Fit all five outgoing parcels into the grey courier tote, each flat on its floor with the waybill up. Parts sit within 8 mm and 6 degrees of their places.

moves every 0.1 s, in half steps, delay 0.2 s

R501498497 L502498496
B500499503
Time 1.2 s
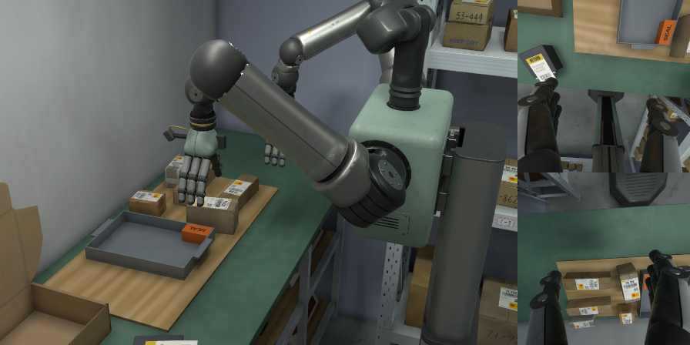C527 R517686664499600500465500406126t500425645i523574647m500574647r477574647e584581678 L467665567500600500534500594126t500576645i523426647m500426647r477426647e483573495

B499497510
B498494520
B498491530
B498489539
B497486549
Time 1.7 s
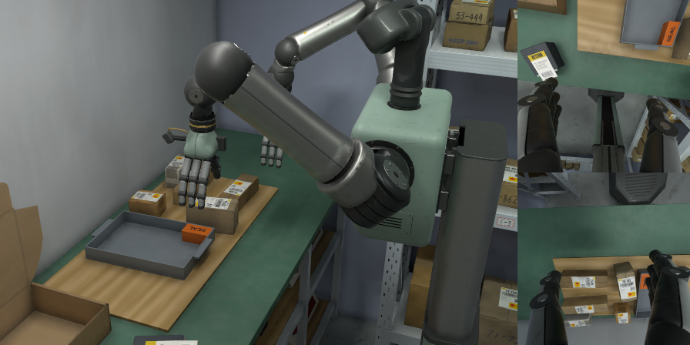C527 R513686662500600500469500405126t500425645i523574647m500574647r477574647e581581679 L467665564500600500530500595126t500576645i523426647m500426647r477426647e485573493

B496483557
B496481563
B496480569
B496479573
L501500497 B495477578
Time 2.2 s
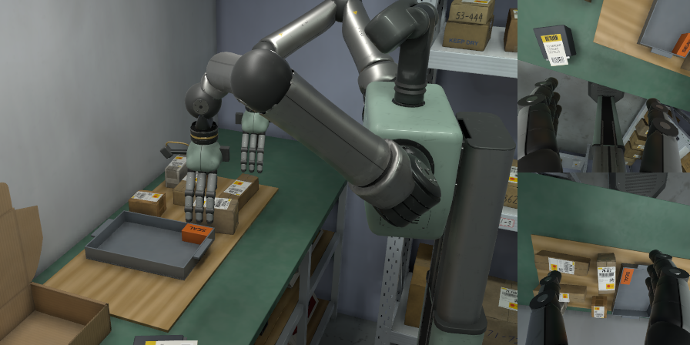C527 R494686652500600500489500401126t500425645i523574647m500574647r477574647e559581682 L470664547500600500510500600126t500576645i523426647m500426647r477426647e501573482

B495477580
B495477581
B496477580
B496477578
B496478575
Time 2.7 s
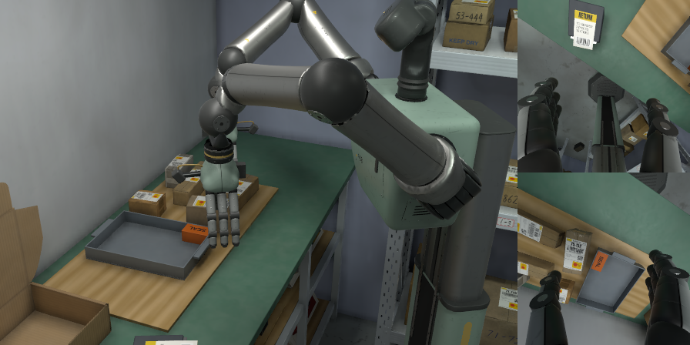C527 R472686632500600500519500402126t500425645i523574647m500574647r477574647e526581679 L480665524500600500480500598126t500576645i523426647m500426647r477426647e528573471

B496480570
R504498499 B496481566
B496482560
B496485551
B497488542
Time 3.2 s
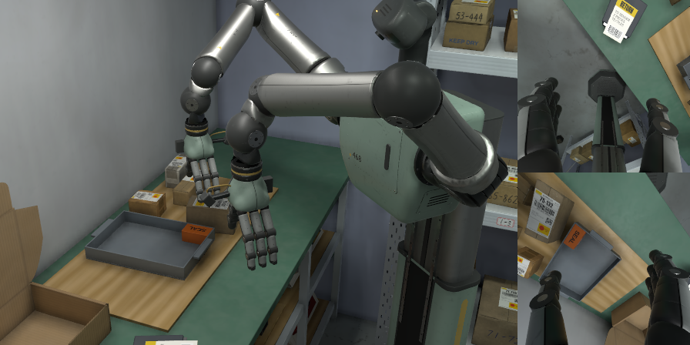C527 R458686606500600500547500411126t500425645i523574647m500574647r477574647e492581665 L496665505500600500453500588126t500576645i523426647m500426647r477426647e560573468

B498491533
B499493523
B499496513
hold
hold
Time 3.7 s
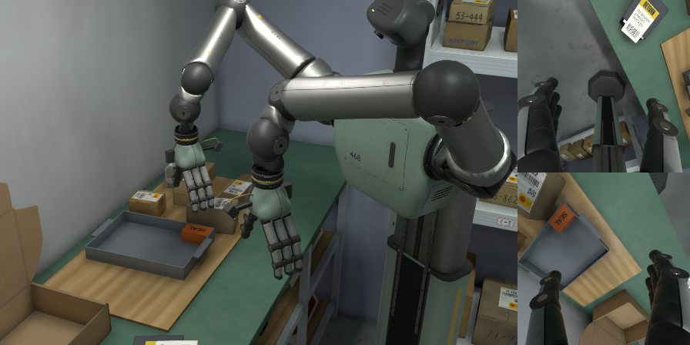C527 R454686595500600500556500417126t500425645i523574647m500574647r477574647e482581658 L503665499500600500443500582126t500576645i523426647m500426647r477426647e571573470

B500500500
R504506499e497508495 L504506499e497508502
R502520499e497522495 L502522499e496524501
R502536499e497536495 L502538499e496540501
R502548499e496544493 L502548499e496548498
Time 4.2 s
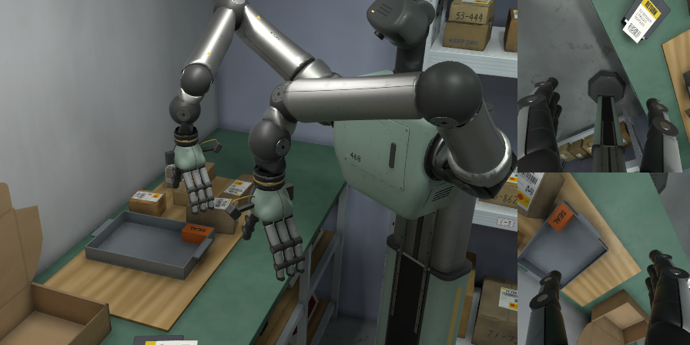C527 R454688595500600500556500417126t500425645i523574647m500574647r477574647e481584658 L504667499500600500443500582126t500576645i523426647m500426647r477426647e571575470

R503550501e494546494 L504550499e496548498
R504544499e495544496 L504544499e497544499
R504538499e498540497 L504538499e498542501
R504530499e501538497 L504530499e499540503
R504514499e503526498 L504516499e501526504
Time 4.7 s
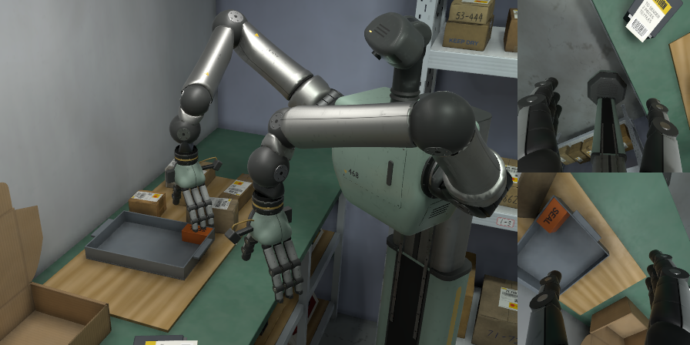C527 R454700595500600500556500417126t500425645i523574647m500574647r477574647e481593658 L503679499500600500443500582126t500576645i523426647m500426647r477426647e571585469

hold
hold
hold
hold
R510500529500498500500 L502500499
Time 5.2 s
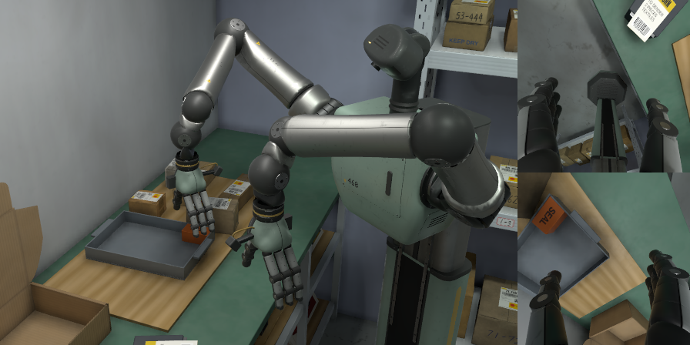C527 R454703595500600500556500417126t500425645i523574647m500574647r477574647e482599658 L504682499500600500443500582126t500576645i523426647m500426647r477426647e571591470

R519498562500496500500t500504500i500496500m500496500r500496500
R528498590500492500500t500507500i500493500m500493500r500493500
R533498601501488502500t500510500i500490500m500490500r500490500
R533498593501486502500t500510500i500490500m500490500r500490500e554544582
R529498584502486499500t500509500i500490500m500490500r500490500e560512559
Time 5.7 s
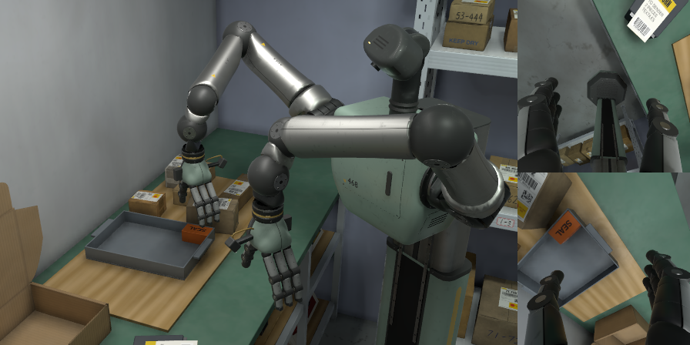C527 R458703610500600499560500420120t500430645i523568647m500568647r477568647e487604670 L503682499500600500443500582126t500576645i523426647m500426647r477426647e571591470

R527498585503484501500t500507499i500489499m500489499r500489499e576470536
R531498595503484501500t500506499i500496499m500496499r500496499e590458532
R536498603502484499500t500506500i500496500m500496500r500496500e596466530
R536498606500484500500t500499500i500497500m500497500r500497500e595476528
R534500607501482502500t500511502i500490501m500490501r500490501e589486523
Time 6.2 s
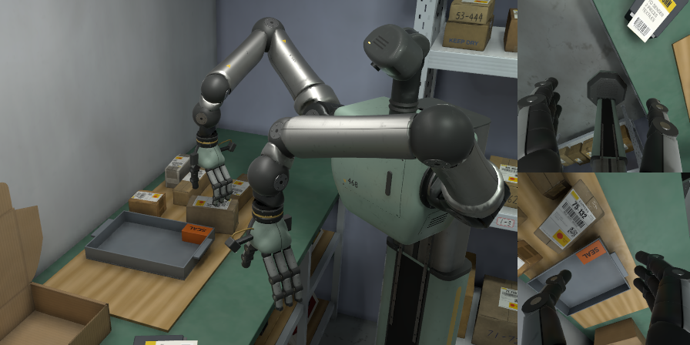C527 R464703635499600500571500430095t500442645i523554646m500554646r477554646e507605688 L503682498500600500443500582126t500576645i523426647m500426647r477426647e571591470

R533500605503482501500t500500499i500499500m500499500r500499500
R534502600502484499500t500503499
R534504602502484499500
R533510601501482502500
R531516599501482502500
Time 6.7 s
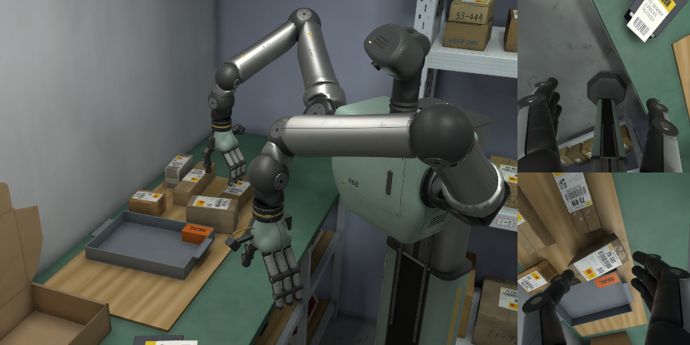C527 R473704667499600500582501443088t500446645i523551647m500551647r477551647e536598693 L503682499500600500443500582126t500576645i523426647m500426647r477426647e571591470

R531526599501482502500
R530536597501482502500
R527550585500484500500
R523566568502488499500
R516570547503492501500
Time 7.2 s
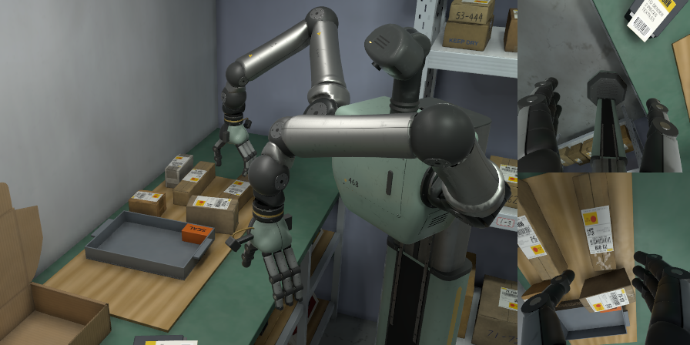C527 R479711691498600500590501456088t500446645i523552647m500552647r477552647e545598694 L504682499500600500443500582126t500576645i523426647m500426647r477426647e571591470

R509556521
R507538507
R504516499
R503502498
hold
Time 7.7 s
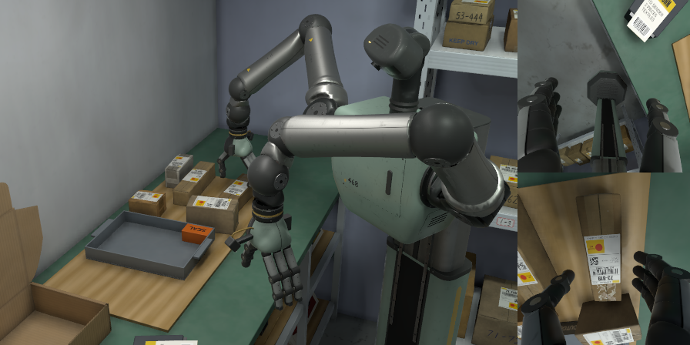C527 R482726700498600500592502461088t500446645i523552647m500552647r477552647e541604697 L503682499500600500443500582126t500576645i523426647m500426647r477426647e571591470

hold
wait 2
R503496498
hold
hold
R503498501
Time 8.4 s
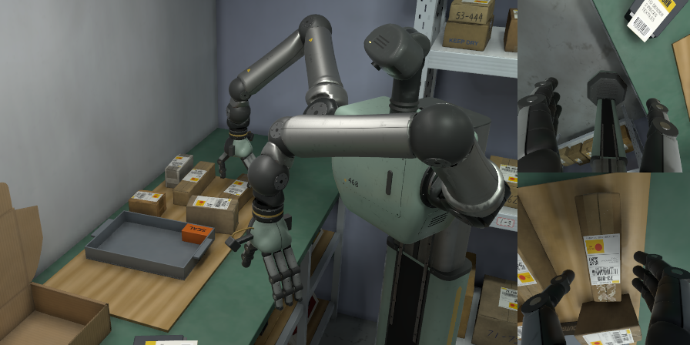C527 R482726699498600500592502461088t500446645i523552647m500552647r477552647e541604697 L503682499500600500443500582126t500576645i523426647m500426647r477426647e571591470

hold
R503502501t500502500i500498500m500498500r500498500
R504518502t500505500i500495500m500495500r500495500
R505536504t500505500i500495500m500495500r500495500
R504540502t500504500i500495500m500495500r500495500
R501534502501498502500t500503500i500495500m500495500r500495500
R503518501i500495500m500495500r500495500
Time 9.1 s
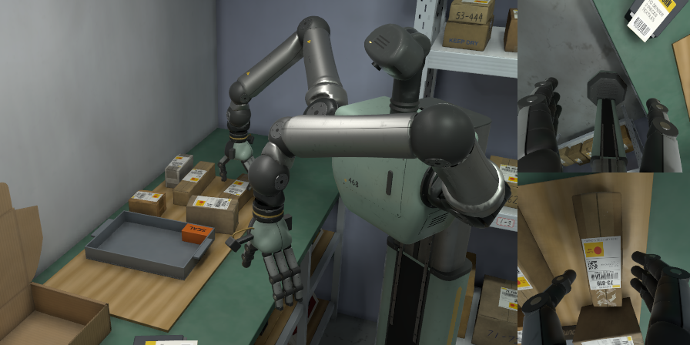C527 R482732700498600500592502461080t500450645i523548647m500548647r477548647e538608699 L503682499500600500443500582126t500576645i523426647m500426647r477426647e571591470

R503504498t500503500i500495500m500495500r500495500
Rt500503500i500495500m500495500r500495500e502508503
Rt500504500i500495500m500495500r500495500
Rt500504500i500495500m500495500r500495500
Rt500505500i500495500m500495500r500495500
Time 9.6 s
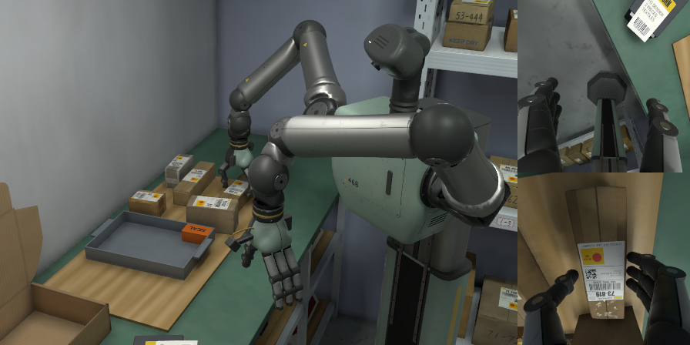C527 R482735700498600501592502462070t500453645i523541647m500541647r477541647e538610700 L504682499500600500443500582126t500576645i523426647m500426647r477426647e571591470

Rt500505500i500495500m500495500r500495500
Rt500502500i500499500m500499500r500499500
Rt500506500i500498500m500498500r500498500
Rt500511499i500496499m500496499r500496499
Rt500512499i500495499m500495499r500495499
Rt500512499i500494499m500494499r500493499
Rt500512499i500493500m500493500
hold
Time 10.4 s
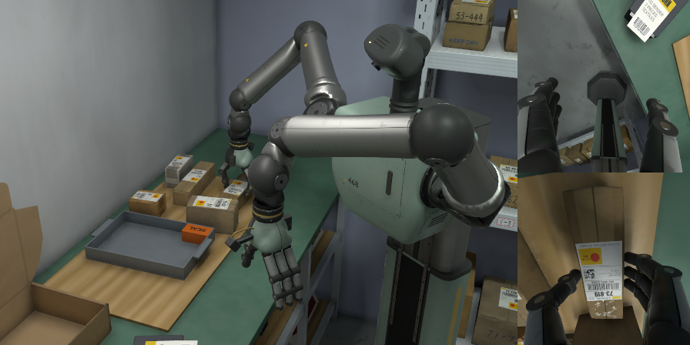C527 R482735700498600501592502462062t500457645i523537646m500537646r477537646e538610700 L503682499500600500443500582126t500576645i523426647m500426647r477426647e571591470

hold
R502472499500502500500
R501444497500504500500
R496420493500514500500
R490406488500526500500
R480408480500534500500
R471418474500538500500
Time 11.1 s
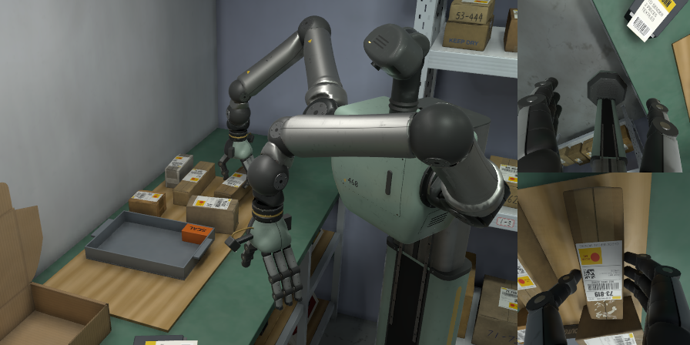C527 R481725700498600501590502457062t500457645i523537647m500537647r477537646e541604697 L503682499500600500443500582126t500576645i523426647m500426647r477426647e571591470

R459434467500538500500
R449446459500536500500
R444462451500536500500e456512505
R439474447498538501500e445520507
R437486448498538501500
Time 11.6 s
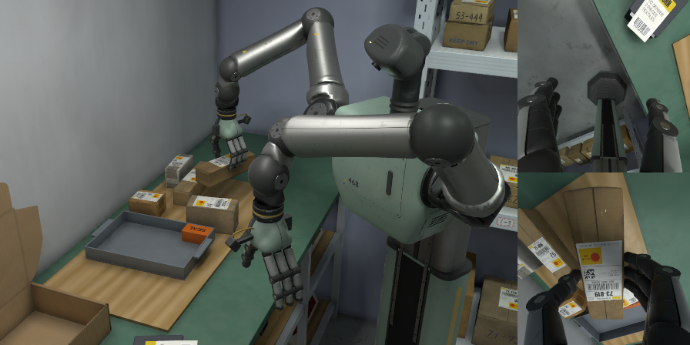C527 R470705690499600502569502427062t500457645i523537647m500537647r477537646e538600694 L503682499500600500443500582126t500576645i523426647m500426647r477426647e571591470

R437492448500538500500
R437496444500538500500
R437498444501536502500e423518488
R435498445501536502500e422510479
R438496445500538500500e424504471
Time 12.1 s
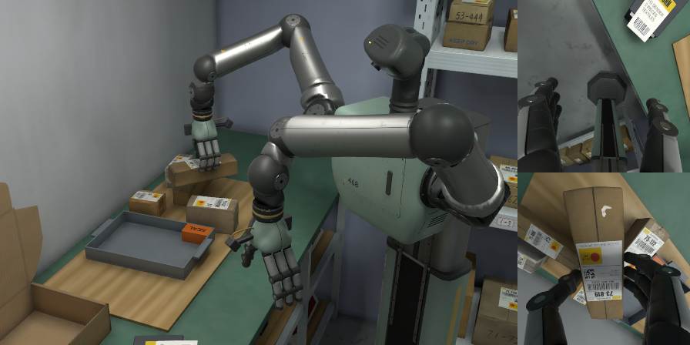C527 R454702676499600501542502409062t500457645i523537647m500537647r477537646e523605694 L503682499500600500443500582126t500576645i523426647m500426647r477426647e571591470

R438496445498538501500e426504467
R438498445499536503500e427502462
R438502445501536502500e427502455
R439508447500536500500e427512455
R439518447499538503500e428522456
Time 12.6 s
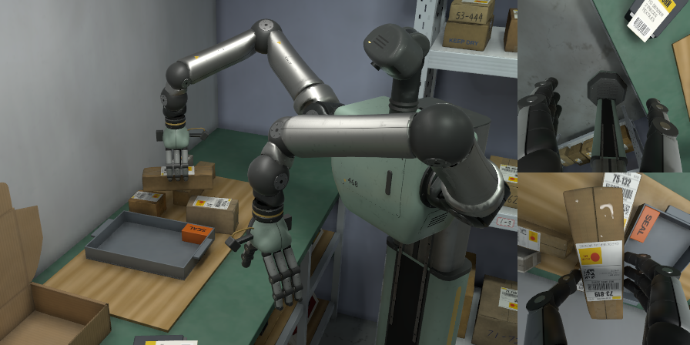C527 R435703660499600502504502400062t500457645i523537647m500537647r477537646e499606683 L503682499500600500443500582126t500576645i523426647m500426647r477426647e571591470

R443530449499536503500
R450552456499532503500
R461568466498526501500
R480566480498516501500
R495550492
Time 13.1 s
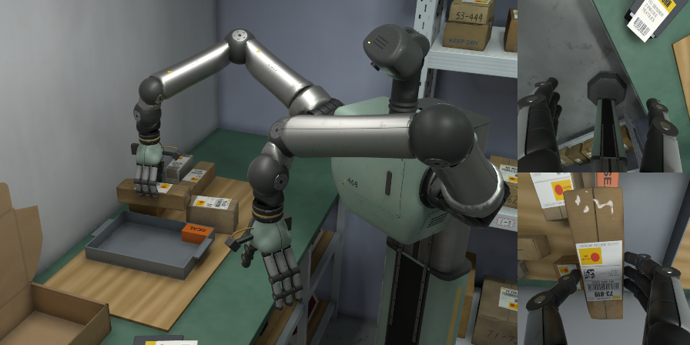C527 R420711647500600502474502403062t500457645i523537647m500537647r477537646e485611674 L503682499500600500443500582126t500576645i523426647m500426647r477426647e571591470

R501524497
R504504499
hold
R504496499
hold
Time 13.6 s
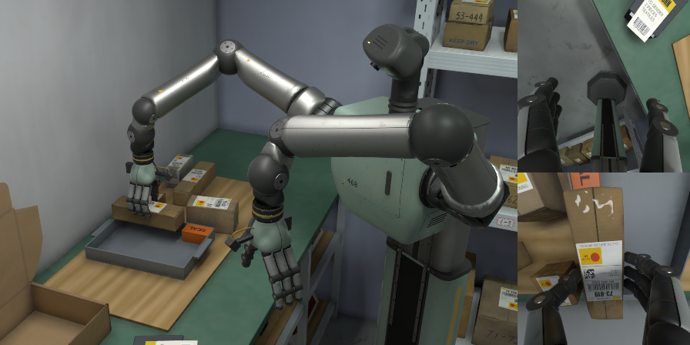C527 R417722644500600501467501405062t500457645i523537647m500537647r477537646e480617671 L504682499500600500443500582126t500576645i523426647m500426647r477426647e572591470

R504500499
R503504498499500498500
R503512498
R504520499
R505530504
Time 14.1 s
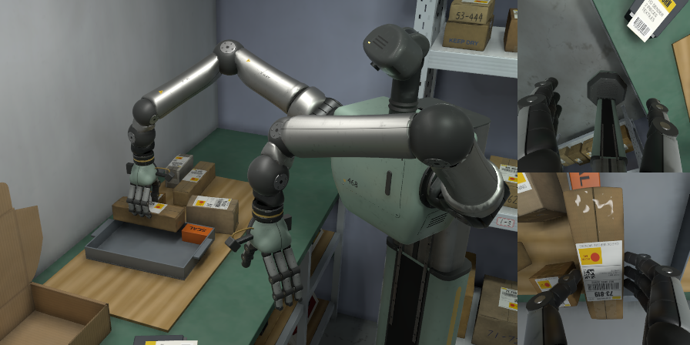C527 R417724644500600501468501405062t500457645i523537647m500537647r477537646e479617670 L503682499500600500443500582126t500576645i523426647m500426647r477426647e571591470

R504538507
R503534505
R503522501
R504508499
hold
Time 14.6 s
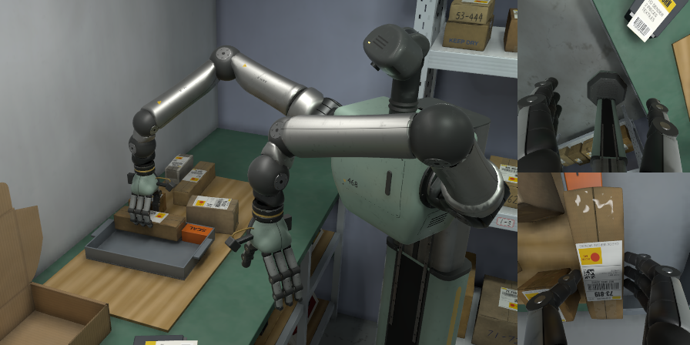C527 R417733645501600501468501405062t500457645i523537647m500537647r477537646e477621670 L503682499500600500443500582126t500576645i523426647m500426647r477426647e571591470

hold
hold
hold
hold
R503500501t500506500i500497500m500497500r500497500
Rt500499500i500499500m500499500r500499500
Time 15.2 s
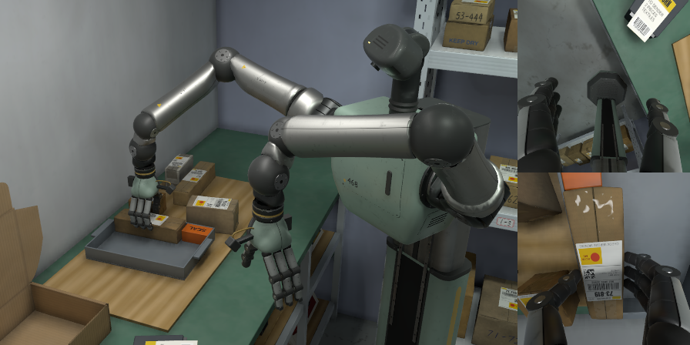C527 R417734645501600501468501405062t500457645i523537647m500537647r477537646e477622670 L503682499500600500443500582126t500576645i523426647m500426647r477426647e572591470

Ri500501500m500501500r500501500
hold
Rt500499500i500501500m500501500r500501500
R503494501i500502500m500502500r500502500
R503472501t500495500i500506500m500506500r500505500
R503450508t500491500i500510500m500510500r500510500
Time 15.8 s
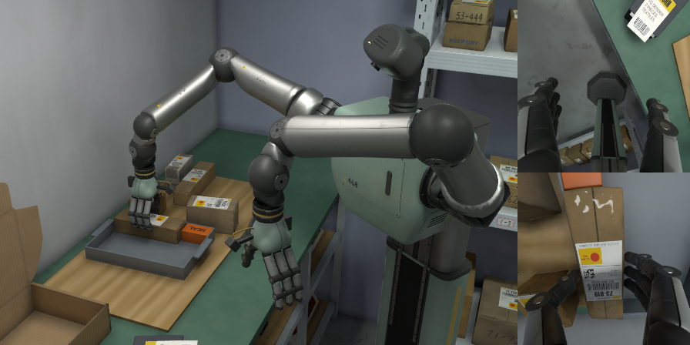C527 R417734645501600501468501405066t500455645i523538647m500538647r477539647e477622670 L503682499500600500443500582126t500576645i523426647m500426647r477426647e571591470

R496450538500496500500t500490500i500512500m500512500r500512500
R490462569498494501500t500489500i500512499m500512499r500513500
R487478585498494501500t500489500i500512499m500512499r500512500
R484488592501494502500i500509500m500509500r500509500
R485494591501492502500t500496500i500506500m500506500
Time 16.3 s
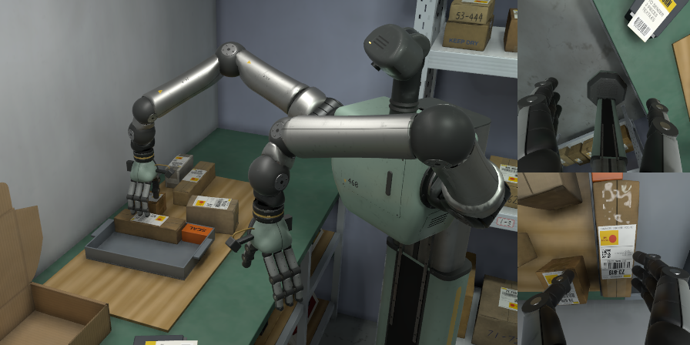C527 R415725655500600500470500405091t500444645i523552647m500552647r477553647e480619673 L504682499500600500443500582126t500576645i523426647m500426647r477426647e571591470

R488496580
R491496563500496500500
R495498544
R500498522501498502500
R502496506
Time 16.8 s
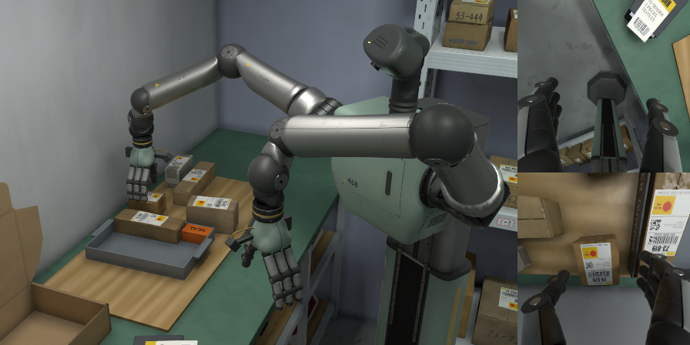C527 R410724676500600499475499403103t500439645i523560647m500560647r477559647e481621675 L503682499500600500443500582126t500576645i523426647m500426647r477426647e571591470

hold
hold
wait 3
R506496498
hold
hold
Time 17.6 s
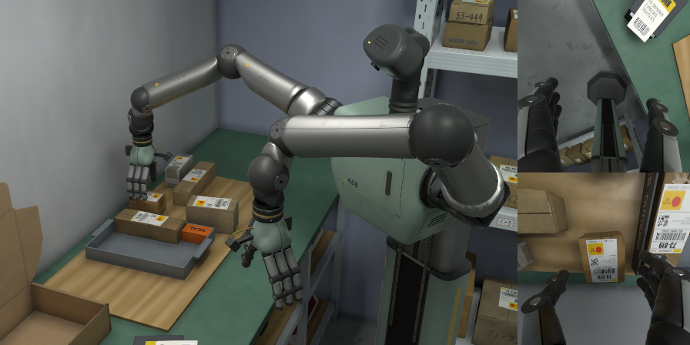C527 R410724678499600500476500403104t500438645i523560647m500560647r477559647e481621675 L503682499500600500443500582126t500576645i523426647m500426647r477426647e571591470

hold
R506524501502502499500t500505500i500497500m500497500r500497500
R506546501t500506500i500496500m500496500r500496500
R504550499i500496500m500496500r500496500
R503538498i500496500m500495500r500496500
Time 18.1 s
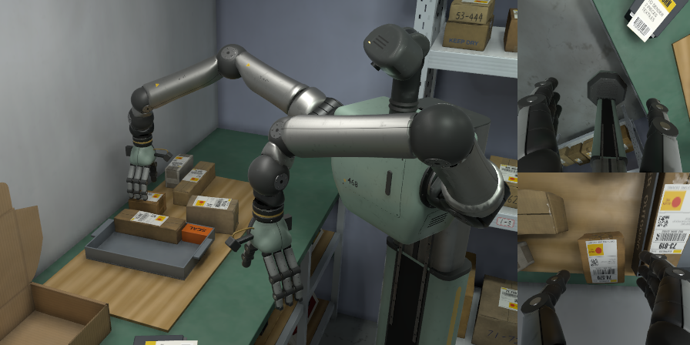C527 R411728678500600501475501403100t500440645i523558647m500558647r477558647e480624675 L504682499500600500443500582126t500576645i523426647m500426647r477426647e572591470

R504520499i500496500m500495500r500496500
Rt500502500i500496500m500495500r500496500
Ri500495500m500495500r500496500
Rt500503500i500495500m500495500r500495500
Rt500504500i500495500m500495500r500495500
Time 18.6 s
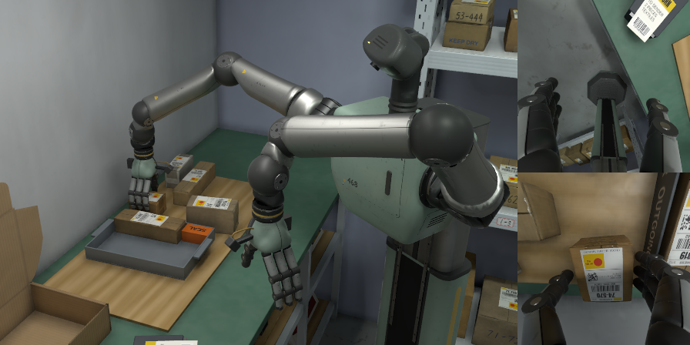C527 R410735678500600501475501403089t500444645i523552647m500551647r477552647e479626675 L503682499500600500443500582126t500576645i523426647m500426647r477426647e572591470

Rt500504500i500495500m500495500r500495500
Rt500504500i500495500m500495500r500495500
Rt500504500i500495500m500495500r500495500
Rt500499500i500495500m500501500r500495500
Rt500503500i500499500m500499500r500499500
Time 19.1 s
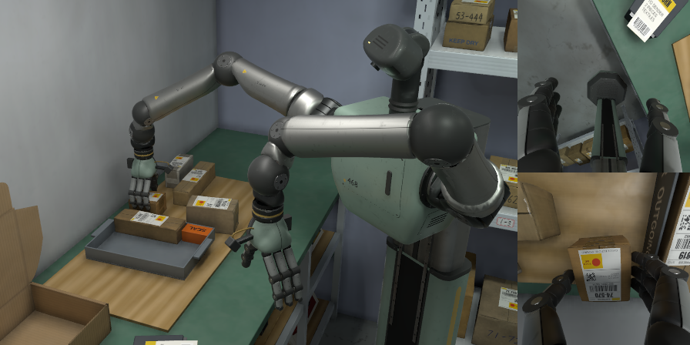C527 R410735678500600501475501403080t500448645i523545647m500545647r477545647e479626675 L503682499500600500443500582126t500576645i523426647m500426647r477426647e572591470

Rt500508500i500498500m500497500r500498500
Rt500513500i500496500m500494500r500496500
Rt500513500i500495500r500495500
Rt500513500i500493500m500492500r500493500
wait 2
R503472498500498500500
R505448497500494500500
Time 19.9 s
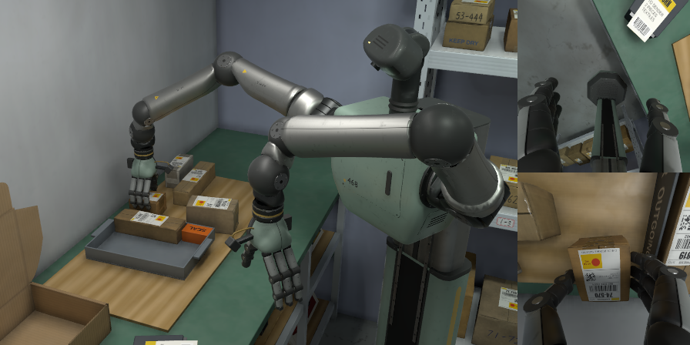C527 R410735678500600501475501403077t500450645i523544647m500544647r477544647e479626675 L503682499500600500443500582126t500576645i523426647m500426647r477426647e571591470

R508428490500484500500
R516426485500474500500
R520430475500466500500
R524442470500464500500
R526452464500464500500e516456492
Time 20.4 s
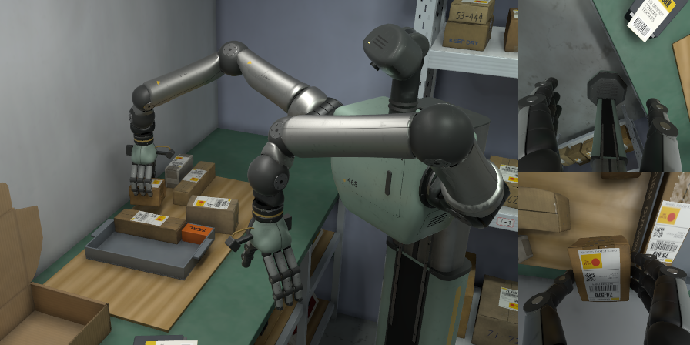C527 R412720676500600500490500401077t500450645i523544647m500544647r477544647e483619676 L503682499500600500443500582126t500576645i523426647m500426647r477426647e572591470

R529460457500464500500
R533468452500464500500
R535474448500464500500
R535482448502464499500
R536488445500464500500
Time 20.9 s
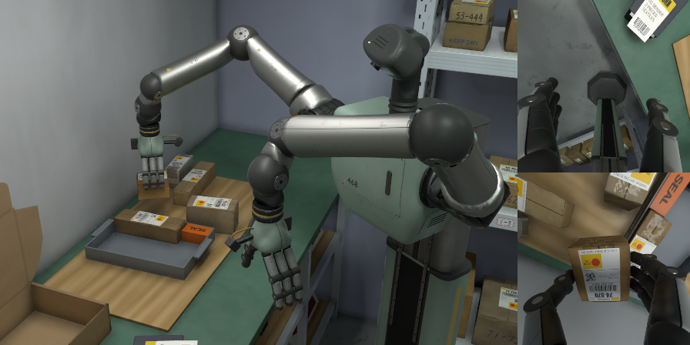C527 R420709663499600501527501404076t500450645i523544647m500544647r477544647e490606676 L503682499500600500443500582126t500576645i523426647m500426647r477426647e571591470

R536494445500464500500
R537496447500464500500
R536496445499464498500
R536496445499464498500
R536498445500464500500
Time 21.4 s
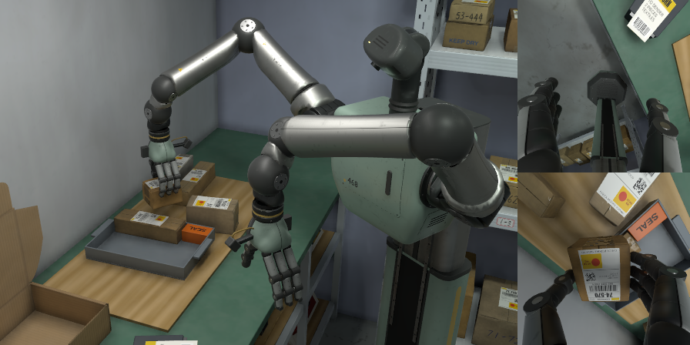C527 R429708649499600501558501419076t500450645i523544647m500544647r477544647e493601675 L503682499500600500443500582126t500576645i523426647m500426647r477426647e571591470

R536498445500464500500
R537498447500464500500
R535500448500466500500e495486482
R536504445499464498500e491488479
R536508445499464498500e487492480
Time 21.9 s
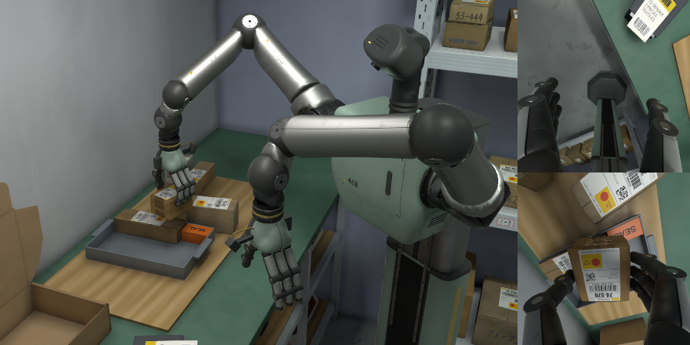C527 R439709634499600501582502443076t500450645i523544647m500544647r477544647e493598672 L503682499500600500443500582126t500576645i523426647m500426647r477426647e571591470

R536516443498468501500e481498479
R538526444498472501500
R530534459500482500500
R518536476
R510522489
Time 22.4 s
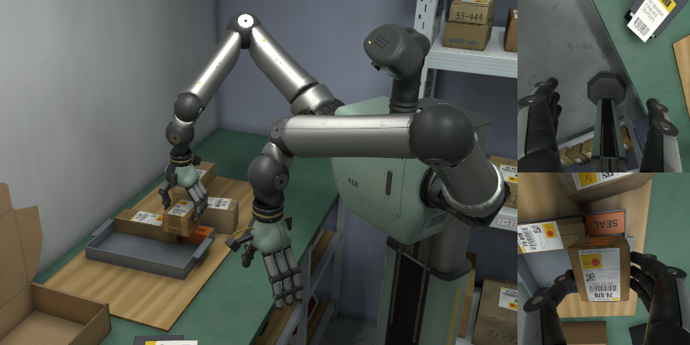C527 R447714621499600500594501467076t500450645i523544647m500544647r477544647e490597667 L503682499500600500443500582126t500576645i523426647m500426647r477426647e571591470

R505506497
hold
hold
R502500499500498500500
R499506498
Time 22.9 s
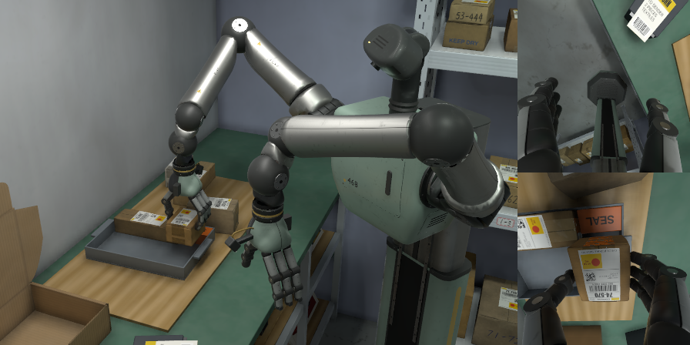C527 R449718619499600500595501468076t500450645i523544647m500544647r477544647e486599666 L503682499500600500443500582126t500576645i523426647m500426647r477426647e571591470

R500518500
R503530501
R507544503
R507548503498500501500
R507540503
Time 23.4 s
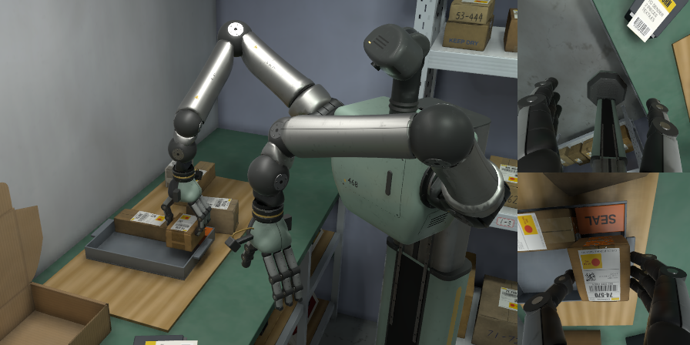C527 R448726619499600501595501468076t500450645i523544647m500544647r477544647e482603664 L503682499500600500443500582126t500576645i523426647m500426647r477426647e571591470

R504528502
R503512501
hold
hold
hold
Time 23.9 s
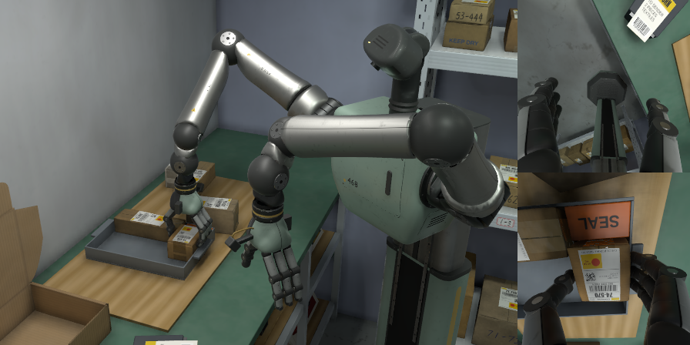C527 R449733620499600500595501468076t500450645i523544647m500544647r477544647e480608664 L503682499500600500443500582126t500576645i523426647m500426647r477426647e571591470

R503502501t500510500i500495500m500495500r500495500
R502504499t500503500i500498500m500498500r500498500
Rt500499500i500501500m500501500r500501500
hold
R504498499t500499500i500501500m500501500r500501500
R504494499i500501500m500501500r500501500
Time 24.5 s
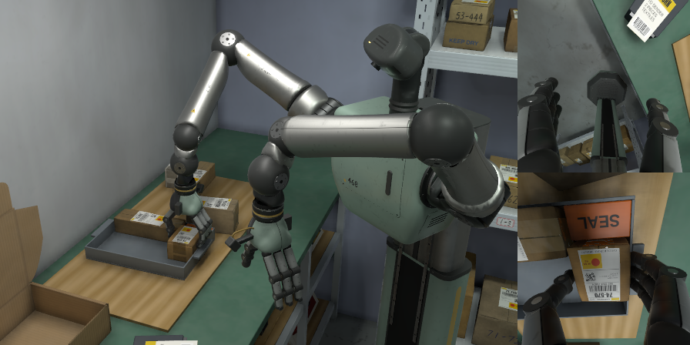C527 R448734619499600500595501468079t500448645i523545647m500545647r477545647e479608664 L503682499500600500443500582126t500576645i523426647m500426647r477426647e571591470

R503466501t500497500i500503500m500503500r500503500
R502438506t500494500i500508500m500508500r500508500
R500430529t500493500i500509500m500509500r500509500
R496438560t500497500e550468529
R491460585501498497500
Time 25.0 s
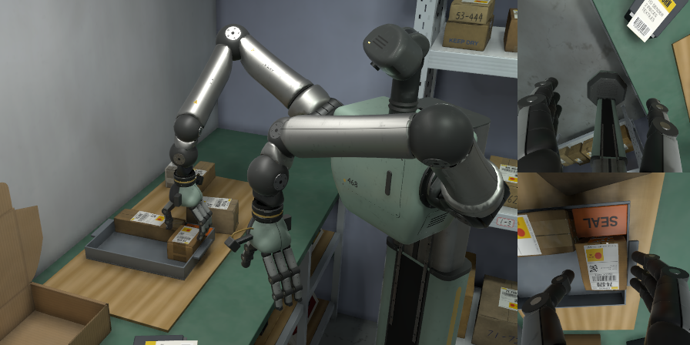C527 R448724622499600500595501468091t500443645i523552647m500552647r477552647e485603668 L503682499500600500443500582126t500576645i523426647m500426647r477426647e571591470

R487482600499498496500t500501500
R484492606499498496500
R485496608499498496500
R486496607499500496500
R486496607499500496500
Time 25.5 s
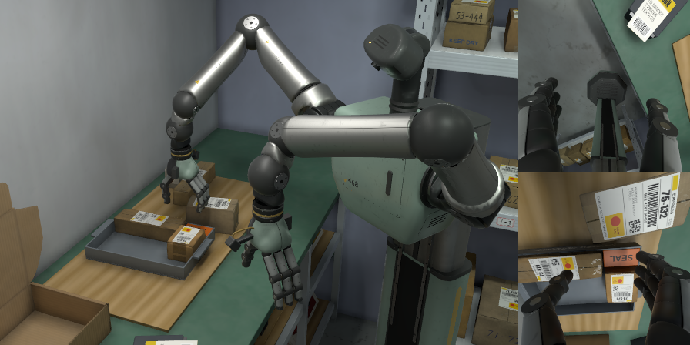C527 R444718648502600499595497470094t500443645i523555647m500555647r477555647e497600677 L503682499500600500443500582126t500576645i523426647m500426647r477426647e571591470

R486496610501498497500e504498502
R486498607499498498500e497502499
R486498607499498496500
R485498608
R485498608501498497500
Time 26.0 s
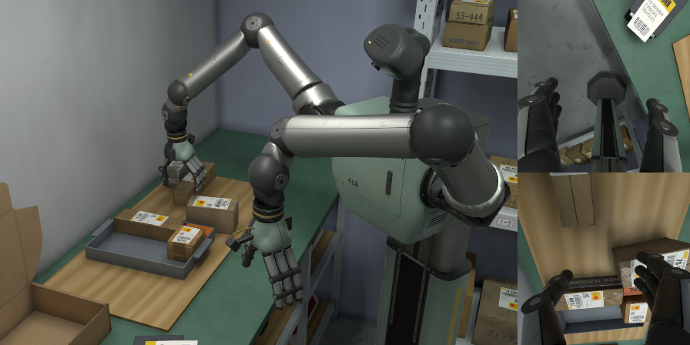C527 R439718678506600498596493471094t500443645i523555647m500555647r477555647e498600678 L504682499500600500443500582126t500576645i523426647m500426647r477426647e571591470

R487498604499498498500
R486498607498500497500
R486498607499500496500
R485498605501498497500
R485498605501498497500
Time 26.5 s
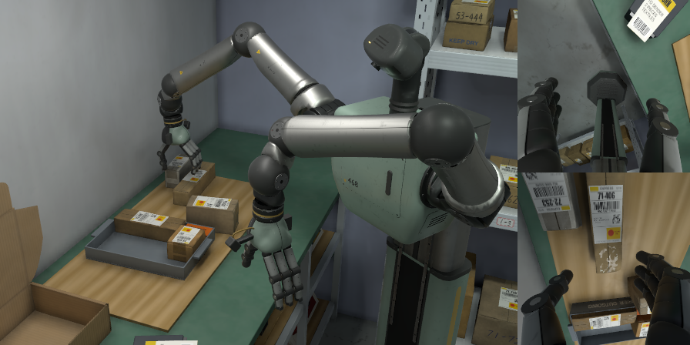C527 R433718707510599496596489473094t500443645i523555647m500555647r477555647e491609678 L504682499500600500443500582126t500576645i523426647m500426647r477426647e571591470

R486502603
R485504598
R490506576500500500500
R495508554
R500504529
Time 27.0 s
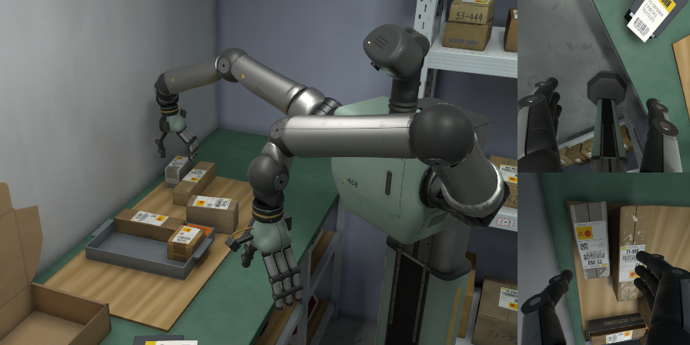C527 R429720733513599495596486474094t500443645i523555647m500555647r477555647e481629678 L503682499500600500443500582126t500576645i523426647m500426647r477426647e572591470

hold
hold
hold
hold
hold
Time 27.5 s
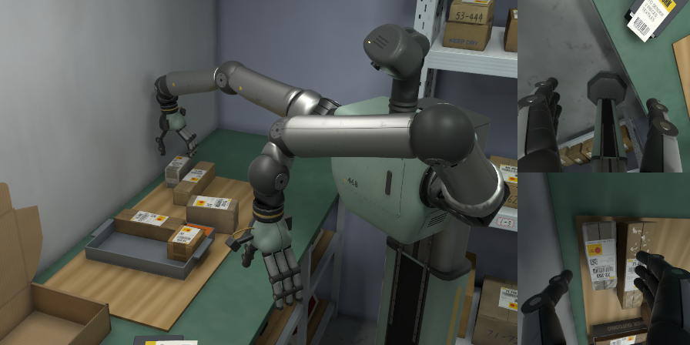C527 R428720737513599496596487474094t500443645i523555647m500555647r477555647e481634679 L504682499500600500443500582126t500576645i523426647m500426647r477426647e572591470

R507522500503498501500t500504500i500497500m500497500r500498500
R510546501t500505500i500496500m500496500r500496500
R512550500503500501500i500496500m500496500
R507536500t500503500i500496500m500496500r500496500
R504520499t500502500i500496500m500496500r500496500
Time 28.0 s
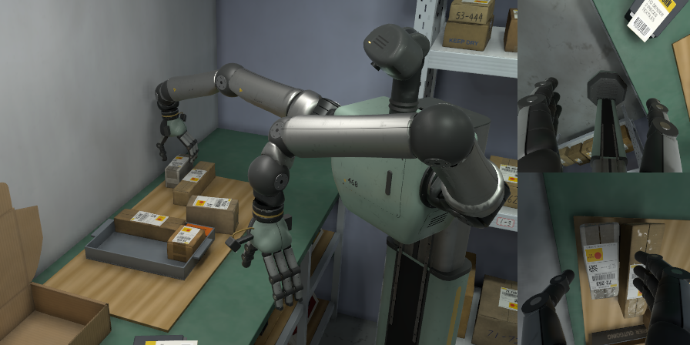C527 R429728737513599497596487474087t500447645i523552647m500552647r477552647e481637680 L503682499500600500443500582126t500576645i523426647m500426647r477426647e572591470

Rt500502500i500496500m500496500r500496500
Rt500503500i500496500m500496500r500496500
Rt500503500i500496500m500495500r500496500
Rt500504500i500496500m500495500r500496500
Ri500495500m500495500r500495500
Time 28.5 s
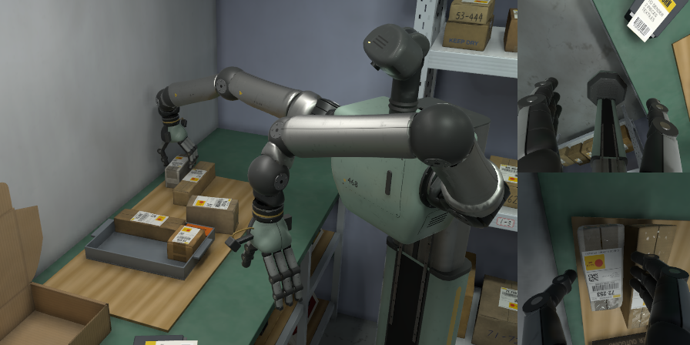C527 R429731737512599498596487474080t500449645i523547647m500547647r477547647e481639680 L503682499500600500443500582126t500576645i523426647m500426647r477426647e572591470

Rt500504500i500495500m500495500r500495500
Ri500495500m500495500r500495500
Rt500504500i500495500m500495500r500495500
Rt500504500i500495500m500495500r500495500
Rt500504500i500495500m500495500r500495500
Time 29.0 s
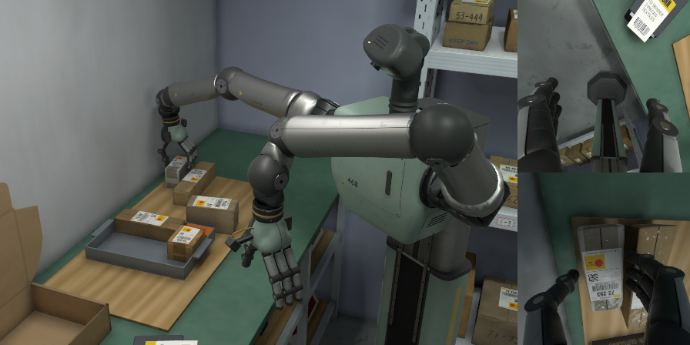C527 R429731737512599498596487474067t500454645i523540647m500539647r477540647e481639680 L503682499500600500443500582126t500576645i523426647m500426647r477426647e571591470

Rt500505500i500495500m500495500r500495500
Rt500505500i500495500m500495500r500495500
Rt500505500i500495500m500495500r500495500
Rt500505500i500495500m500495500r500495500
Rt500500499i500495500m500500499r500494500
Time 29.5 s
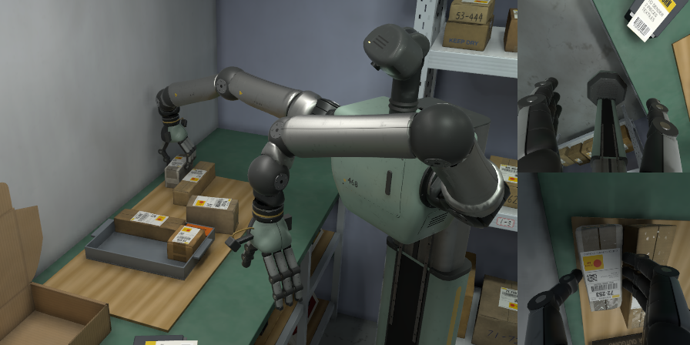C527 R429731737512599498596487474055t500460645i523533647m500532647r477533647e481639680 L503682499500600500443500582126t500576645i523426647m500426647r477426647e571591470

Rt500504499i500498499m500498499r500498499
Rt500509499i500497499m500496499r500497499
Rt500514498i500496499m500494499r500496499
Rt500512498
Rt500512498i500494499m500493499r500494499
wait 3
R505494497
hold
R504494495500500500500
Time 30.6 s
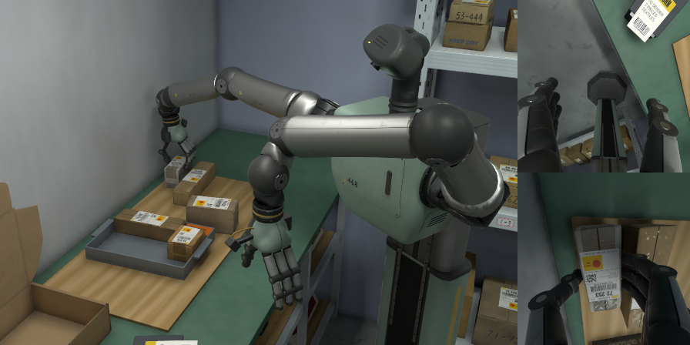C527 R429731737512599498596487474052t500461645i523531647m500531646r477531647e481639680 L503682499500600500443500582126t500576645i523426647m500426647r477426647e572591470

hold
hold
hold
R505472497
R502444492
R496420472
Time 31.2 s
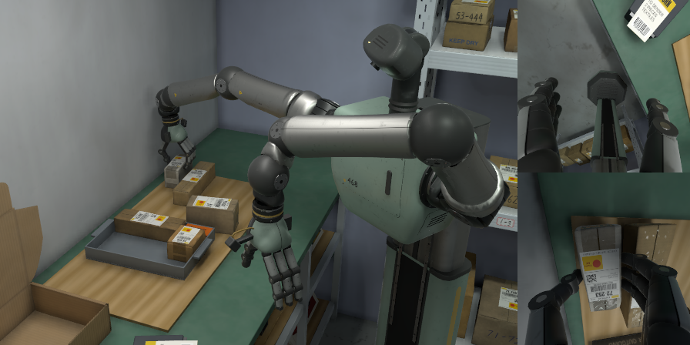C527 R429731737513599497596487474052t500461645i523531647m500531646r477531647e481637680 L503682499500600500443500582126t500576645i523426647m500426647r477426647e572591470

R490412452
R482424428500502500500
R475446411
R469468401500502500500
R467484399500502500500
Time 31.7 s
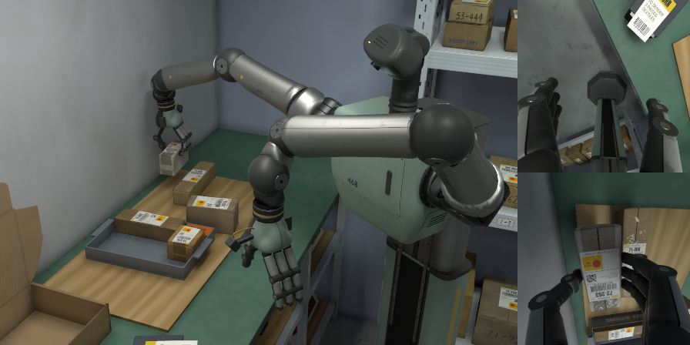C527 R426714727512599497596488473052t500461645i523531647m500531646r477531647e481622675 L504682499500600500443500582126t500576645i523426647m500426647r477426647e572591470

R468492397
R467496395499502498500
R467496395
R468496397498502501500
R468496397
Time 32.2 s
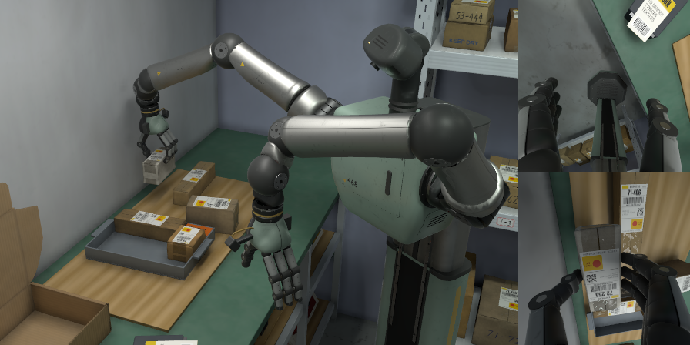C527 R417710700513599497595487472052t500461645i523531647m500531646r477531647e479611666 L503682499500600500443500582126t500576645i523426647m500426647r477426647e571591470

R468496397500502500500
R468496397500502500500
R466496398
R467496399498502501500
R469496398
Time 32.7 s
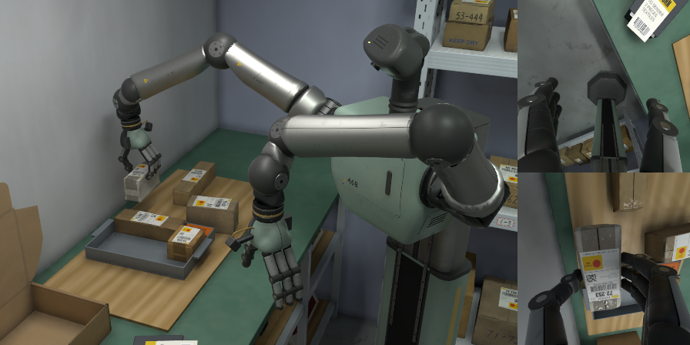C527 R407710669513599497594487470052t500461645i523531647m500531646r477531647e473608653 L503682499500600500443500582126t500576645i523426647m500426647r477426647e572591470

R468498397500502500500
R466500398500502500500
R469504401
R471508409498502501500
R478516431
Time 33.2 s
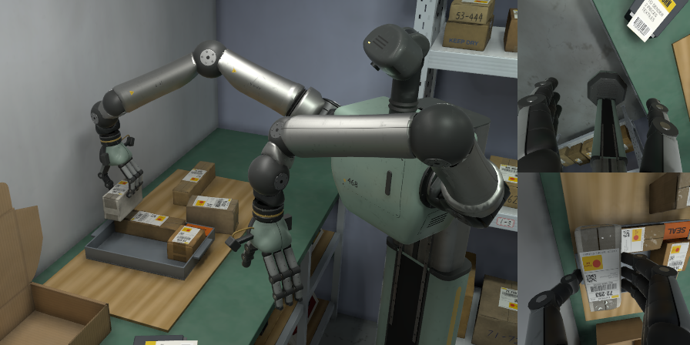C527 R397710641513599497594487468052t500461645i523531647m500531646r477531647e467612638 L503682499500600500443500582126t500576645i523426647m500426647r477426647e572591470

R488520456
R496512479
R501500494
R504496499
hold
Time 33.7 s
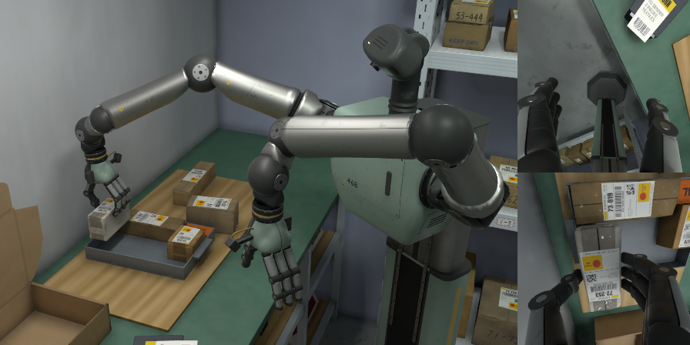C527 R393715627513599496594487468052t500461645i523531647m500531646r477531647e464616632 L503682499500600500443500582126t500576645i523426647m500426647r477426647e572591470

hold
hold
R503496501
R502496503
hold
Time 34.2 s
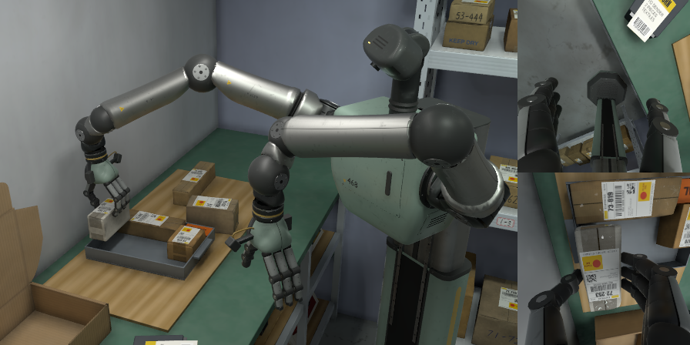C527 R393715627513599496594487468052t500461645i523531647m500531646r477531647e464616632 L503682499500600500443500582126t500576645i523426647m500426647r477426647e572591470

hold
hold
R502502496501500502500
R499508496
R501522497
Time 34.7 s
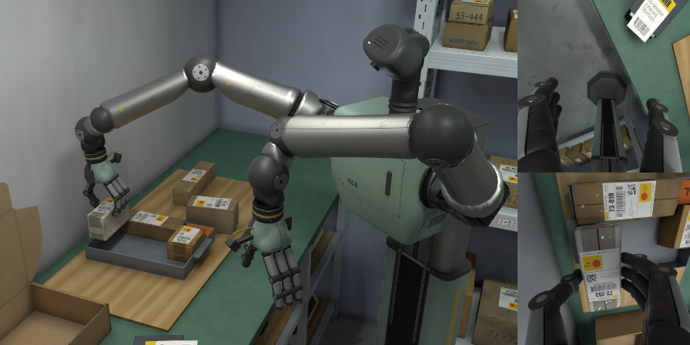C527 R392715627512599496594487468052t500461645i523531647m500531646r477531647e463617632 L503682499500600500443500582126t500576645i523426647m500426647r477426647e572591470

R502534499
R500546500
R498550501
R499542503
R501528502e493520490
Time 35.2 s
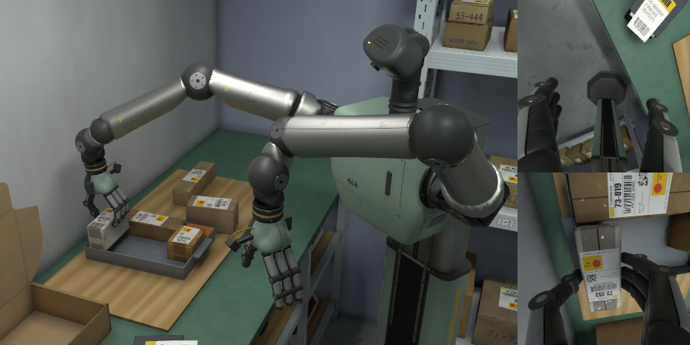C527 R391726627512599497594487468052t500461645i523531647m500531646r477531647e461624631 L503682499500600500443500582126t500576645i523426647m500426647r477426647e572591470

R502510499
hold
hold
hold
R503498501t500508499i500496499m500495499r500496499
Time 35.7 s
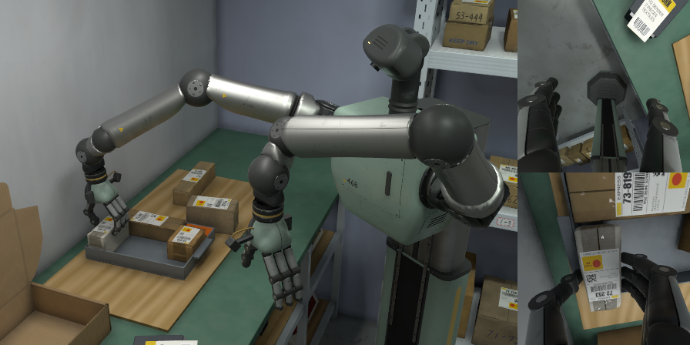C527 R391730627512599497594488468052t500461645i523531647m500531646r477531647e461626630 L504682499500600500443500582126t500576645i523426647m500426647r477426647e572591470

R504500499t500503500i500499500m500498500r500498500
R504498499t500499500i500501500m500501500r500501500
hold
Ri500501500m500501500r500501500
R504492499t500499500i500501500m500501500r500501500
R504466502t500497500i500503500m500503500r500503500
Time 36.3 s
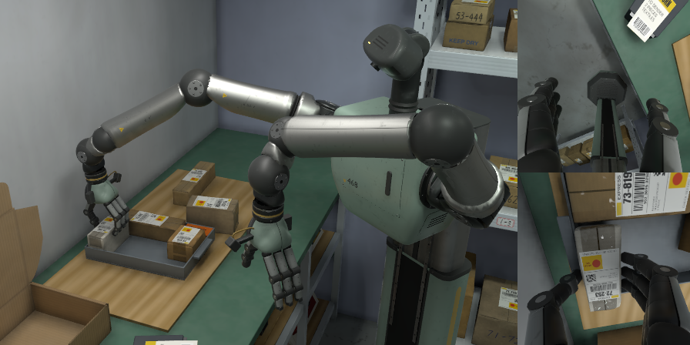C527 R391730627512599497594488468056t500459645i523533647m500533646r477533647e461626630 L503682499500600500443500582126t500576645i523426647m500426647r477426647e572591470

R507436507t500493500i500509500m500509500r500509500
R524424530t500490500i500512500m500512500r500512500
R542430556501500502500t500489500i500513500m500513500r500513500
R553452580502500503500i500510500m500510500r500510500
R559472593502498503500t500497500
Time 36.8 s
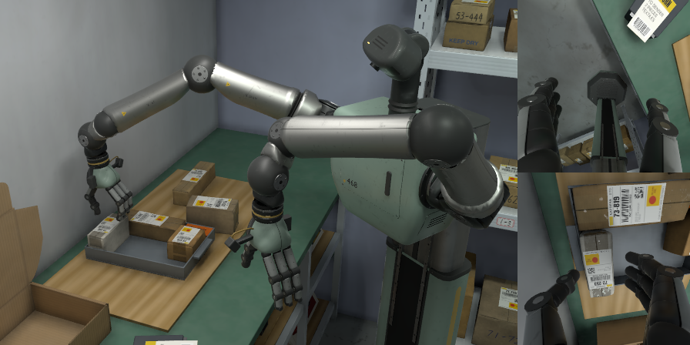C527 R395716633511599497594488468076t500451645i523544647m500544647r477544647e465613636 L503682499500600500443500582126t500576645i523426647m500426647r477426647e572591470

R563488595502498503500
R560494592t500501500
R561496594502500503500
R561496594501500504500
R563496593501498504500
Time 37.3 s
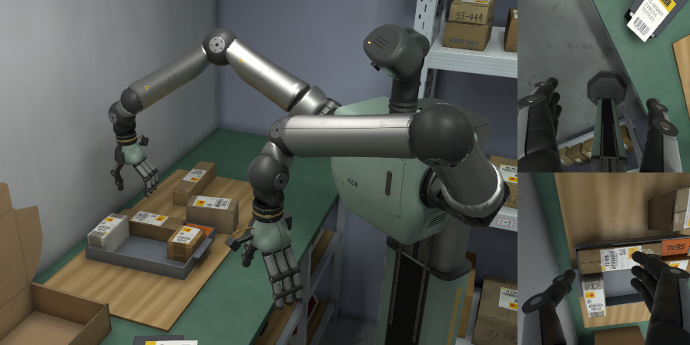C527 R410713659507600498595492468084t500448645i523550647m500550647r477550647e477603654 L503682499500600500443500582126t500576645i523426647m500426647r477426647e571591470

R563498595502498503500
R563498595502500503500
R560498592502500503500
R561498594502500503500
R561498594502498503500e536492529
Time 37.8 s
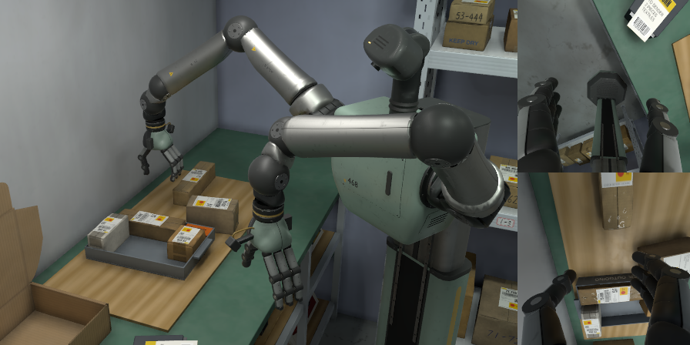C527 R425713686503600499595496469084t500448645i523550647m500550647r477550647e490599669 L503682499500600500443500582126t500576645i523426647m500426647r477426647e571591470

R560502592502498503500e532496527
R559508590502500503500e529504529
R557524587501500504500e523516531
R550538577e513526530
R532544548501500502500e500532526
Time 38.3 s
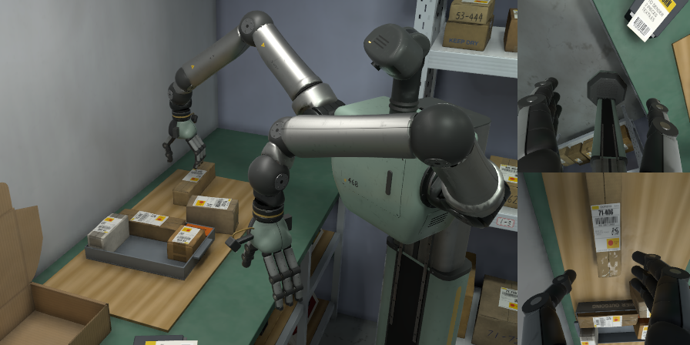C527 R439715709500600500595500470084t500448645i523550647m500550647r477550647e498598677 L504682499500600500443500582126t500576645i523426647m500426647r477426647e571591470

R518544524
R507526507
hold
hold
hold
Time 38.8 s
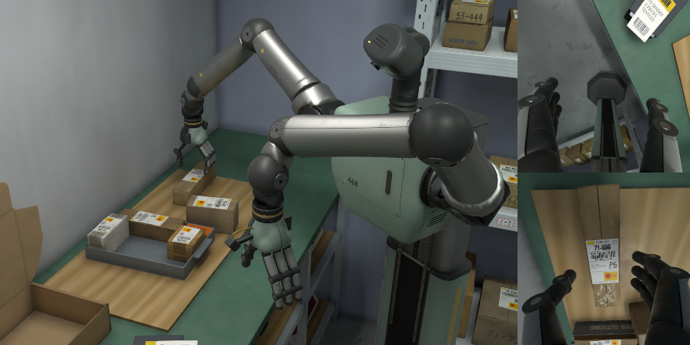C527 R444725718499600500595501470084t500448645i523550647m500550647r477550647e499604683 L503682499500600500443500582126t500576645i523426647m500426647r477426647e571591470

R503520498t500502500i500499500m500498500r500499500
R503544498502500499500t500506500i500496500m500495500r500496500
R502548499t500505500
R503538501i500495500m500495500r500496500
R503518498t500502500i500495500m500495500r500496500
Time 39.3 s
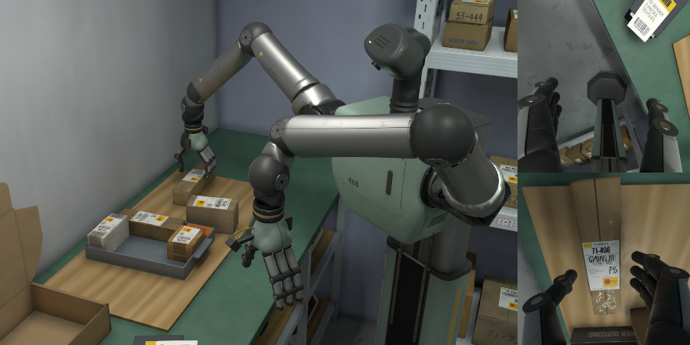C527 R445731718500600500595500470078t500451645i523548647m500547647r477548647e498607684 L504682499500600500443500582126t500576645i523426647m500426647r477426647e571591470

R503502498t500502500i500495500m500495500r500496500
Rt500502500i500495500m500495500r500495500
Rt500503500i500495500m500495500r500495500
R503498501t500505500i500495500m500495500r500495500
Rt500505500i500495500m500495500r500495500
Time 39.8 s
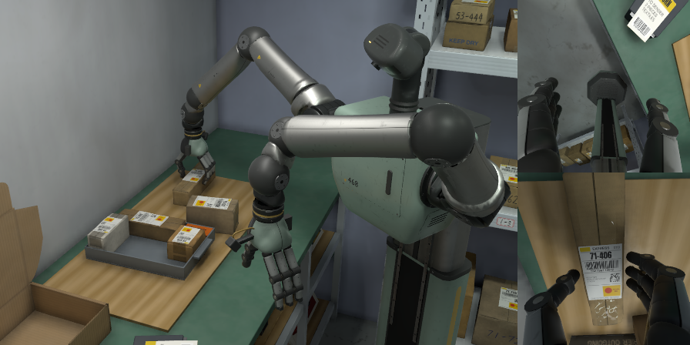C527 R445735718500600501595501470067t500454645i523540647m500539647r477541647e497611685 L504682499500600500443500582126t500576645i523426647m500426647r477426647e571591470

Rt500505500i500495500m500495500r500495500
Rt500505500i500495500m500499500r500495500
Rt500501500i500495500m500501500r500495500
Ri500499500m500499500r500499500
Rt500505499i500498499m500497499r500498499
Rt500510499i500496499m500495499r500496499
Rt500513498i500494499m500494499r500494499
Rt500512499
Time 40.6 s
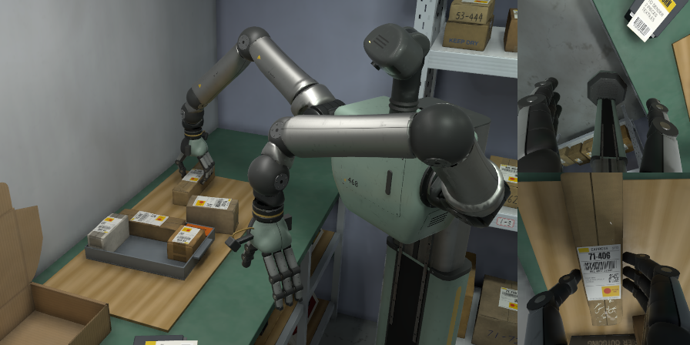C527 R444735718500600501595500470058t500459645i523535647m500535646r477535647e497611685 L503682499500600500443500582126t500576645i523426647m500426647r477426647e571591470

Ri500493499m500493499r500493499
hold
R503492498
R503474498r500494499
R502448496500496500500
R498420487500488500500
R497408471500478500500
R495414456501470502500
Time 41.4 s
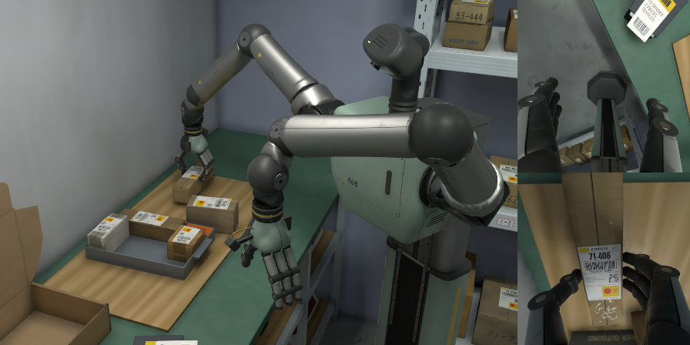C527 R444728718500600501596500472057t500460645i523534647m500534646r477535647e499604682 L503682499500600500443500582126t500576645i523426647m500426647r477426647e571591470

R492428441500466500500
R489448428500466500500
R485464419498464501500
R485480414499464498500
R483488413500464500500
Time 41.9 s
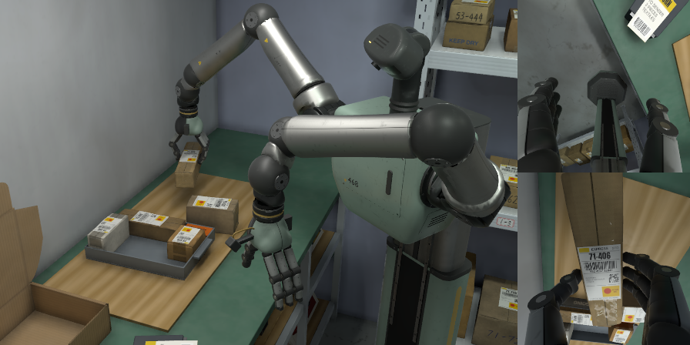C527 R442710705499600501600501498057t500460645i523534647m500534646r477535647e501591673 L504682499500600500443500582126t500576645i523426647m500426647r477426647e571591470

R484494410498464501500e493492483
R485494412498464501500e502506506
R484496410500462500500e499516517
R486496413500464500500e492518517
R484496410500464500500e483512499
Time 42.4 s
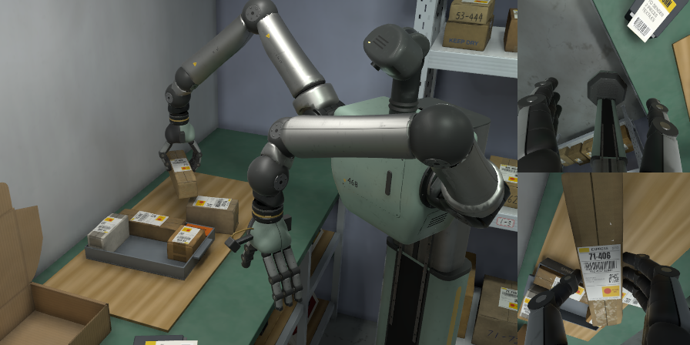C527 R437708678499600501594501535057t500460645i523534647m500534646r477535647e501588668 L503682499500600500443500582126t500576645i523426647m500426647r477426647e571591470

R484496410500464500500e476510489
R484496410500464500500e472512487
R485496412498466501500e470510479
R485496412498464501500e466514481
R485496412500464500500e465512475
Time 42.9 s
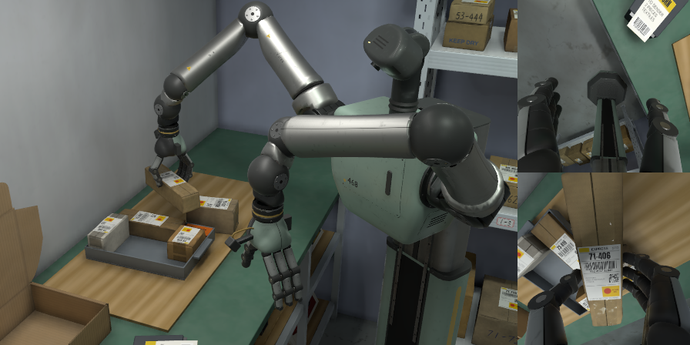C527 R432708654499600501577500564057t500460645i523534647m500534646r477535647e495590666 L503682499500600500443500582126t500576645i523426647m500426647r477426647e571591470

R485496412500464500500e461514470
R483498413500464500500e461514466
R483498408498464501500e459518467
R483498408498464501500e458518461
R486504409498472501500e456522455
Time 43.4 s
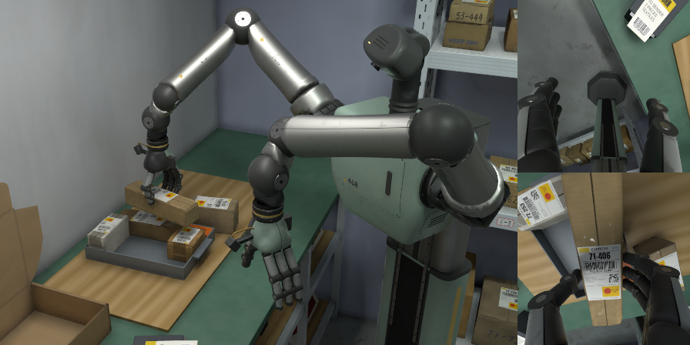C527 R428708630499600501551500586057t500460645i523534647m500534646r477535647e486594658 L503682499500600500443500582126t500576645i523426647m500426647r477426647e571591470

R485508412498480501500e455524450
R490516430500488500500e461524456
R494520454e470526472
R498512479e481520489
R501500494
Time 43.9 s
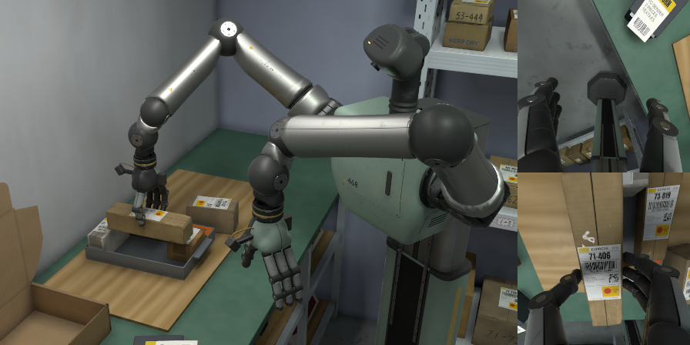C527 R424712608499600501532500595057t500460645i523534647m500534646r477535647e476599648 L503682499500600500443500582126t500576645i523426647m500426647r477426647e571591470

hold
hold
R503500501499500503500
R500506500
R501516502498500501500
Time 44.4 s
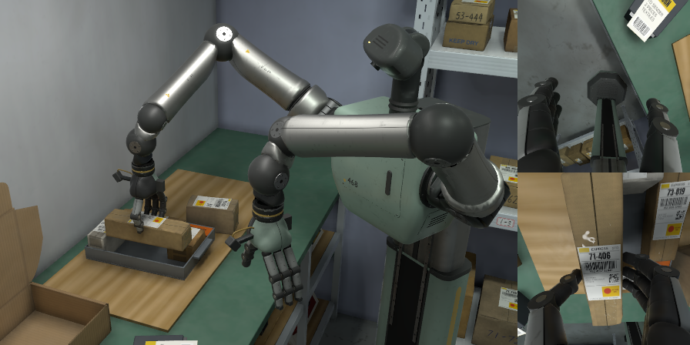C527 R423713607499600500532500595057t500460645i523534647m500534646r477535647e476600648 L504682499500600500443500582126t500576645i523426647m500426647r477426647e571591470

R501526502
R503542501
R502552499
R503556498
R503550498
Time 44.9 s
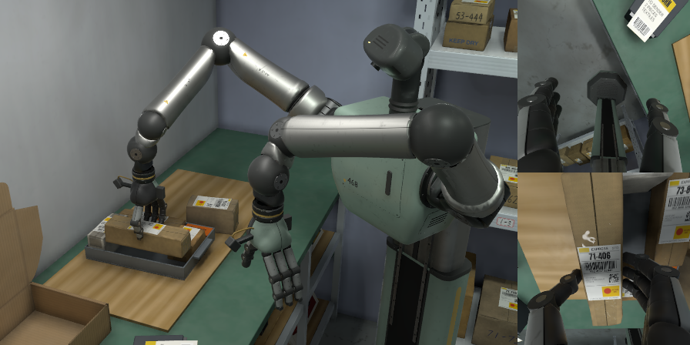C527 R423722607498600499533501595057t500460645i523534647m500534646r477535647e472605647 L503682499500600500443500582126t500576645i523426647m500426647r477426647e571591470

R504538499
R504526499
R503510501
R503500501
hold
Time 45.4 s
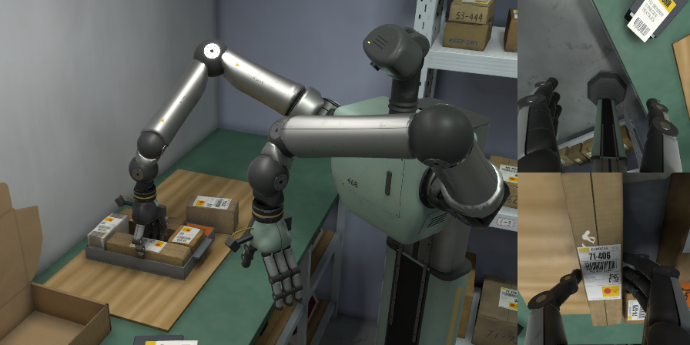C527 R423733606498600499533501595057t500460645i523534647m500534646r477535647e469611645 L503682499500600500443500582126t500576645i523426647m500426647r477426647e571591470

hold
R504498499t500506500i500497500m500497500r500497500
Rt500499500i500499500m500499500r500499500
R502498499i500501500m500501500r500501500
Rr500501500
Rt500500499i500501500m500501500r500502500
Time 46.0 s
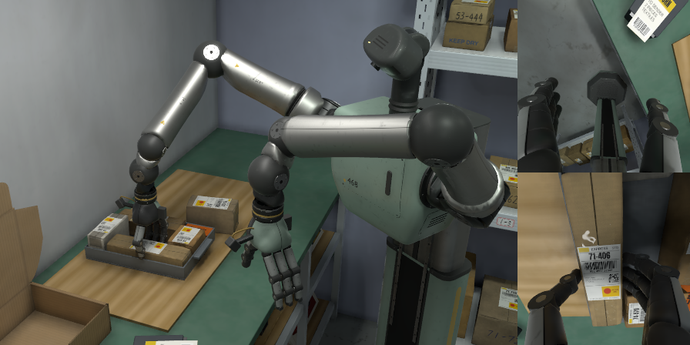C527 R423734607498600499533501595060t500458645i523535647m500535646r477535647e469611645 L503682499500600500443500582126t500576645i523426647m500426647r477426647e571591470

R503492501t500499500i500502500m500502500
R504468499t500495500i500505500m500505500r500505500
R508442504t500491500i500510500m500510500r500510500
R521428522500498500500t500489500i500512500m500512500r500512500
R538426540500496500500t500489500i500513500m500513500r500513500
R551442560502494499500t500492500i500511500m500510500r500510500
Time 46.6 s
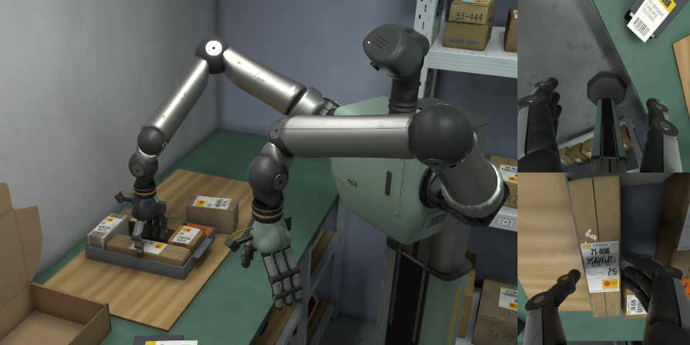C527 R423728607498600499532501595069t500454645i523540647m500540646r477540647e471607647 L503682499500600500443500582126t500576645i523426647m500426647r477426647e571591470

R562462572502494499500t500496500
R565482577502494499500m500503500
R568490578502492499500
R568494578502492499500
R570498578502494499500
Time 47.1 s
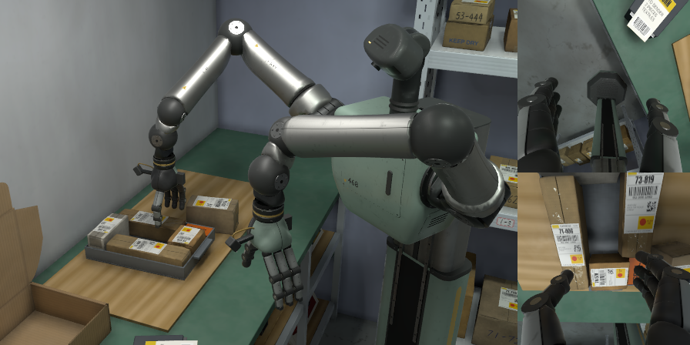C527 R438715625498600499527501596092t500444645i523555647m500554647r477554647e489600669 L504682499500600500443500582126t500576645i523426647m500426647r477426647e571591470

R568498578500494500500
R567498576501494497500
R565500574502494499500
R561504568502494499500
R550508554
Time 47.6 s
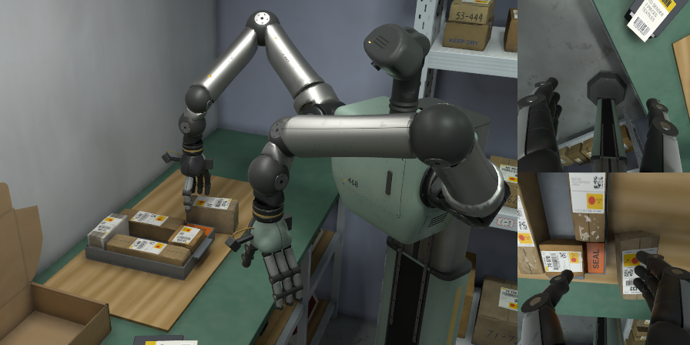C527 R453715645499600499521501598093t500444645i523555647m500554647r477554647e504598681 L504682499500600500443500582126t500576645i523426647m500426647r477426647e571591470

R533510536
R517506518
R506502506
hold
hold
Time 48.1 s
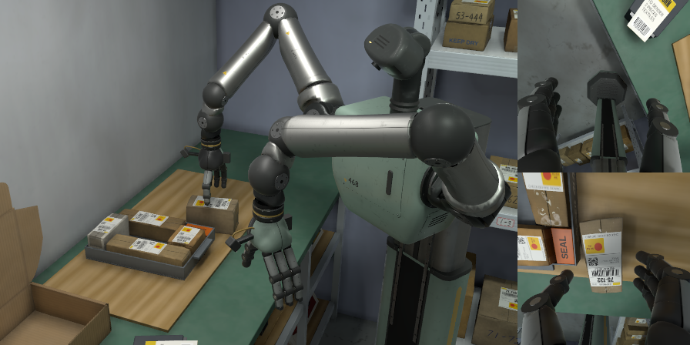C527 R464717658499600500519500598093t500444645i523555647m500554647r477554647e515594684 L504682499500600500443500582126t500576645i523426647m500426647r477426647e571591470

R502522499t500504500i500499500m500498500r500499500
R502546499t500507500i500496500m500495500r500496500
R502550499t500506500
R500538500t500503500i500496500m500495500r500496500
R504522499i500496500m500495500r500496500
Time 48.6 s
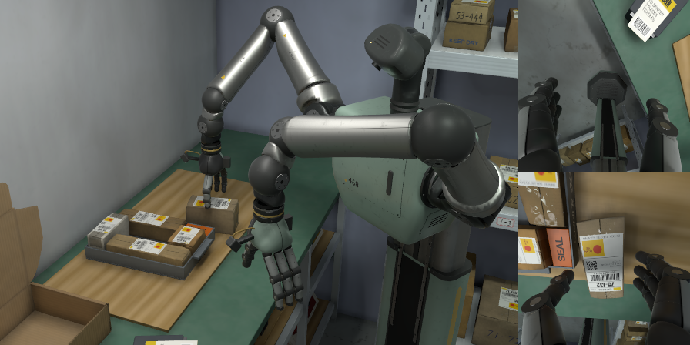C527 R464724658499600500519500598086t500448645i523553647m500551647r477552647e510599686 L504682499500600500443500582126t500576645i523426647m500426647r477426647e571591470

R504504499t500501500i500496500m500495500r500496500
Rt500502500i500496500m500495500r500496500
Rt500503500i500496500m500495500r500496500
Rt500504500i500496500m500495500r500495500
Ri500496500m500495500r500495500
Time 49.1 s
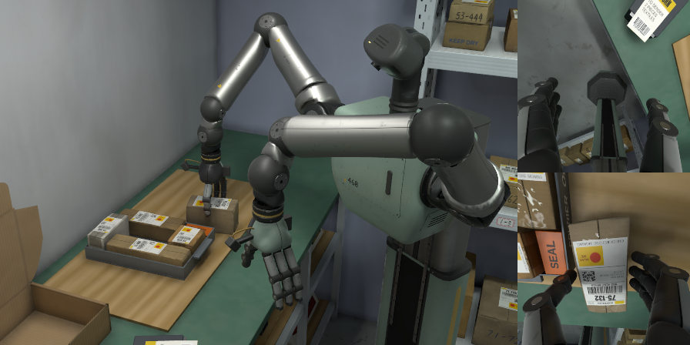C527 R464728658499600500519500598077t500450645i523547647m500544647r477547647e508601686 L504682499500600500443500582126t500576645i523426647m500426647r477426647e571591470

Rt500504500i500496500m500499500r500495500
Ri500495500m500501500r500495500
Rt500504500i500495500m500501500r500495500
Rt500499500i500495500r500501500
Rt500502500i500499500m500499500r500499500
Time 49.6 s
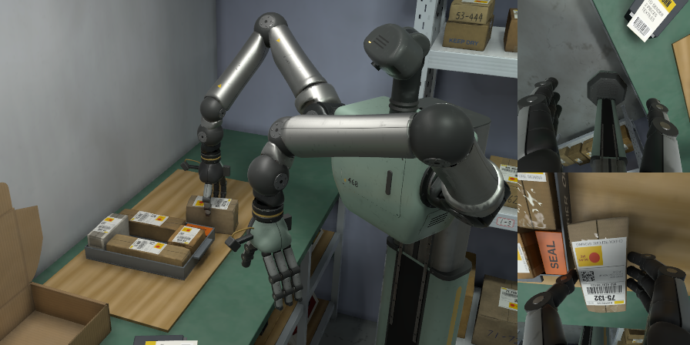C527 R464728658499600500519500598071t500454645i523541647m500542647r477541647e508601686 L503682499500600500443500582126t500576645i523426647m500426647r477426647e571591470

Rt500507500i500498500m500496500r500497500
Rt500512499i500496499m500494499r500494499
Rt500512499i500495499r500493499
Rt500512499i500493499m500494500r500492499
Rm500494500
R503494498
R503472498
R501446497
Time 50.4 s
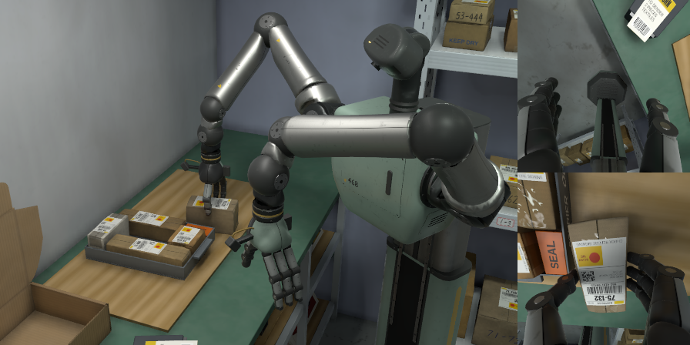C527 R464728658499600500519500598067t500456645i523540647m500540647r477540647e508601686 L503682499500600500443500582126t500576645i523426647m500426647r477426647e571591470

R489418490500502500500
R475406480500506500500
R449414466500508500500
R430438452500508500500
R415460443500508500500e434504465
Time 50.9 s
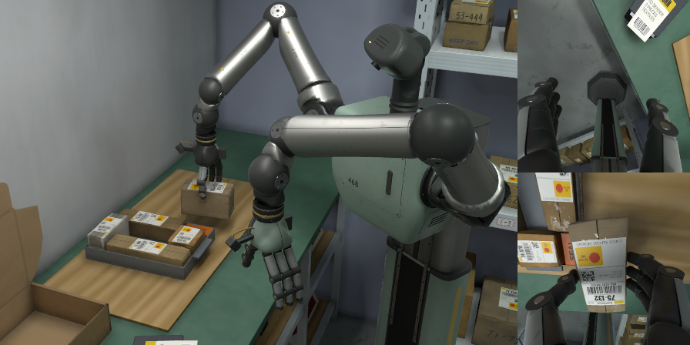C527 R458709653499600500522500598067t500456645i523540647m500540647r477540647e513592682 L504682499500600500443500582126t500576645i523426647m500426647r477426647e571591470

R413480440500508500500e421510456
R412490438500508500500e417516449
R412494438498508501500e418516441
R417498439498506501500
R421500444499506503500
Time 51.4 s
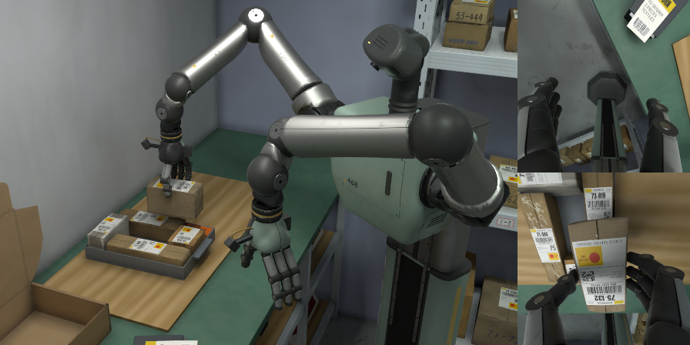C527 R433704637500600500530500595067t500456645i523540647m500540647r477540647e494595669 L503682499500600500443500582126t500576645i523426647m500426647r477426647e571591470

R437506455
R458508468
R480504484
hold
hold
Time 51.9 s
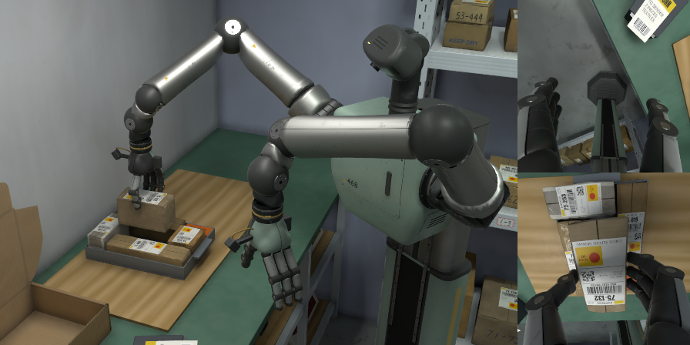C527 R418706626500600500532500595067t500456645i523540647m500540647r477540647e482598656 L503682499500600500443500582126t500576645i523426647m500426647r477426647e572591470

hold
R504500499
R504506499
R503516501500502500500
R503526501
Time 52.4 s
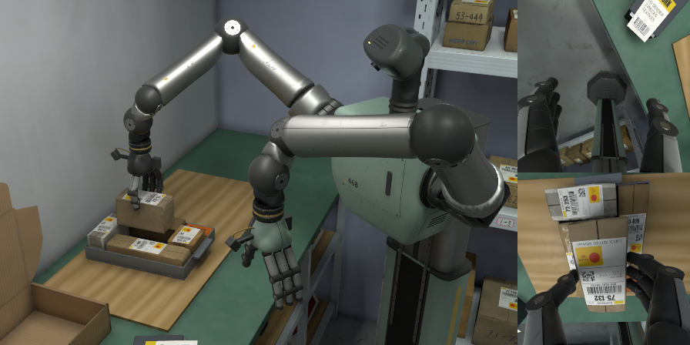C527 R419707626499600500532500595067t500456645i523540647m500540647r477540647e481598656 L503682499500600500443500582126t500576645i523426647m500426647r477426647e572591470

R506540501
R504552499
R504556499
R503550501
R504540499
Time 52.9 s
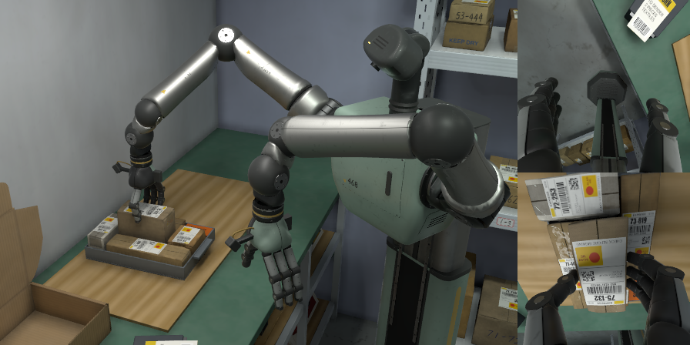C527 R419719626500600500533500594067t500456645i523540647m500540647r477540647e477604656 L503682499500600500443500582126t500576645i523426647m500426647r477426647e571591470

R504526499
R503510498
hold
hold
R503494501
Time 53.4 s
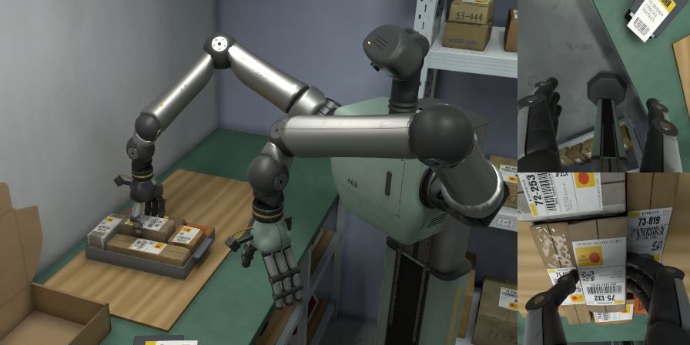C527 R419727626499600500533500594067t500456645i523540647m500540647r477540647e474608655 L503682499500600500443500582126t500576645i523426647m500426647r477426647e572591470

R503496501t500509500i500495500m500496500r500495500
R503498501t500503500i500498500m500498500r500498500
Rt500499500i500501500m500501500r500501500
hold
Rt500499500i500501500m500501500r500501500
Ri500501500m500501500r500501500
R503494498t500497500i500503500m500503500r500503500
R502472499t500493500i500508500m500507500r500507500
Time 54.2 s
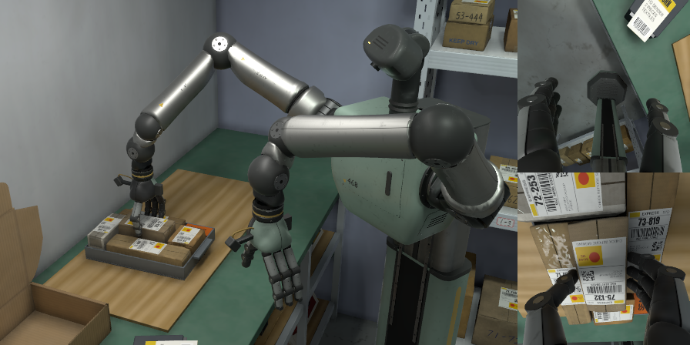C527 R419727626499600500533500594071t500454645i523542647m500542647r477542647e474608655 L503682499500600500443500582126t500576645i523426647m500426647r477426647e572591470

R504446499t500490500i500510500m500510500r500510500
R511424498t500489500i500512500m500512500r500512500
R521416496t500489500i500511500m500512500r500512500
R537422490t500493500i500508500
R550440489
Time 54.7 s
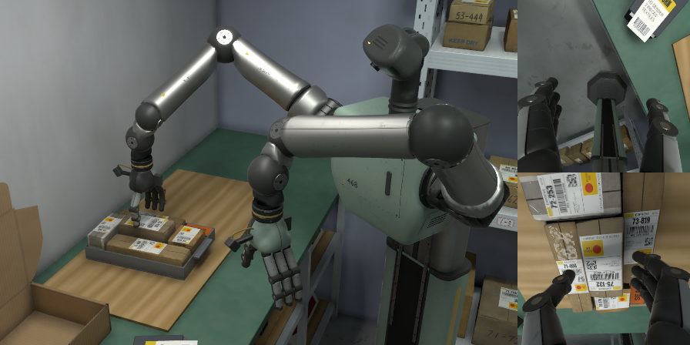C527 R420714626499600500533501594092t500444645i523554647m500554647r477554647e480600657 L503682499500600500443500582126t500576645i523426647m500426647r477426647e572591470

R552460488
R543480489
R524492494
hold
hold
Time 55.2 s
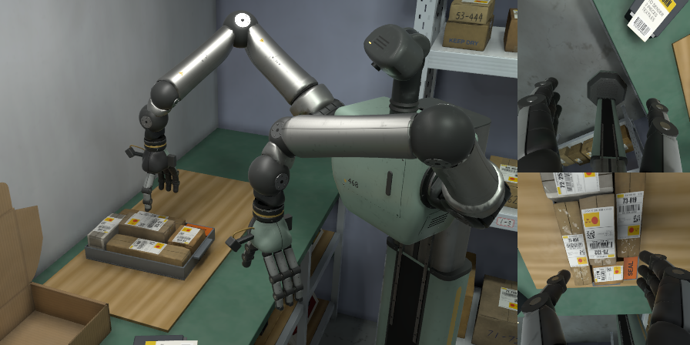C527 R430703623499600500533501594103t500439645i523559647m500559647r477560647e488594661 L504682499500600500443500582126t500576645i523426647m500426647r477426647e571591470

hold
R504496499
hold
hold
hold
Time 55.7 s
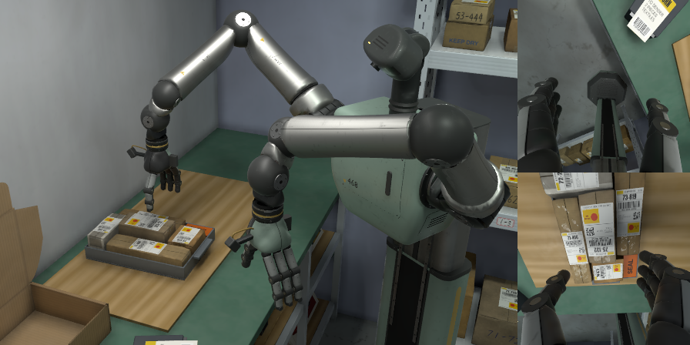C527 R431703623499600500533500594103t500439645i523559647m500559647r477560647e488594662 L503682499500600500443500582126t500576645i523426647m500426647r477426647e571591470

hold
hold
hold
hold
hold
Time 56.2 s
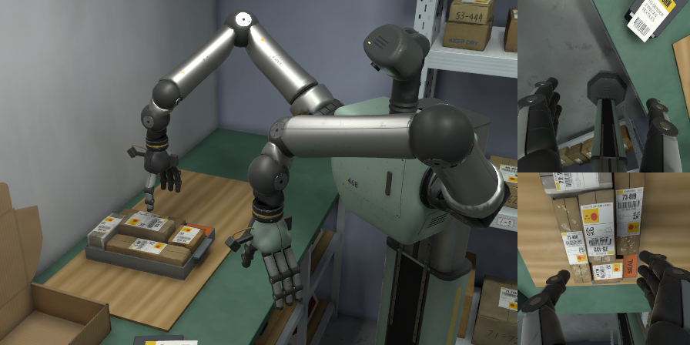C527 R431703623499600500533500594103t500439645i523559647m500559647r477560647e488594662 L503682499500600500443500582126t500576645i523426647m500426647r477426647e571591470

hold
hold
hold
hold
hold
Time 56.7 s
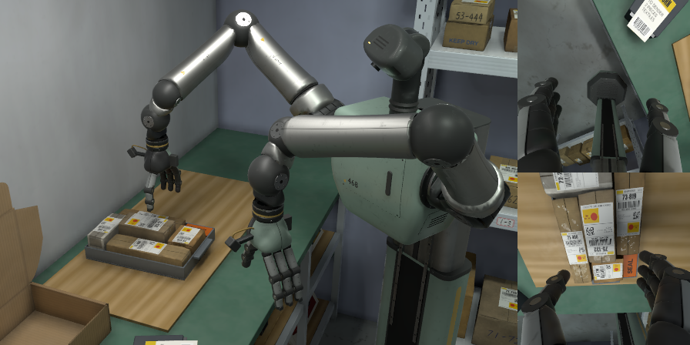C527 R431703623499600500533500594103t500439645i523559647m500559647r477560647e488594662 L503682499500600500443500582126t500576645i523426647m500426647r477426647e571591470

done
